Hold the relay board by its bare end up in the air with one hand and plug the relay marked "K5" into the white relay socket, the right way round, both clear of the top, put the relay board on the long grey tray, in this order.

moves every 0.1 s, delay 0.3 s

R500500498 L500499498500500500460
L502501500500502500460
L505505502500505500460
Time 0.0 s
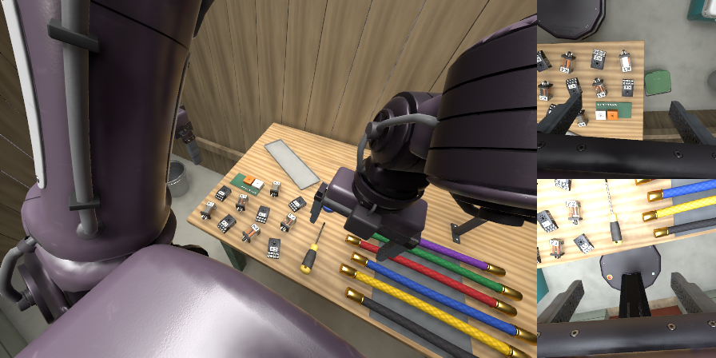C550 R532579284500600500582500443110e577485221 L441582342500600500418500557110e487486284

R500499499 L510511505500509500460
L515516509500514500462
L518519511501517500500
L520520511501517500500
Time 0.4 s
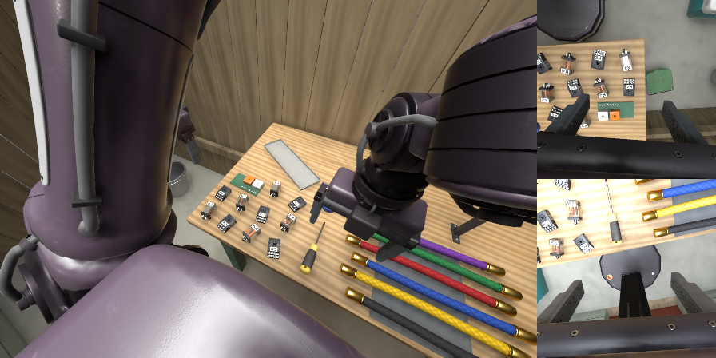C549 R532579284500600500582500443110e577485222 L443585344500600499422500563077e488487286

L520520511500518500500
L519520511500518500500
L519521511501518500500
L519521511501518500500
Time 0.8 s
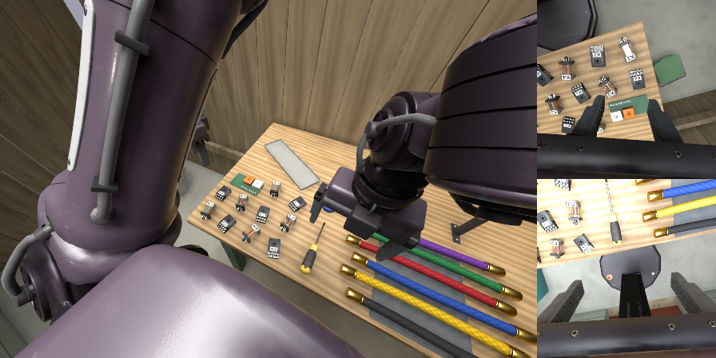C550 R532579284500600500582500443110e576485221 L451594349500600499442500581054e492491291

L519521511500518500500
L519521511500517499500
L519521512501517499500
L519521512501518500500
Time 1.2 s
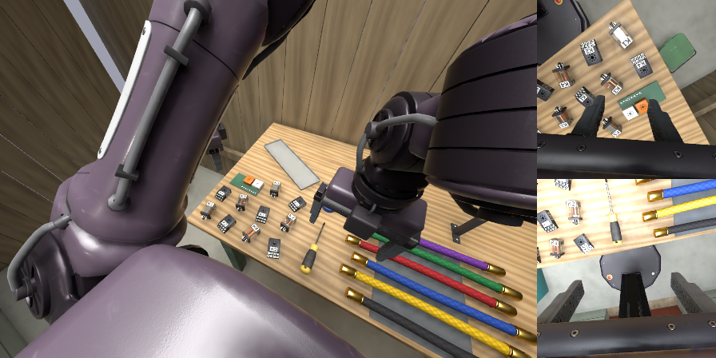C550 R532579283500600500582500443110e576485221 L459604355499600499466500594054e496497297

L519521511500518500500
L519521511500518500500
L519521512501518500500
L519521511501517500500
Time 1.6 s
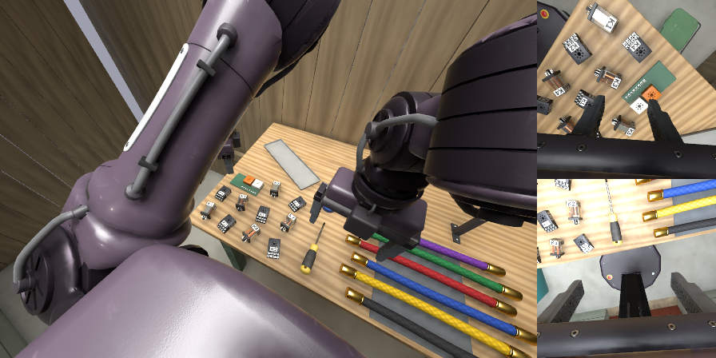C550 R532579283500600500582500443110e576485221 L468613361500600499493501600054e499504303

L519521511501517500500
L519521511500518500500
L519522512500518500500
L519523512501518500500
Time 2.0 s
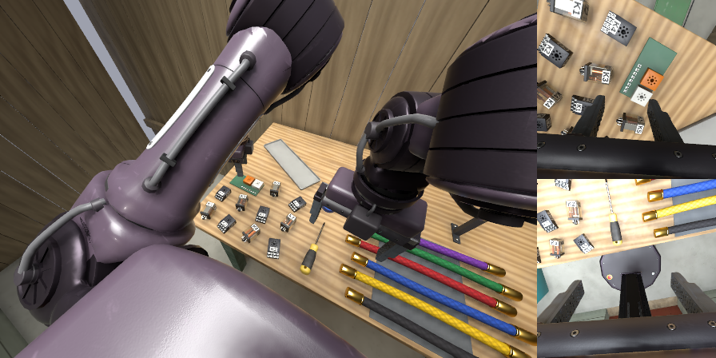C550 R532579283500600500582500443110e576485221 L475622365500600500517500599054e502510307

L516526510501515499500
L512530507501512499500
L507530503500507500500
L503524500
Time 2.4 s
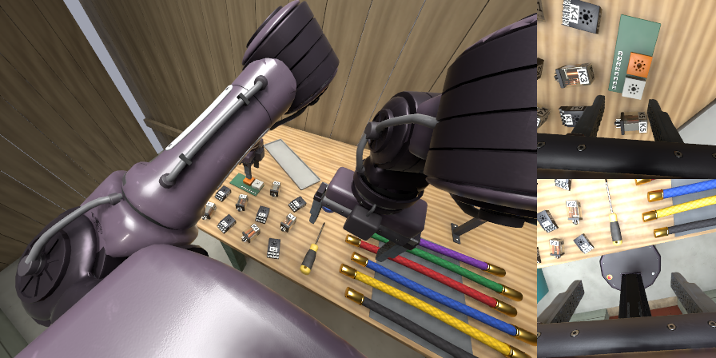C550 R532579283500600500582500443110e576485221 L484634372500600500545500589054e504521312

L500513499501500500500
L500504499
hold
hold
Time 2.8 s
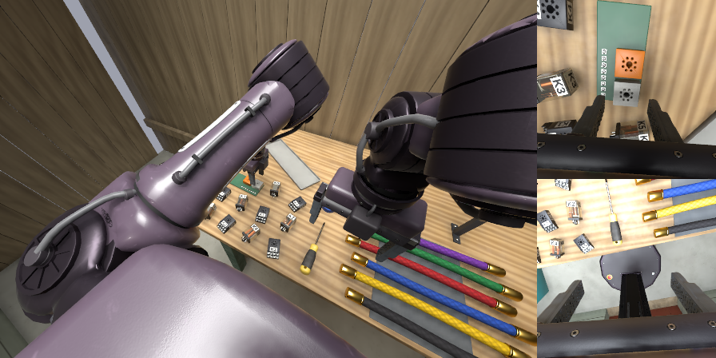C550 R532579283500600500582500443110e576485221 L486645373500600500551500586054e505528316

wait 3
L500498498
hold
hold
L500500498
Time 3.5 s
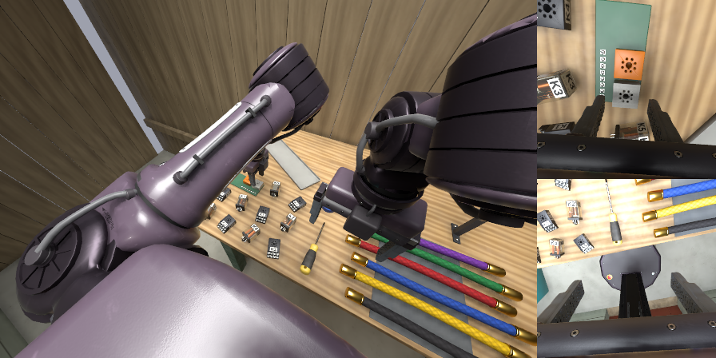C550 R532579283500600500582500443110e576485221 L486645373500600500551500586054e505529316

L500504498
L500509499
L500514499
L500517499e496511508
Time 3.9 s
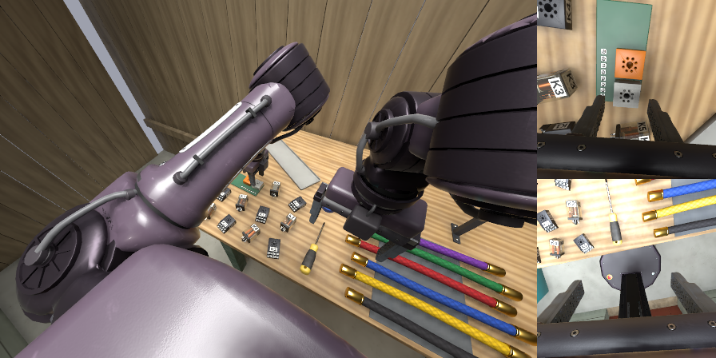C550 R532579283500600500582500443110e576485221 L486646373500600500551500586054e505529316

L500515499500501500500
L499510499
L500505499
hold
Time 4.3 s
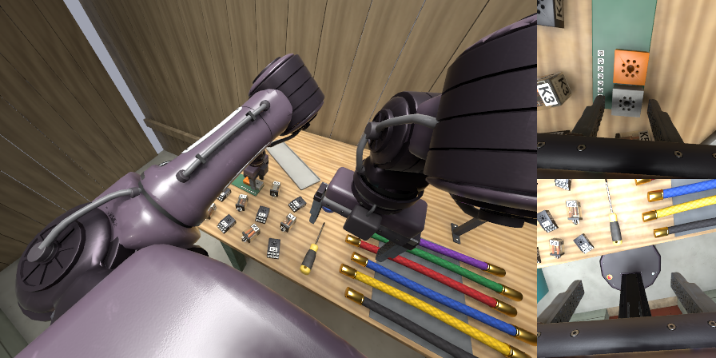C550 R532579283500600500582500443110e576485221 L486652373500600500551500586054e504532318

hold
L500498498500500500460
L500499498500500500460
L500499499500500500460
L500499499500500500460
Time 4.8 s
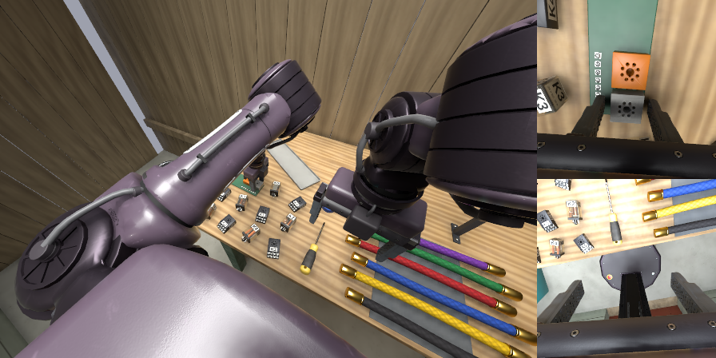C550 R532579283500600500582500443110e576485221 L486654373500600500551500586054e504534319

L500499499501500500462
hold
L500499499500500500500
hold
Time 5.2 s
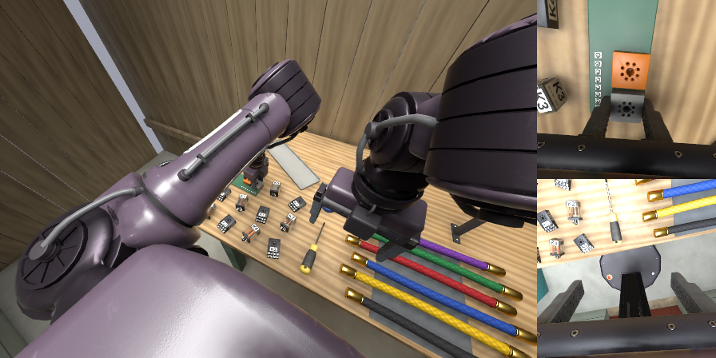C550 R532579283500600500582500443110e576485221 L486655373500600500551500586038e504534319

hold
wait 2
R500501500500500501460 L500491499
R500503503500500503460 L500481499
R499507507501500506460 L500468499
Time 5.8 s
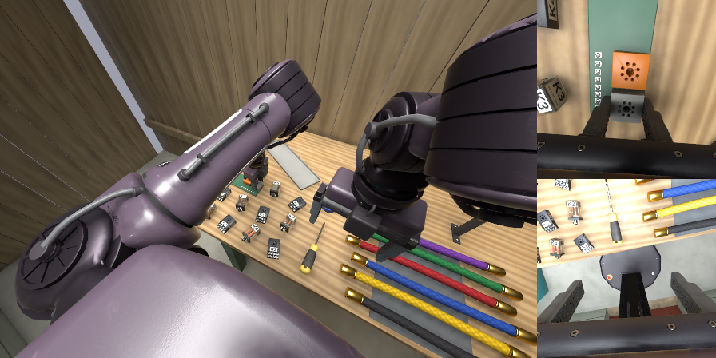C550 R532579283500600500582500443110e576485221 L486655373500600500551500586038e504534319

R498510511501499509460 L500459497
R497512514501499511460 L502455492499504498500
R497513515501499512460 L505458485499509495500
R497513516501500512464 L505469480498513493500
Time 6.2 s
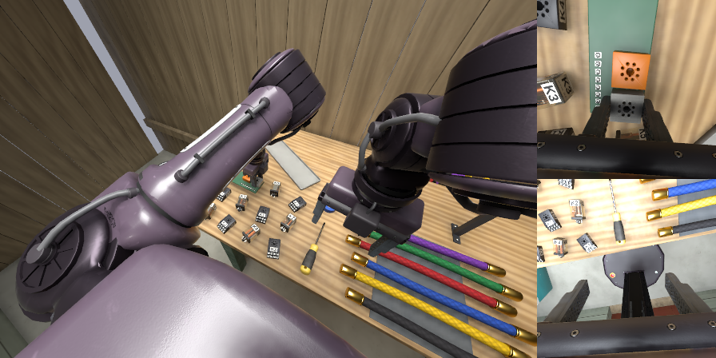C550 R532581286494600500582505444081e581488224 L486645373500600500551500586038e505526315

R497513516501500512500 L506480477498515492500
R497513517501499513500 L506488477498515492500
R496513517501499513500 L507491477498515492500
R497513516501499512500 L506491475497515492500
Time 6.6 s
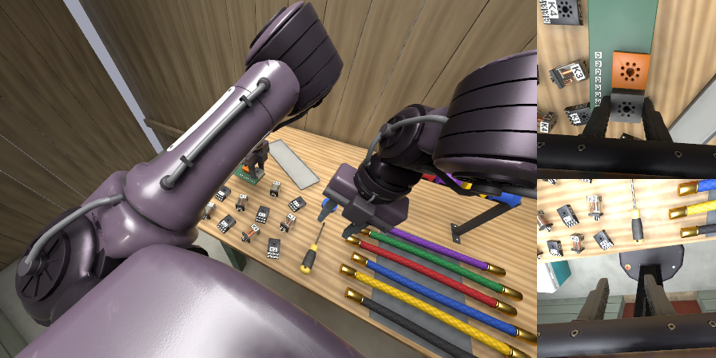C550 R530587294476597501581520444031e588495230 L488629366508600498564497577038e505517309

R497513516501499512500 L506491474497515492500
R497512516501500512500 L506491473498515491500
R497512516501500512500 L506491473497515491500
R496512516501499513500 L507490472497515491500e492490500
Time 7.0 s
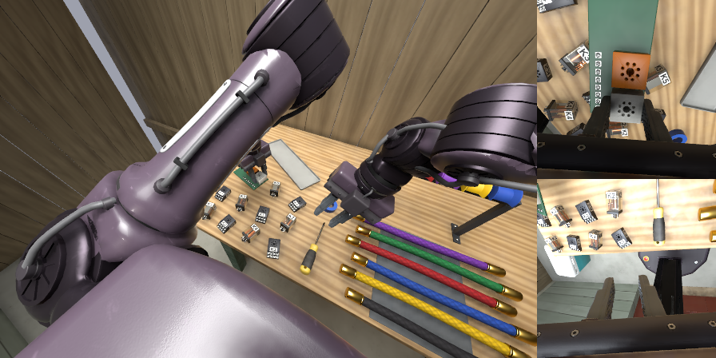C550 R529593301458591501576536446030e595505235 L491625356519598491579490561038e504514307

R496512517501499513500 L507489471497515491500e487484500
R497512516501500512500 L507489469497515491500e486484500
R497512516501500512500 L507489467497514491500e485484499
R497512516501499513500 L507488465496514490500e489488499
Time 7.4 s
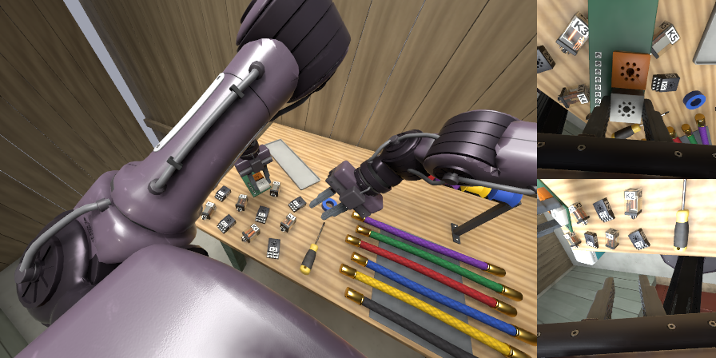C550 R527599309441581501568550447030e600515241 L494621344530594481589480542038e501509306

R497511516501499513500 L507487465496514490500e488489499
R498511517501500512500 L508488464496514490500e487488498
R498511516501500512500 L508487463496514490500e490490498
R498510514501500511500 L507487464496514490500e488489499
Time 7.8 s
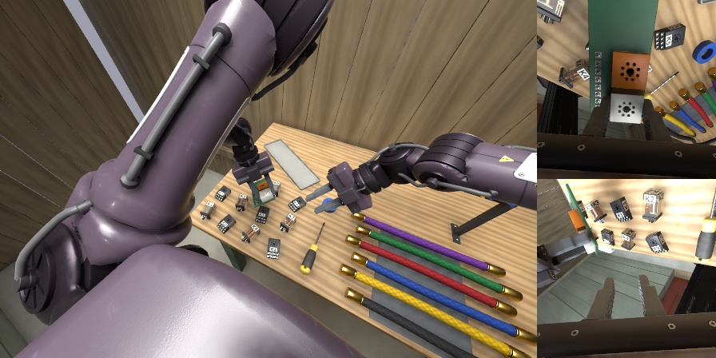C550 R526604316428570501559561448030e602525244 L497617332537588471592470525038e497504305

R499509512501500509500 L506488466496513491500e488490499
R498507508501500507500 L505490473497510493500e493495499
R499504505501500504500 L503493483498507496500
R500501501500500502500 L501496491499503498500
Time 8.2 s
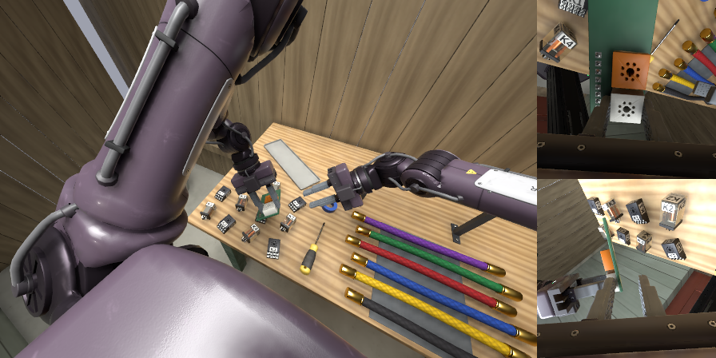C550 R525610325416554501547572449030e602539250 L501612314542579455589455505038e491497302

hold
hold
hold
R500499499
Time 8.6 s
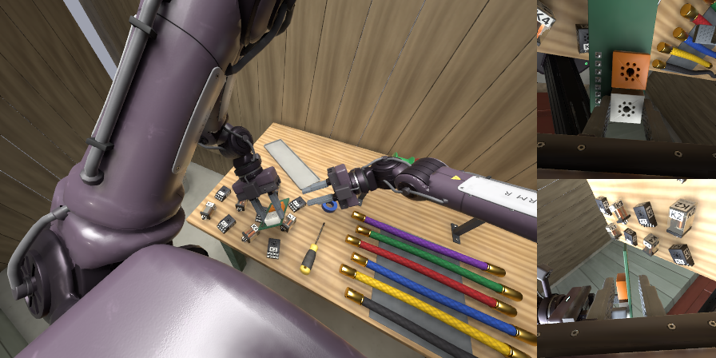C550 R525611327413550501543575450030e602542251 L502609308543575450587450499038e491497302

hold
R500498498
hold
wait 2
R494503499500500500496e495499505
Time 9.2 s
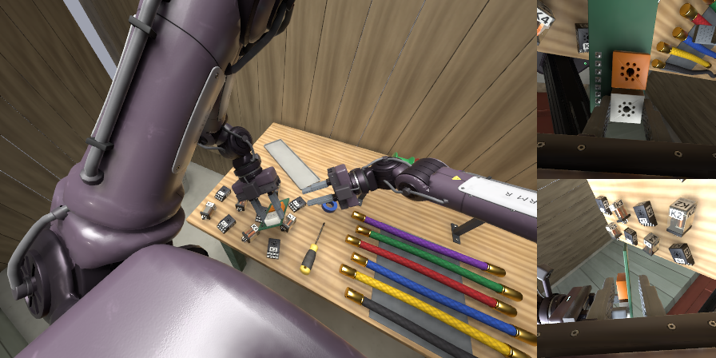C550 R525611327413550501542575450030e602542251 L502609308543575450587450500038e491497302

R487507499e491501510
R478511500501499500500e489505512
R472515500
R470517500
R472515500
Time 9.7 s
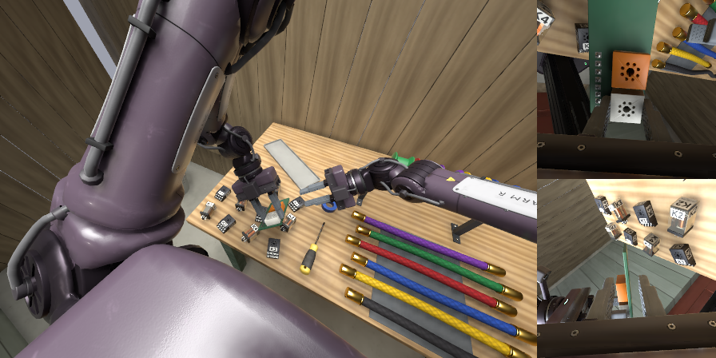C550 R521613327413550501543575450026e599542254 L502609308543575450587450500038e491497302

R476513499
R479511499
R483509499
R487507498
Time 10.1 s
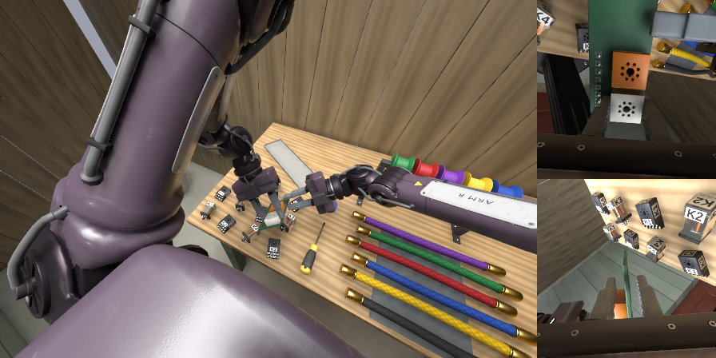C550 R509620327413550500543575450026e594547259 L502609308543575450587450500038e491497302

R493503499
hold
R501499498
R501499498500500500474
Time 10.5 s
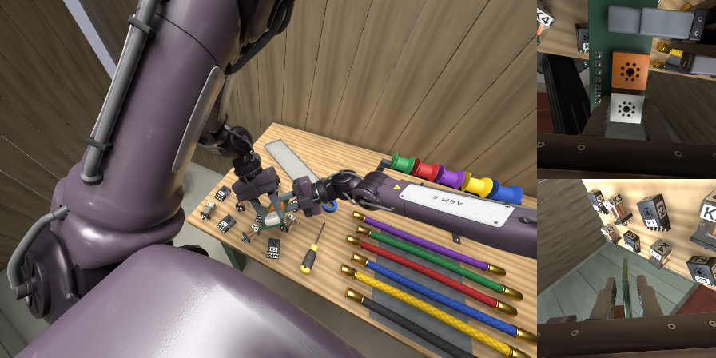C550 R502624327413550500543575450026e591549262 L502609308543575450587450500038e491497302

hold
hold
hold
hold
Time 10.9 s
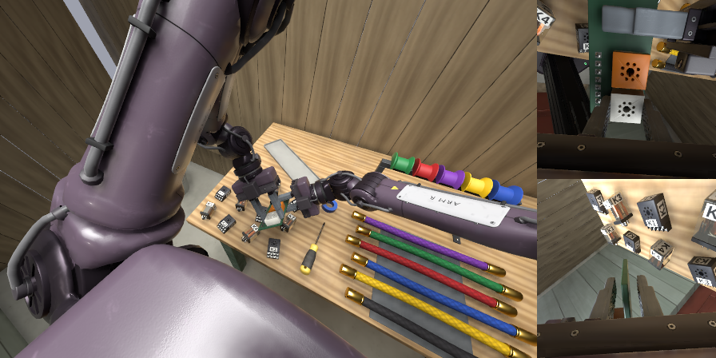C550 R502624327413550500543575450026e591549262 L502609308543575450587450500038e491497302

hold
hold
hold
L500500498500500500512
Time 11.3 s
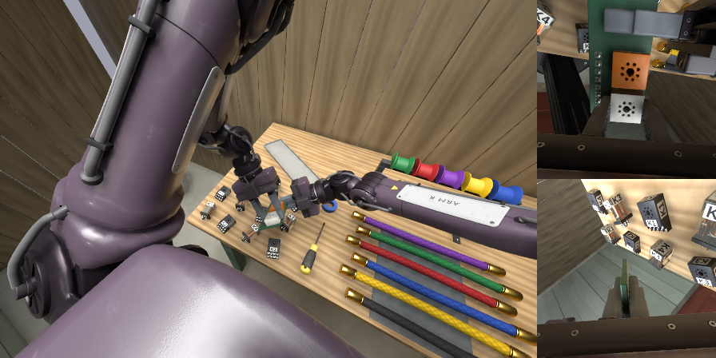C550 R502624327413550500543575450006e591549262 L502609308543575450587450500038e491497302

hold
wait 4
L499496501
L495490505
L490483512501501500500
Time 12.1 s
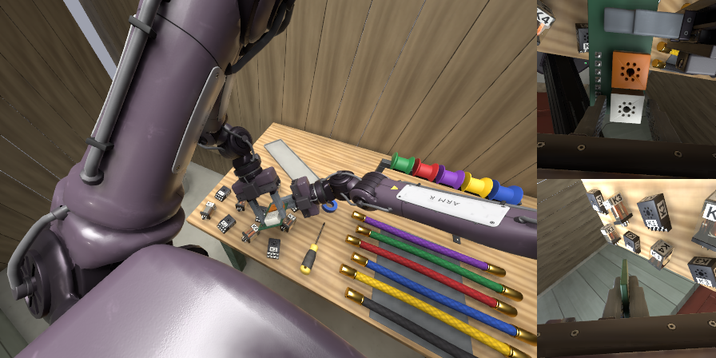C550 R502624327413550500543575450006e591549262 L502609308543575450587450500050e491497302

L486477519501501501500e477486500
L489485527503501503500e477490504
L498506535506503507500e495505511
L506523540507504510500
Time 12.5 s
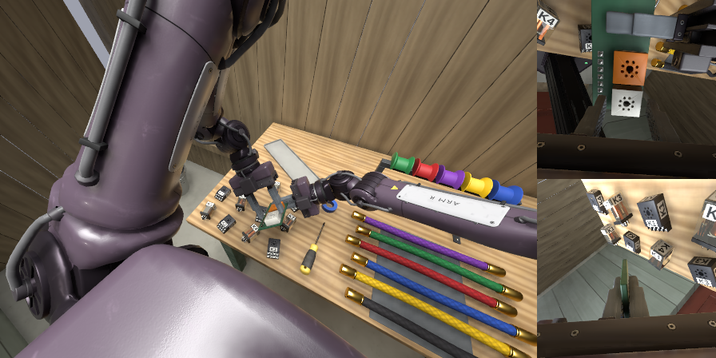C550 R502624327413550501543575450006e591549262 L499604312542576450587451498050e485493301

L510530542508504511500e524526517
L510531542509504511500e530532515
L509531541510504510500e530535512
L508530541510504510500e526536512
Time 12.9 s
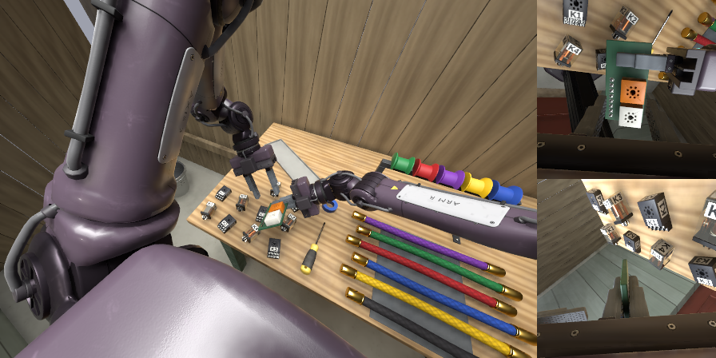C550 R502624327413550501543575450006e592549262 L498607327533582454591459492050e486495305

L508529541509504511500e523538512
L509529542509504511500e519540513
L510530543510504510500e515541513
L509530538509503509500e511540512
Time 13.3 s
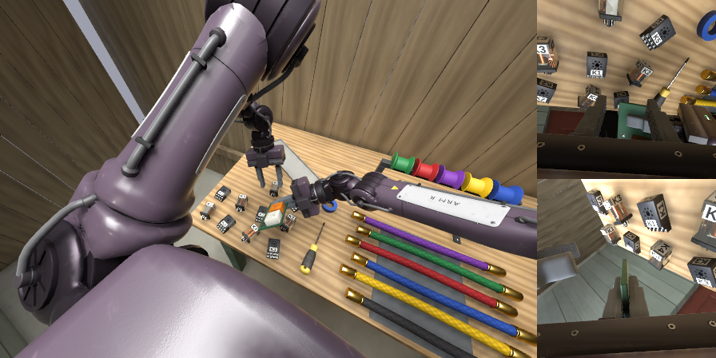C550 R502624327413550501543575450006e591549262 L501620346516592464595476482050e497509310

L507532529507502508500e508541511
R500499498 L504530517505502506500e506536508
L501524504
L500515497
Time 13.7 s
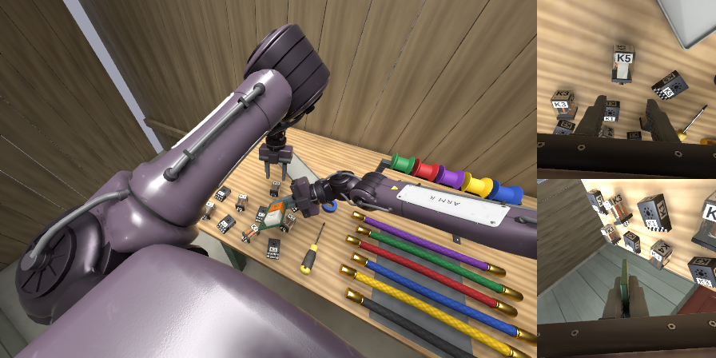C550 R502624327413550501543575450006e591549261 L505635366498597477597496474050e504530316

hold
L500501498
hold
hold
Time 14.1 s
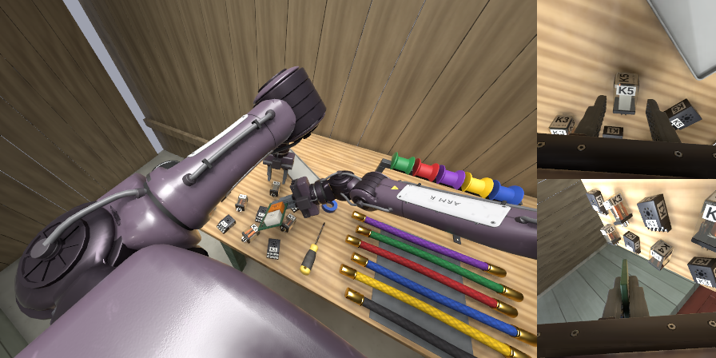C550 R502624327413550500543575450006e591549261 L506644368494598479596500473050e506536317

L499505497501500500500
L498512496
L498517495
L498520494500499500500
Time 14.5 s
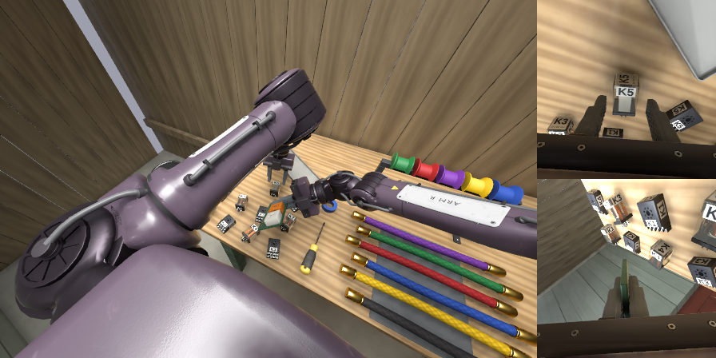C550 R502624327413550500543575450006e591549261 L506645369494598480596500473050e506537317

L499518495
L499513496
L500506497
L500501497
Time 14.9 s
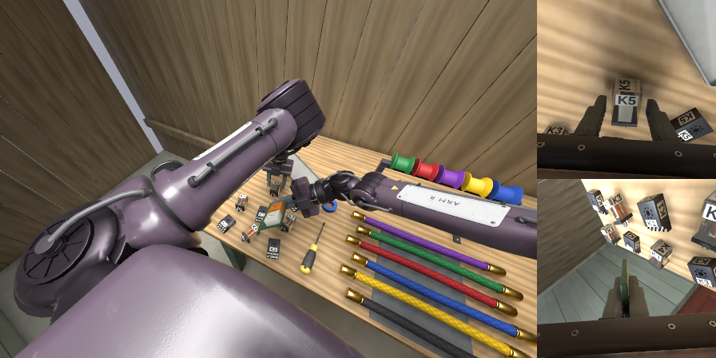C550 R502624327413550500543575450006e591549262 L505652367494598480596500473050e507541317

hold
L500499498501500500460
L500499498500500500460
L500499499500500500460
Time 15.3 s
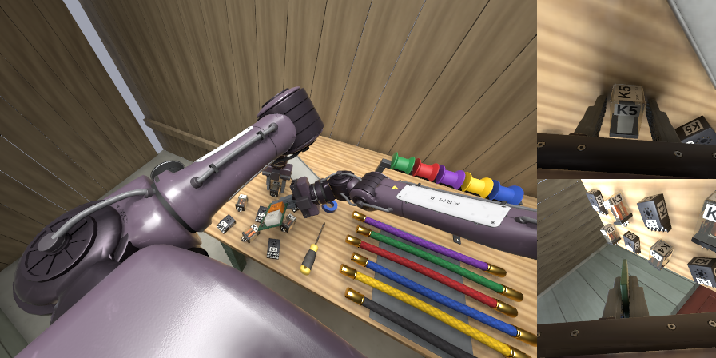C550 R502624327413550500543575450006e591549262 L505656366494598480596500474050e507543318

L499499499
hold
L500498498500500500465
hold
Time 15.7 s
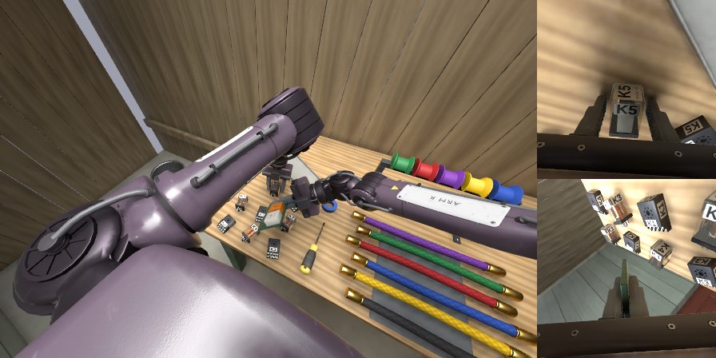C550 R502624327413550500543575450006e591549262 L505656367495598480596500474043e507543317

hold
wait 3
L500490499
R500498499 L501478500
R500497499501500501500 L501463501
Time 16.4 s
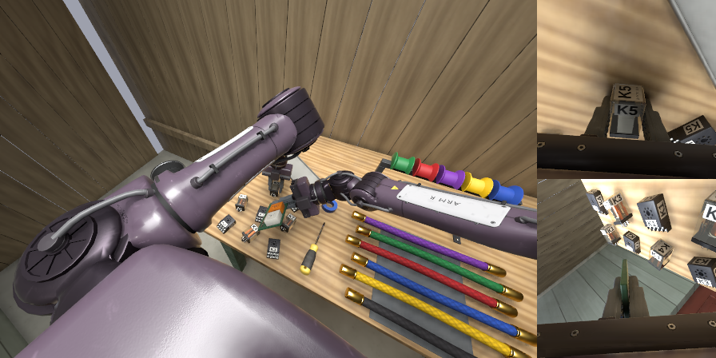C550 R502624327413550500543575450006e591549261 L505656366494598480596500474034e507543317

L501452501501501498500
R501498498501500501500 L501450496503503493500
R501497499501499501500 L501455490505505489500
R501496500502499502500 L500465487507506486500e502472483
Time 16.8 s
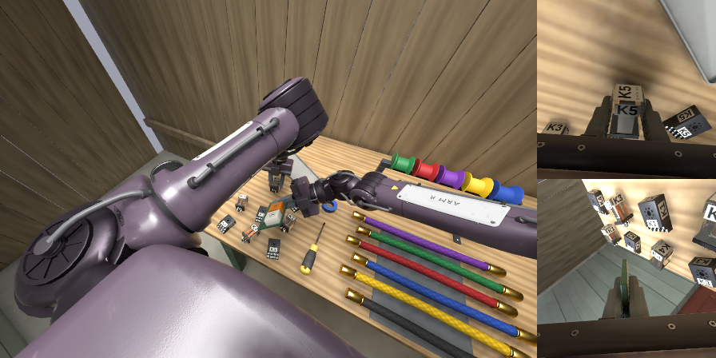C550 R502624327413549501542576451006e591549261 L505644367495598481596500474034e508534314

R501495500502500503500 L500473486507506484500e494469488
R501496501502500503500 L500479485507506484500e487468493
R501495501502500503500 L500481485507507484500e486473495
R501495501503500503500e500502500 L500481484507507484500e489481496
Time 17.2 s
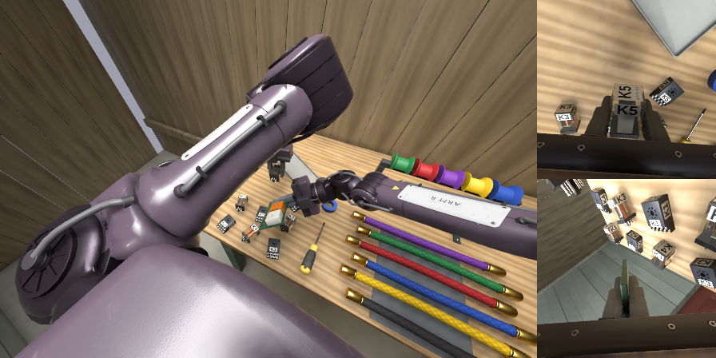C550 R502623328412548501542578453006e591550261 L505628365509599488594488467034e509523307

R502495500503500503500e499501501 L500480484507507484500e490485498
R502494501503500504500 L500480485507506485500e485484501
R502494501503499504500 L500481485507506484500e477480505
R501494501502499504500 L499481483507507484500e475482508
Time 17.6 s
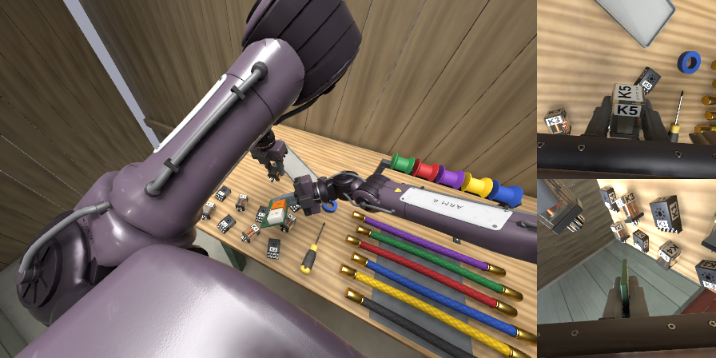C550 R502622329410543503538582456006e592550261 L506618357535593498583468454034e504509303

R501494501502500504500 L498480483508507484500e471483509
R502495501503500503500 L499481484508507484500e466484511
R502494500503500503500 L499481483508507484500e461485513
R501494501503500504500e498503501 L499481482508507484500e454486514
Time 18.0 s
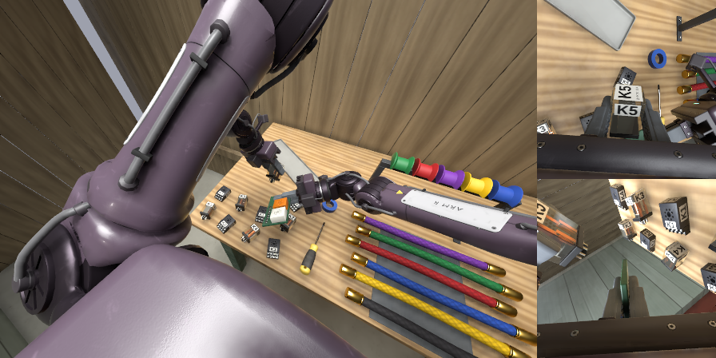C550 R503620330408538503534585459006e593552260 L505611352554584503570457443034e496503304

R501494501503499504500 L498482482508507485500e448488513
R501494500503499503500 L498483483508507485500e445493512
R501495500503500503500 L498483482508507485500e444498511
R502496500502500503500 L498482481508507485500e448503510
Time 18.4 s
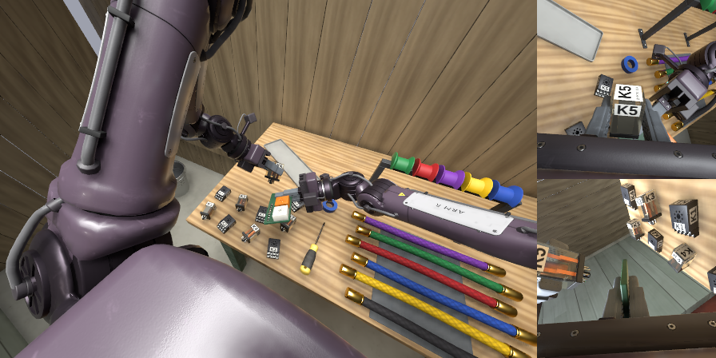C550 R504617331406533505529589464006e593553260 L505602344575565506550449430034e473494310

R502496500502500503500 L497482481508507484500e452508510
R502496500 L496484481509507484500e450512509
R501496500501500502500 L496484481509507485500e450514506
Re496501503 L496484481508507485500e456516504
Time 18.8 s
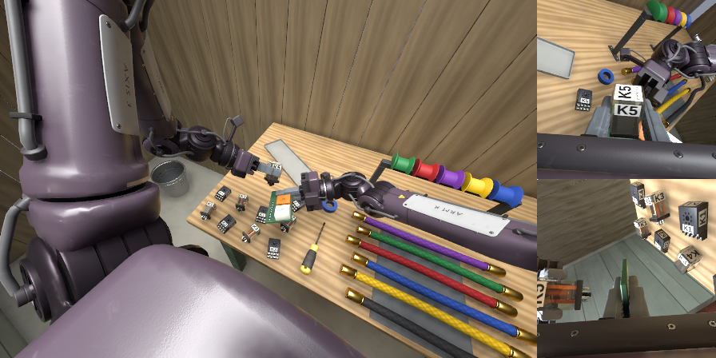C550 R505616332404528506525591468006e594555259 L504595337589545504530449419034e450494313

R500498498501499501500 L497484480508507485500e459520503
R501498499 L496484481509507485500e462521502
R501498499500500501500 L496484480509507485500e464523501
L498488479508507485500e470526504
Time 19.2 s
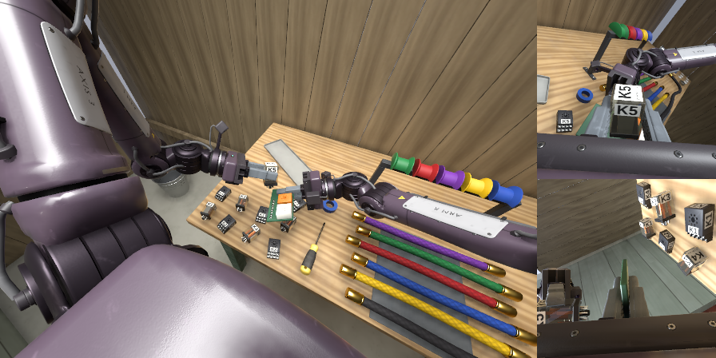C550 R505615332404526506523592469006e594555260 L503589330597526500512455412034e435498315

L502492479507506486500e478527507
L509503483505504491500e480528507
L515512486503502496500e480529505
L515514489e486526505
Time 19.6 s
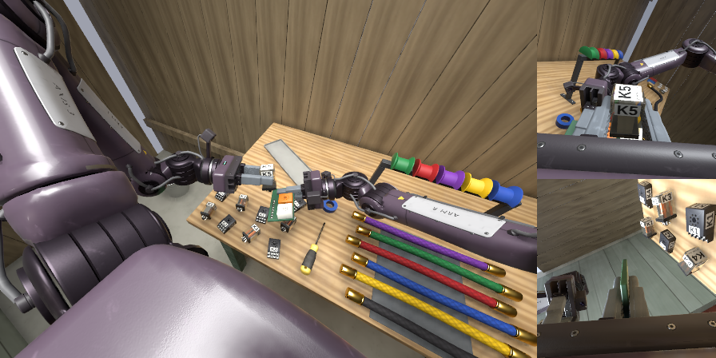C550 R505615332403525506522593470006e594556260 L501583322600503492493466406034e420508315

L512512492
L507507495
hold
hold
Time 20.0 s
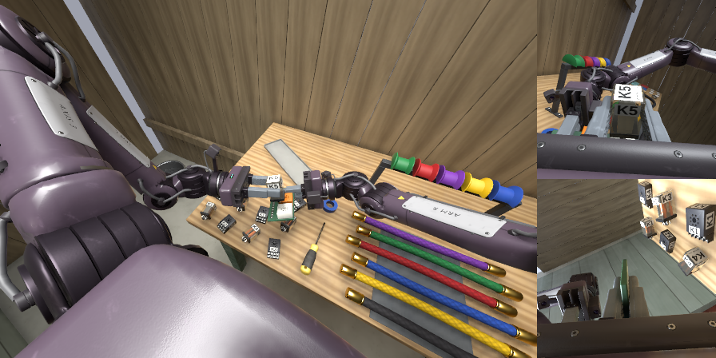C550 R505614332403525506522593470006e594556260 L507587316599494488487472405034e411521318

hold
hold
L502502497500500499500
L504505497500500498500
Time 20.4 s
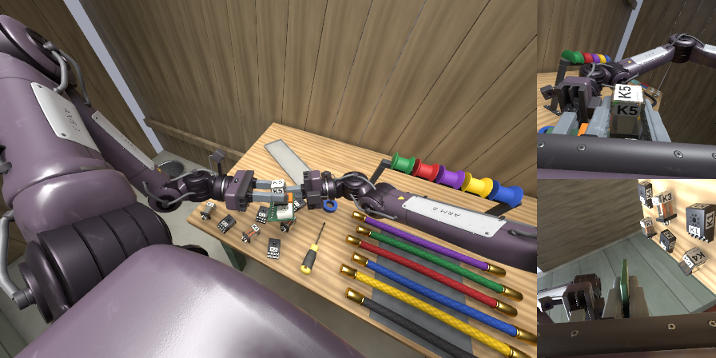C550 R505614332403525506522593470006e594556260 L508589315599495488487472405034e411521319

L503505497
L501504497
L501504496
L502504496
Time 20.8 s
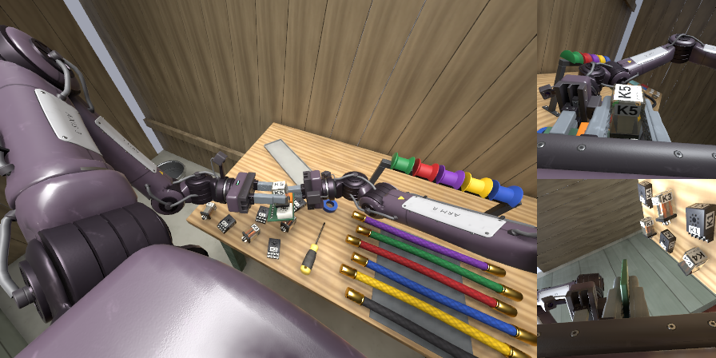C550 R505614332403525506522593470006e594556260 L509590315599493488487472405034e410526319

L502506495502500500500
L502508494503499500500e490513497
L502509494503499500500e488515495
L502509494e490513496
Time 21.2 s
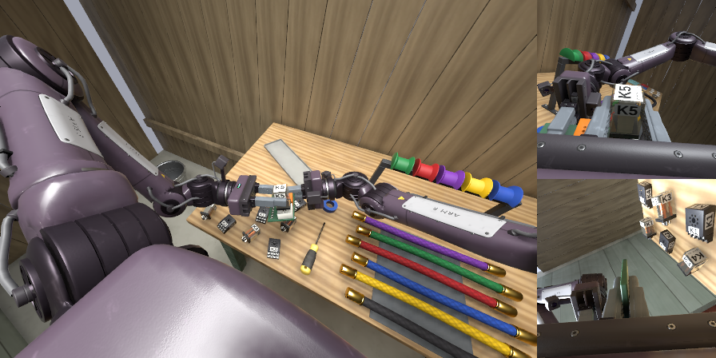C550 R505615332403525506523593471006e594556260 L510593314599493488487473405034e409528320

R498495499 Le493508497
hold
L500499499499501501500
L499495501498501501500
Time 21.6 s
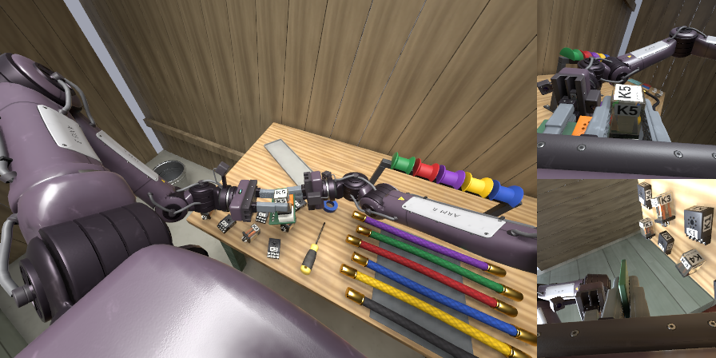C550 R506615332403525506523593472007e594556260 L510595313599493490488476404034e405533318

L499494502498501501500
L499495501498501501500
hold
hold
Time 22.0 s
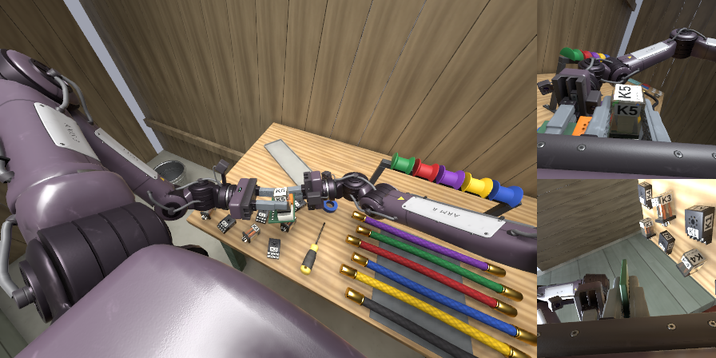C550 R505615332403525506522593471006e594556260 L510593314599493489487473405034e406530318

hold
L501499498500500500522
hold
hold
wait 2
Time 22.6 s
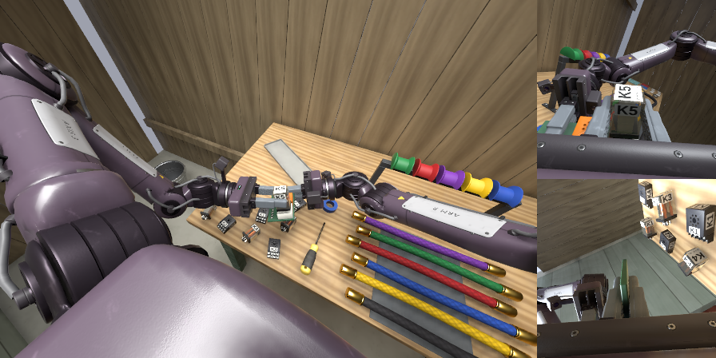C550 R505614332403525506522593470006e594556260 L510593314599494489487472405034e406529318

hold
L494500499
R500498499 L484500501501501500500
R500498499501500501500 L474500502500501500500
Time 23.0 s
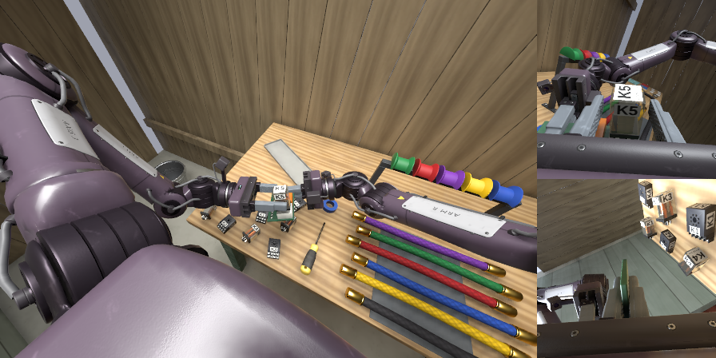C550 R505614332403525506522593470006e594556260 L510593314599494489487472405056e406529318

R500497499 L466501502498501500500
R500497499501501500500 L467502502493501500540
R500497500501501500500 L476502501487502500540
R500497500502500501500 L486502500483503500540
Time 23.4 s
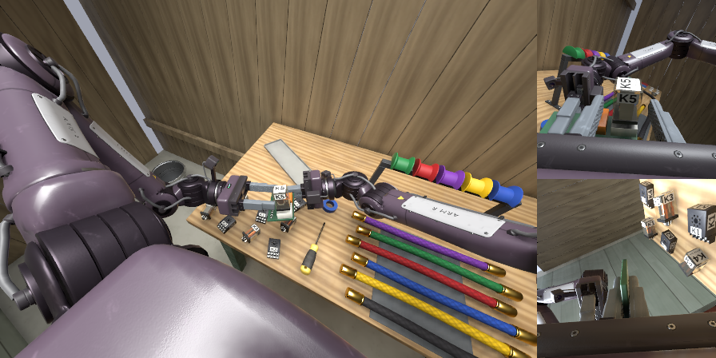C550 R505614333403524506522593471006e594556260 L499593315599494488486471405056e408525317

R500496501503500502500 L494501500483503501540
R500495501503501501500 L498500500483503501539
R500494501503501501500 L500500499483503501500
R500494501503501501500 L501499499484503502500
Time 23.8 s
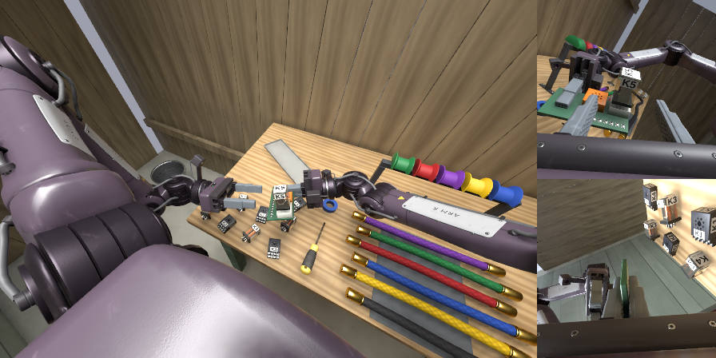C550 R505613333403524507521594473006e594556260 L492594316599492486484453413078e407526317

R500494502504501502500 L501499499484503502500
R500494502504501502500 L500500499484503502500
R500494502504501502500 L500500500484502502500
R499494502504501501500 L500499500484502502500
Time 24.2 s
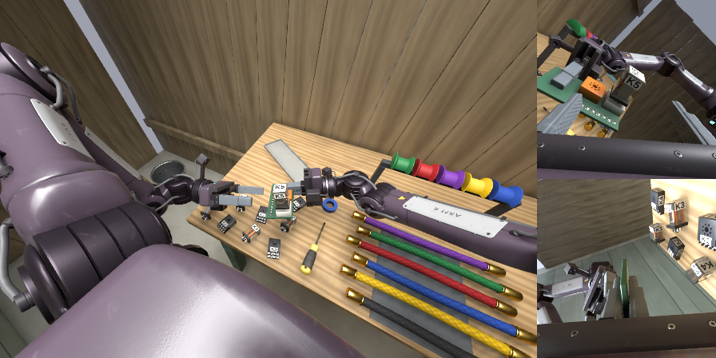C550 R505611335403521510519596479006e594556259 L492595317598490483481429432110e405528316

R499494502504501501500 L500499499485503502500
R499493501504501502500 L500500499485503502500
R500494501504501502500 L501500499484502503500
R500494502504501502500 L501500499484502503500
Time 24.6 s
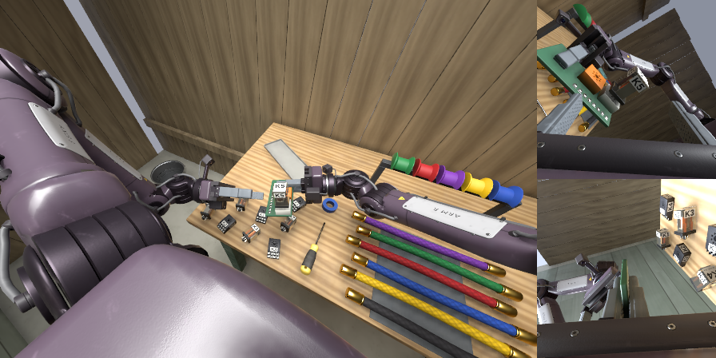C550 R504609336403518513516597485006e594556260 L492595317598489482481414452110e403530315

R500494502504501501500 L501500499484502503500
R499495501503501501500 L502500499484501502500
R499495500502500501500 L504500498483501502500
R500495500502500501500 L510499497484501502500
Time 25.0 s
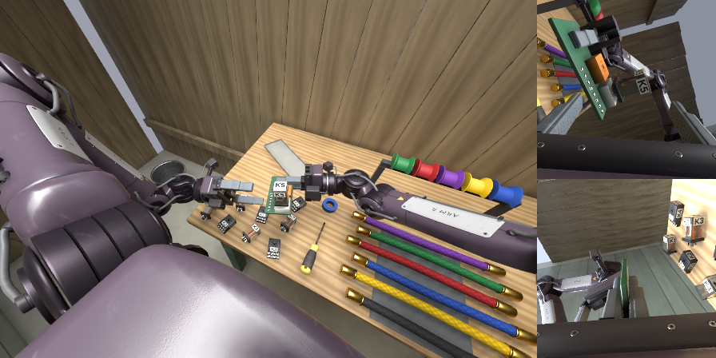C550 R504607338402515515514599491006e594556260 L492595318598488481483405472110e402530315

R500495500502501501500 L518498496486501502500
R500497500502501501500 L524497495490501502500
L528495494
R500498499 L528495494
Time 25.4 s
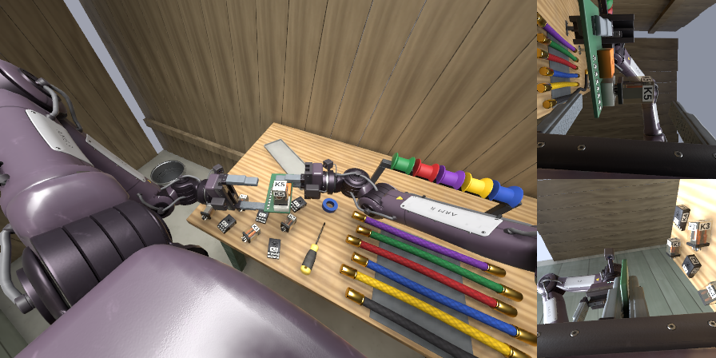C550 R504605339402514517513599495006e593555260 L497595317598487483486401500110e401533314

R500497499501500501500 L524496494
L516497496501500501500
L507498497
hold
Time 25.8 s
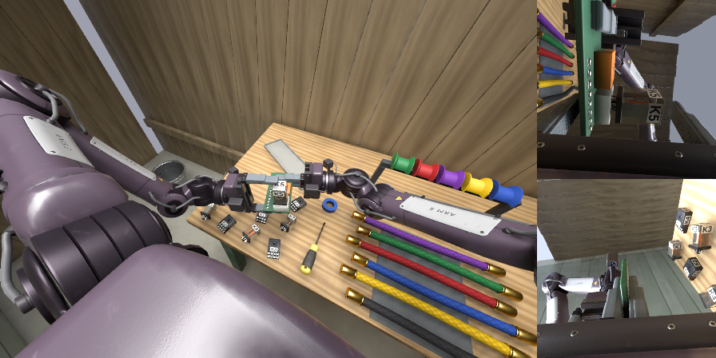C550 R504605339402513517512599496006e593555261 L507594315598487483487401504110e400536314

hold
L500499499500500500460
L500499499500500500460
L500499498500500500460
hold
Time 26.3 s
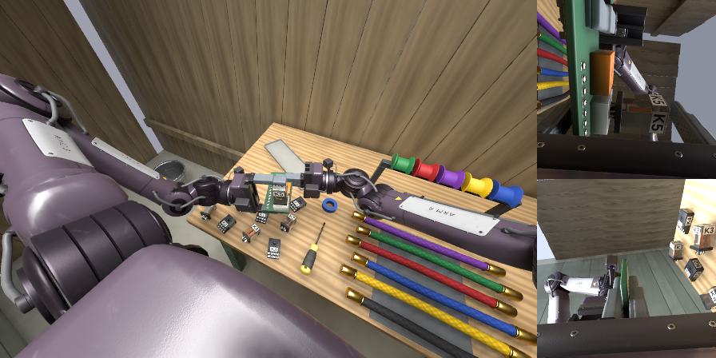C550 R504605339402512517512599497006e593556261 L510593315598488483488401503110e400537314

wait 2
L500499499501500500460
L500499499501500500460
L500499498500500500460
L500498498500500500460
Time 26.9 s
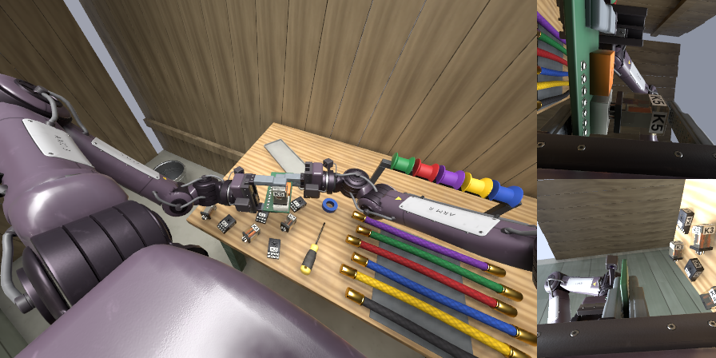C550 R504605339402512517512599497006e593556261 L510593315598488483488401503086e400537314

R501500498 L500498498500500500460
L500498499501500499460
hold
hold
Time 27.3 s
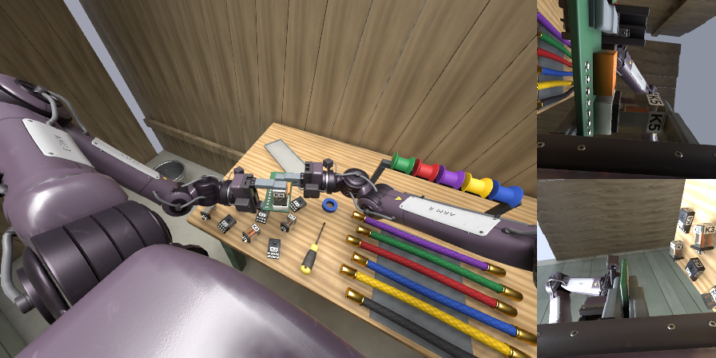C550 R503604339402512517511599496006e593556261 L510594315598488483488401504079e400537314

L500498498
hold
hold
R501500498500500500500
hold
hold
L500498498501500500500
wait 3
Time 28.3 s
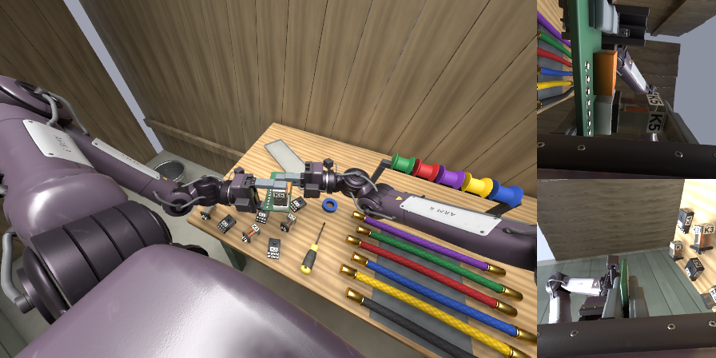C550 R504604339402512518512599496006e593555261 L510594315598487483488401504079e400538314

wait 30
L500498499501500500532
hold
hold
hold
hold
hold
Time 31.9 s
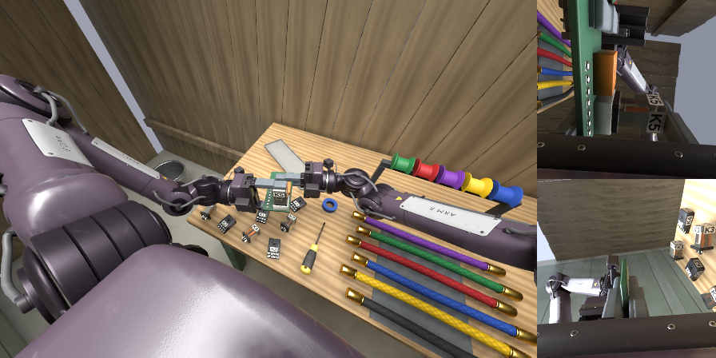C550 R504604339402512518511599496006e593556261 L510593315598488482488401504081e400537314

L498500498
R500498498499500500500 L488501500499500500500
L476501503
R500498498498499499500 L467500504502500500500
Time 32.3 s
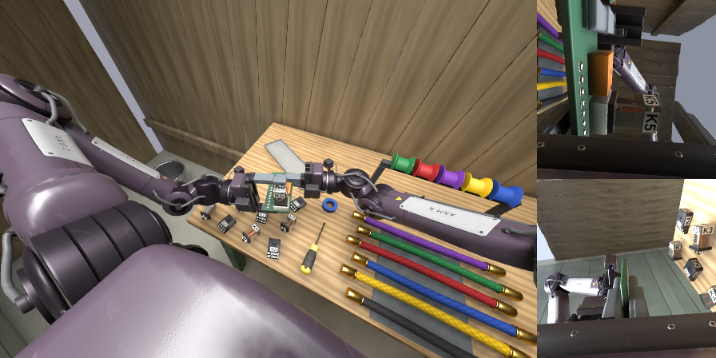C550 R504605339402512517512599497006e593556261 L510593315598488482488401503110e400537314

R500498497497499499500 L464499504506502500500
R500497497496499499500 L473496503511504502500
R501497496495499498500 L487492502515505503500
R502497496495498498500 L497488500517505503500
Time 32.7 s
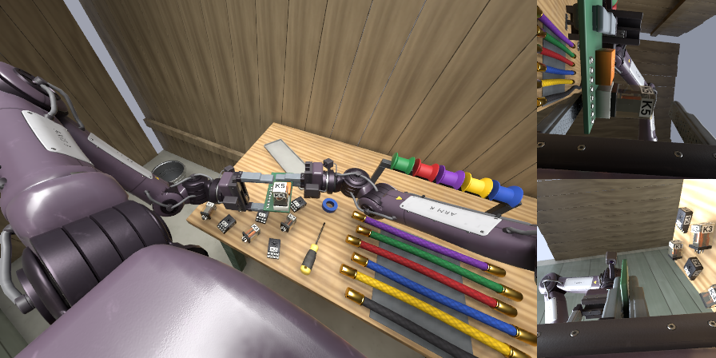C550 R504604339402514516513599495006e593555261 L499594317598488482488401501110e402530315

R502498495494498498500 L500487500517504503500
R501497496493498498500 L501488500516504502500
R500496495493498497500 L502488501516504502500e520477501
R500497495494498497500 L502488501516504503500e523475500
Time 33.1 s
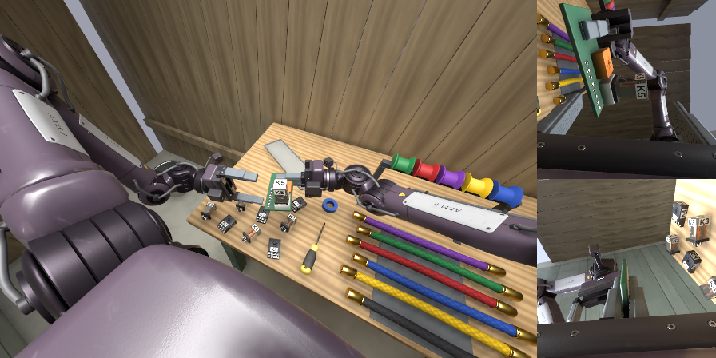C550 R504604338402517514515598489006e593553261 L493591318597496475492402483110e407521314

R501498495494498498500 L502488501516505503500
R502497495493498498500 L502488500516505503500
R501496495493498498500 L501488499516504503500
R501497495494497497500 L501488499516503503500
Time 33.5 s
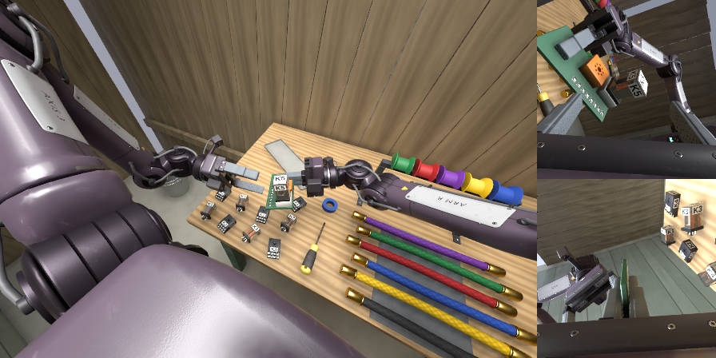C550 R504603337403522508520596479006e593550261 L494585320594509469494410457110e417507312

R501498495493498497500 L502488499516503503500
R501497495493498498500 L502488499515504503500
R502496495494498498500 L502488499515504503500
R502497495494498497500 L503488499516504503500
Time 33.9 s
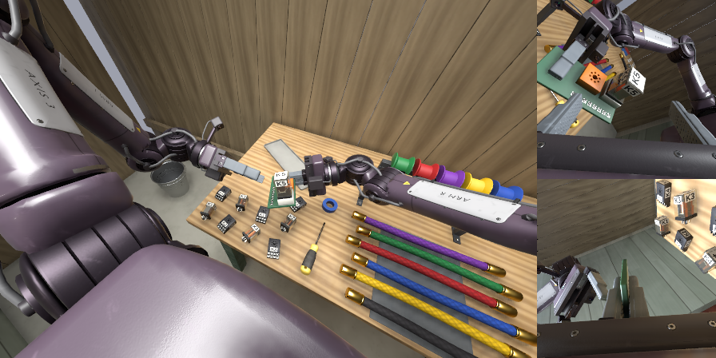C550 R505603335404527502525592471006e592547261 L494580320592522467495423436110e425496306

R501497495494498497500 L504489500516503503460
R501497495494498498500 L508493498516503503460
R501497495494498499500 L514497497515504503460e526487488
R501498496496499499500 L522503494510502503500e535492500
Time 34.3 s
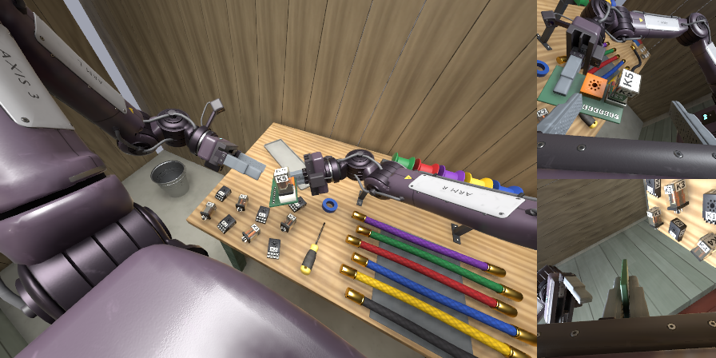C550 R505602334405531497530588463006e591546262 L495575321588534468494440420110e433487298

R501498497497499499500 L529509491505501501464e534498509
R501498498498499499500 L528511490501500499500e522503513
R500498498498500499500 L523510491499499499500
L513505494
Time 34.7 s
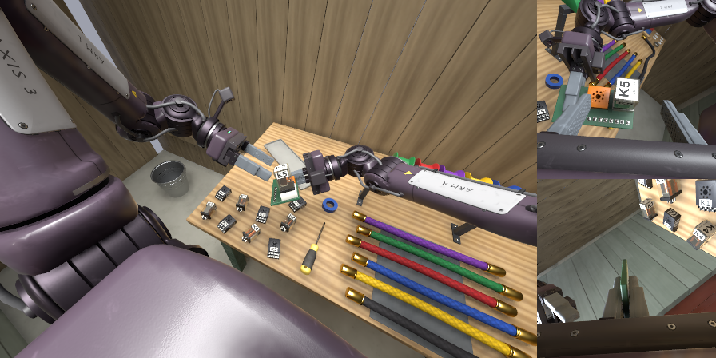C550 R506601333406532493532584457006e590545262 L503575320585544472493456411074e446483296

R500498497
hold
L500499498500500500460
L500500498500500500460
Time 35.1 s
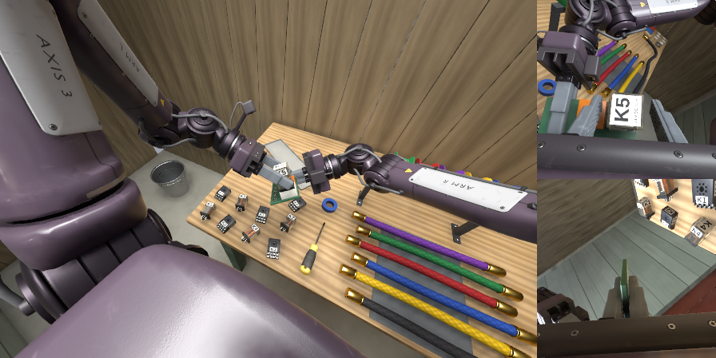C550 R505601332406533491534583456006e590544262 L511579317586543472493455411060e449484298

L500500498500500500460
hold
hold
L500499498500500500460
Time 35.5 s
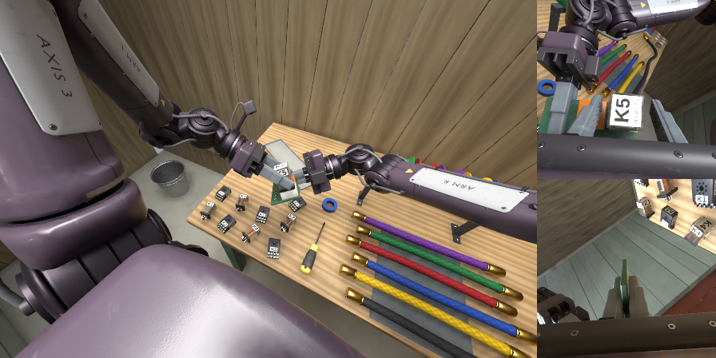C550 R506601332406533492534583456006e590545262 L511579317586542472493455411060e449484298

L500499498500500500490
L501499498500500500490
L500498498500500500490
L499496500499500500500
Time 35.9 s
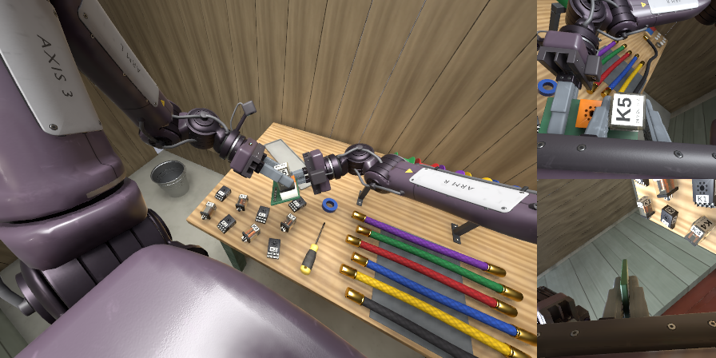C550 R506601332406533491534583456006e590545262 L511579317586543472493455411035e450484299

L498494501498501500500
L498495501
R501502498501499500500
hold
hold
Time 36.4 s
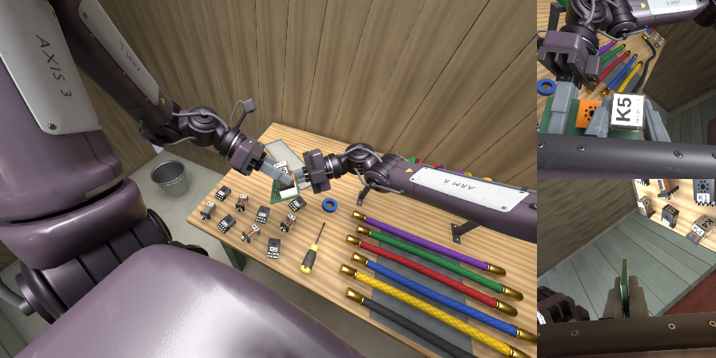C550 R505600333406533492533583454006e590545262 L511578318586542470492454412034e449484299

R502501497501499500524 L500499497501500500500
R501502497502499500500 L501501495502499500500
R501501498 L501501496
R501499498 L500500497501500500500
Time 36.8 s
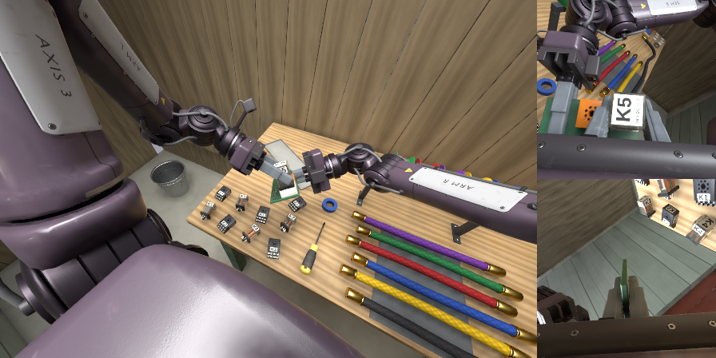C550 R505600332406533491533583455006e590545262 L511578317586542471493454412034e449484299

R506497499
R513495500
R525490501
R535487501
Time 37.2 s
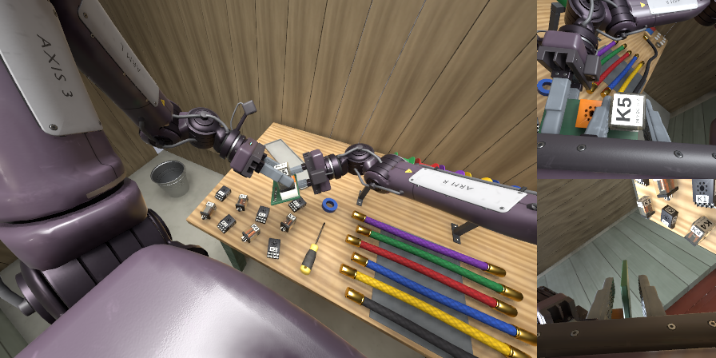C550 R506601332406533491533583456030e590545262 L511579317586543472493455411034e450484298

R539486501 L501499498
R538486501 L501500500
R528489501500500500500 L503503507501498501500
R517493500 L505508516503497503500
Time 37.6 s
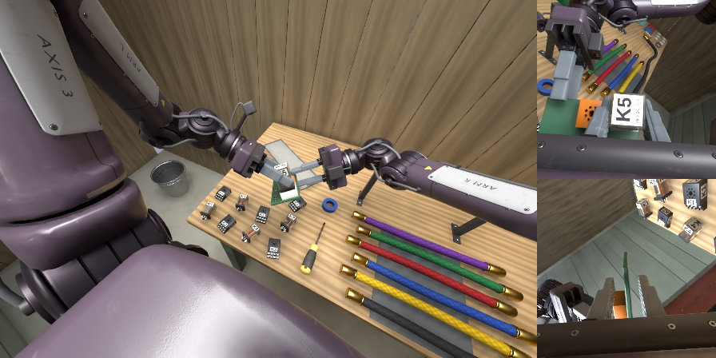C550 R520596334406533491533583456030e595544258 L511579317586543472493455411034e450484298

R507497499 L509515530505494505500e519507515
L513521541505492507500e530511519
L515525546506491508500e539515519
L515525547507490508500e548519516
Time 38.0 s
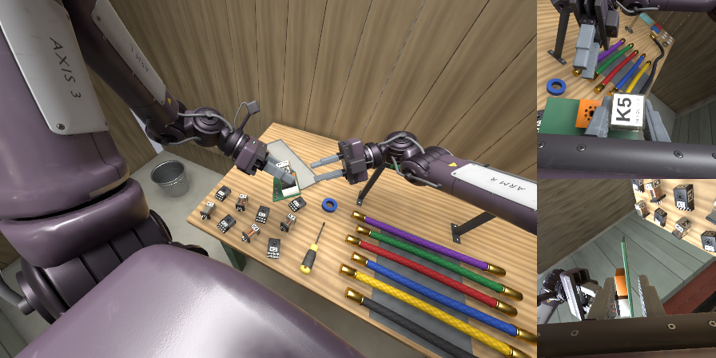C550 R529593335406533491533583456030e598544257 L514583325585547478500458409034e454486302

L515525547507490508500e552522514
L516525545507491508500e548524511
L516526545508491508500e543526509
R500499498 L515527545508490508500e538527506
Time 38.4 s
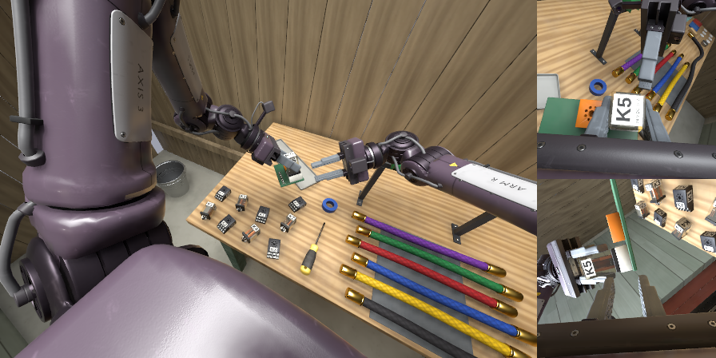C550 R529593335406533491533583456030e597544256 L520595346581559494517467407034e473493309

L515528546508490509500e539530504
L515528545508491509500e543536500
L515528544508491509500e538537499
L516528543508491509500
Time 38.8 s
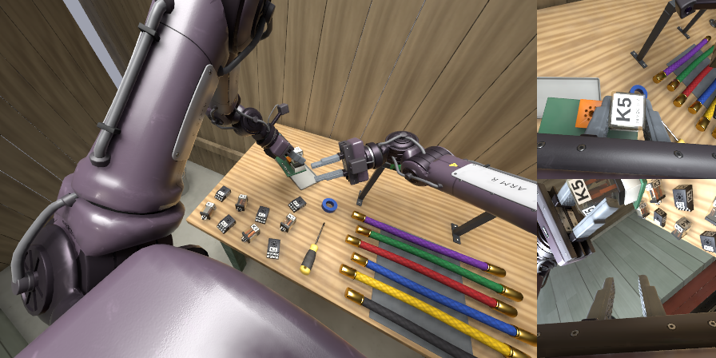C550 R529593335406533491533583456030e597544256 L527608366572569511533481408034e490504311

L515529540508492508500e521533504
L514531533506493506500e519536504
L514531522504496504500
L513530513e507532508
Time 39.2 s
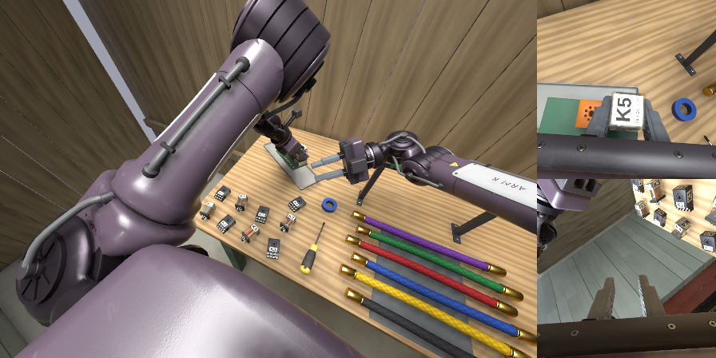C550 R529593334406533491533583456030e597544256 L533622385560575526545495411034e503519312

L510525507e507530505
L507518504
L504508501
L500501499
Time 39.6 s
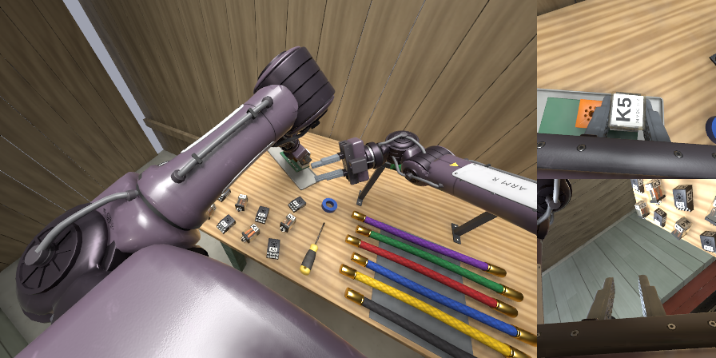C550 R529593334406533491533583456030e597544256 L539635393557576531548499412034e507532314

hold
hold
hold
hold
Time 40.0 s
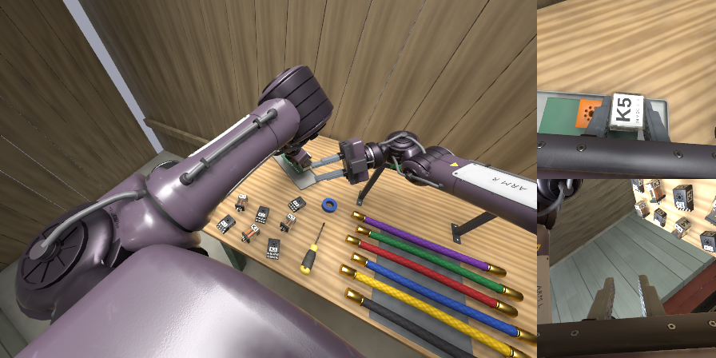C550 R529593334406533491533583456030e597544256 L540638393557576531548500412034e507535315

L499504499501499501500
L499510499
L500513498
L500513499e501516503
L500509499e503515500
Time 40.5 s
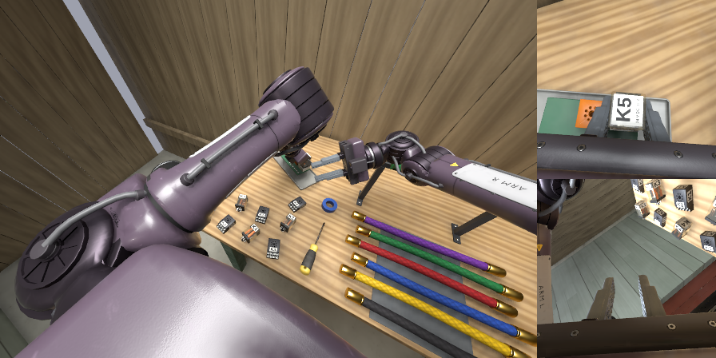C550 R529593334406533491533583456030e597544256 L540640393556577532549501413034e508535315

L499506498e503512498
L499503499
L500503498500500500524
hold
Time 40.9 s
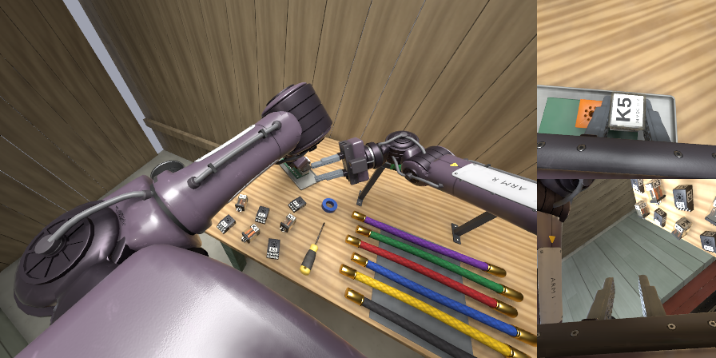C550 R529593334406533491533583456030e597544256 L540645393556577532549501413034e509541315

L499501499
hold
hold
hold
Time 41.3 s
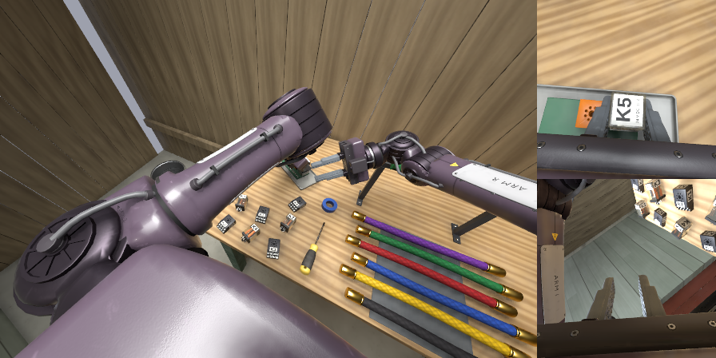C550 R529593334406533491533583456030e597544256 L540646394556577532549500413034e509542315

hold
L500499498
hold
hold
hold
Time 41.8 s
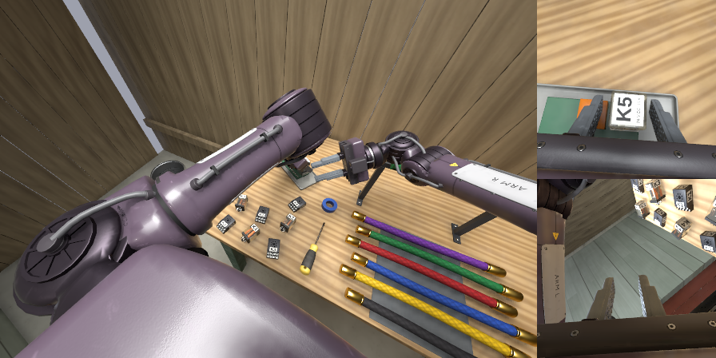C550 R529593334406533491533583456030e597544256 L540647394556577532549500413058e509542315

L494492496
L488483492
L483473489
L481465487
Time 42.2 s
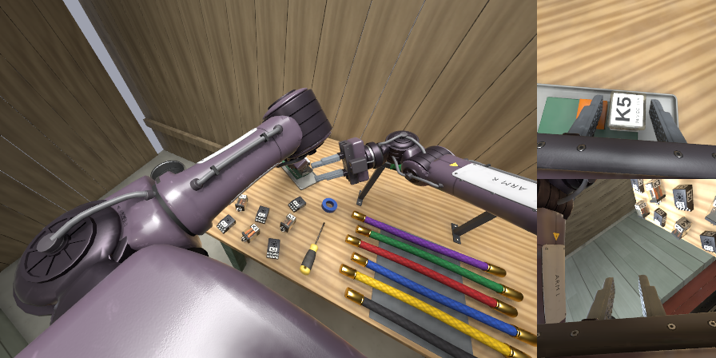C550 R529593334406533491533583456030e597544256 L539646393556577532549500413058e509541314

L482457488
L485451490e495465490
L486448491e488459492
L488450491e484458492
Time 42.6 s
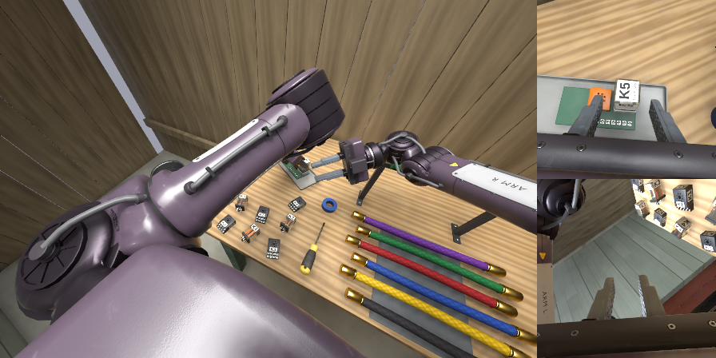C550 R529593334406533491533583456030e597544256 L533634389556577532549501413058e510534311

L491461493e486469493
L494474495
L497487497
hold
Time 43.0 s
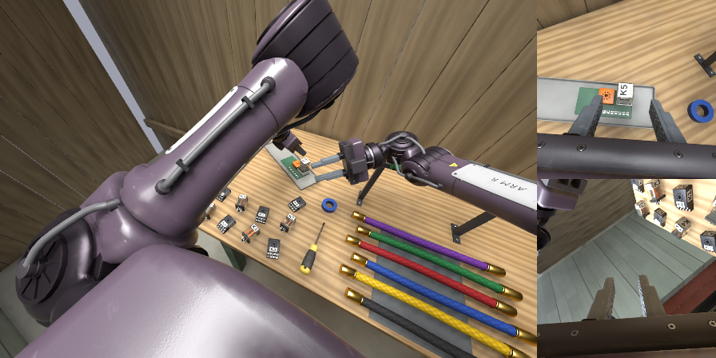C550 R529593335406533491533583456030e597544256 L527611385556576532549501413058e506514305

hold
hold
hold
hold
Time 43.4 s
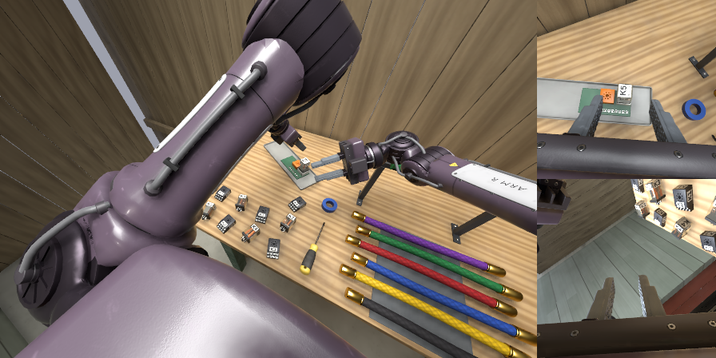C550 R529593335406533491533583456030e597544256 L526608385556577532549501413058e505512304

hold
hold
hold
hold
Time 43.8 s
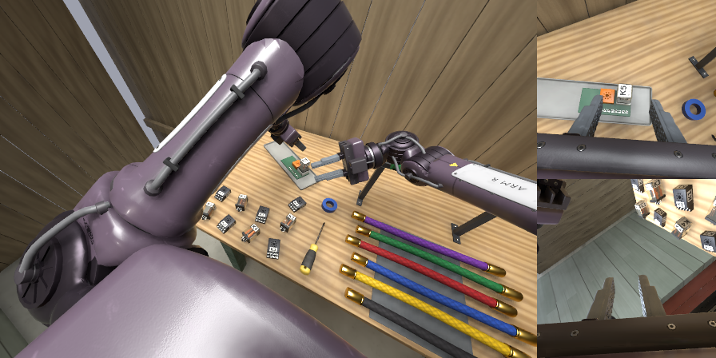C550 R529593335406533491533583456030e597544256 L526608385556577532549500413058e505512304

hold
hold
hold
hold
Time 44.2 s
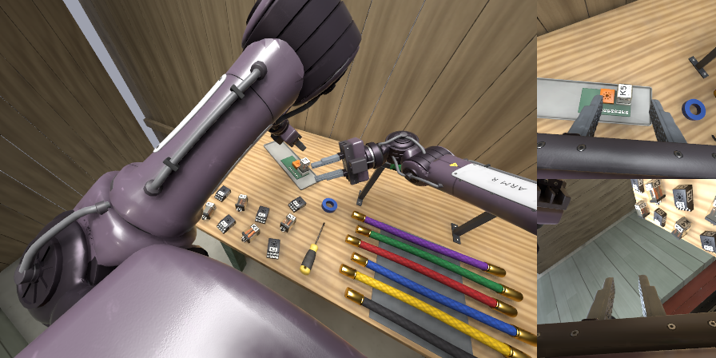C550 R529593335406533491533583456030e597544256 L526608385556577532549500413058e505512304

done
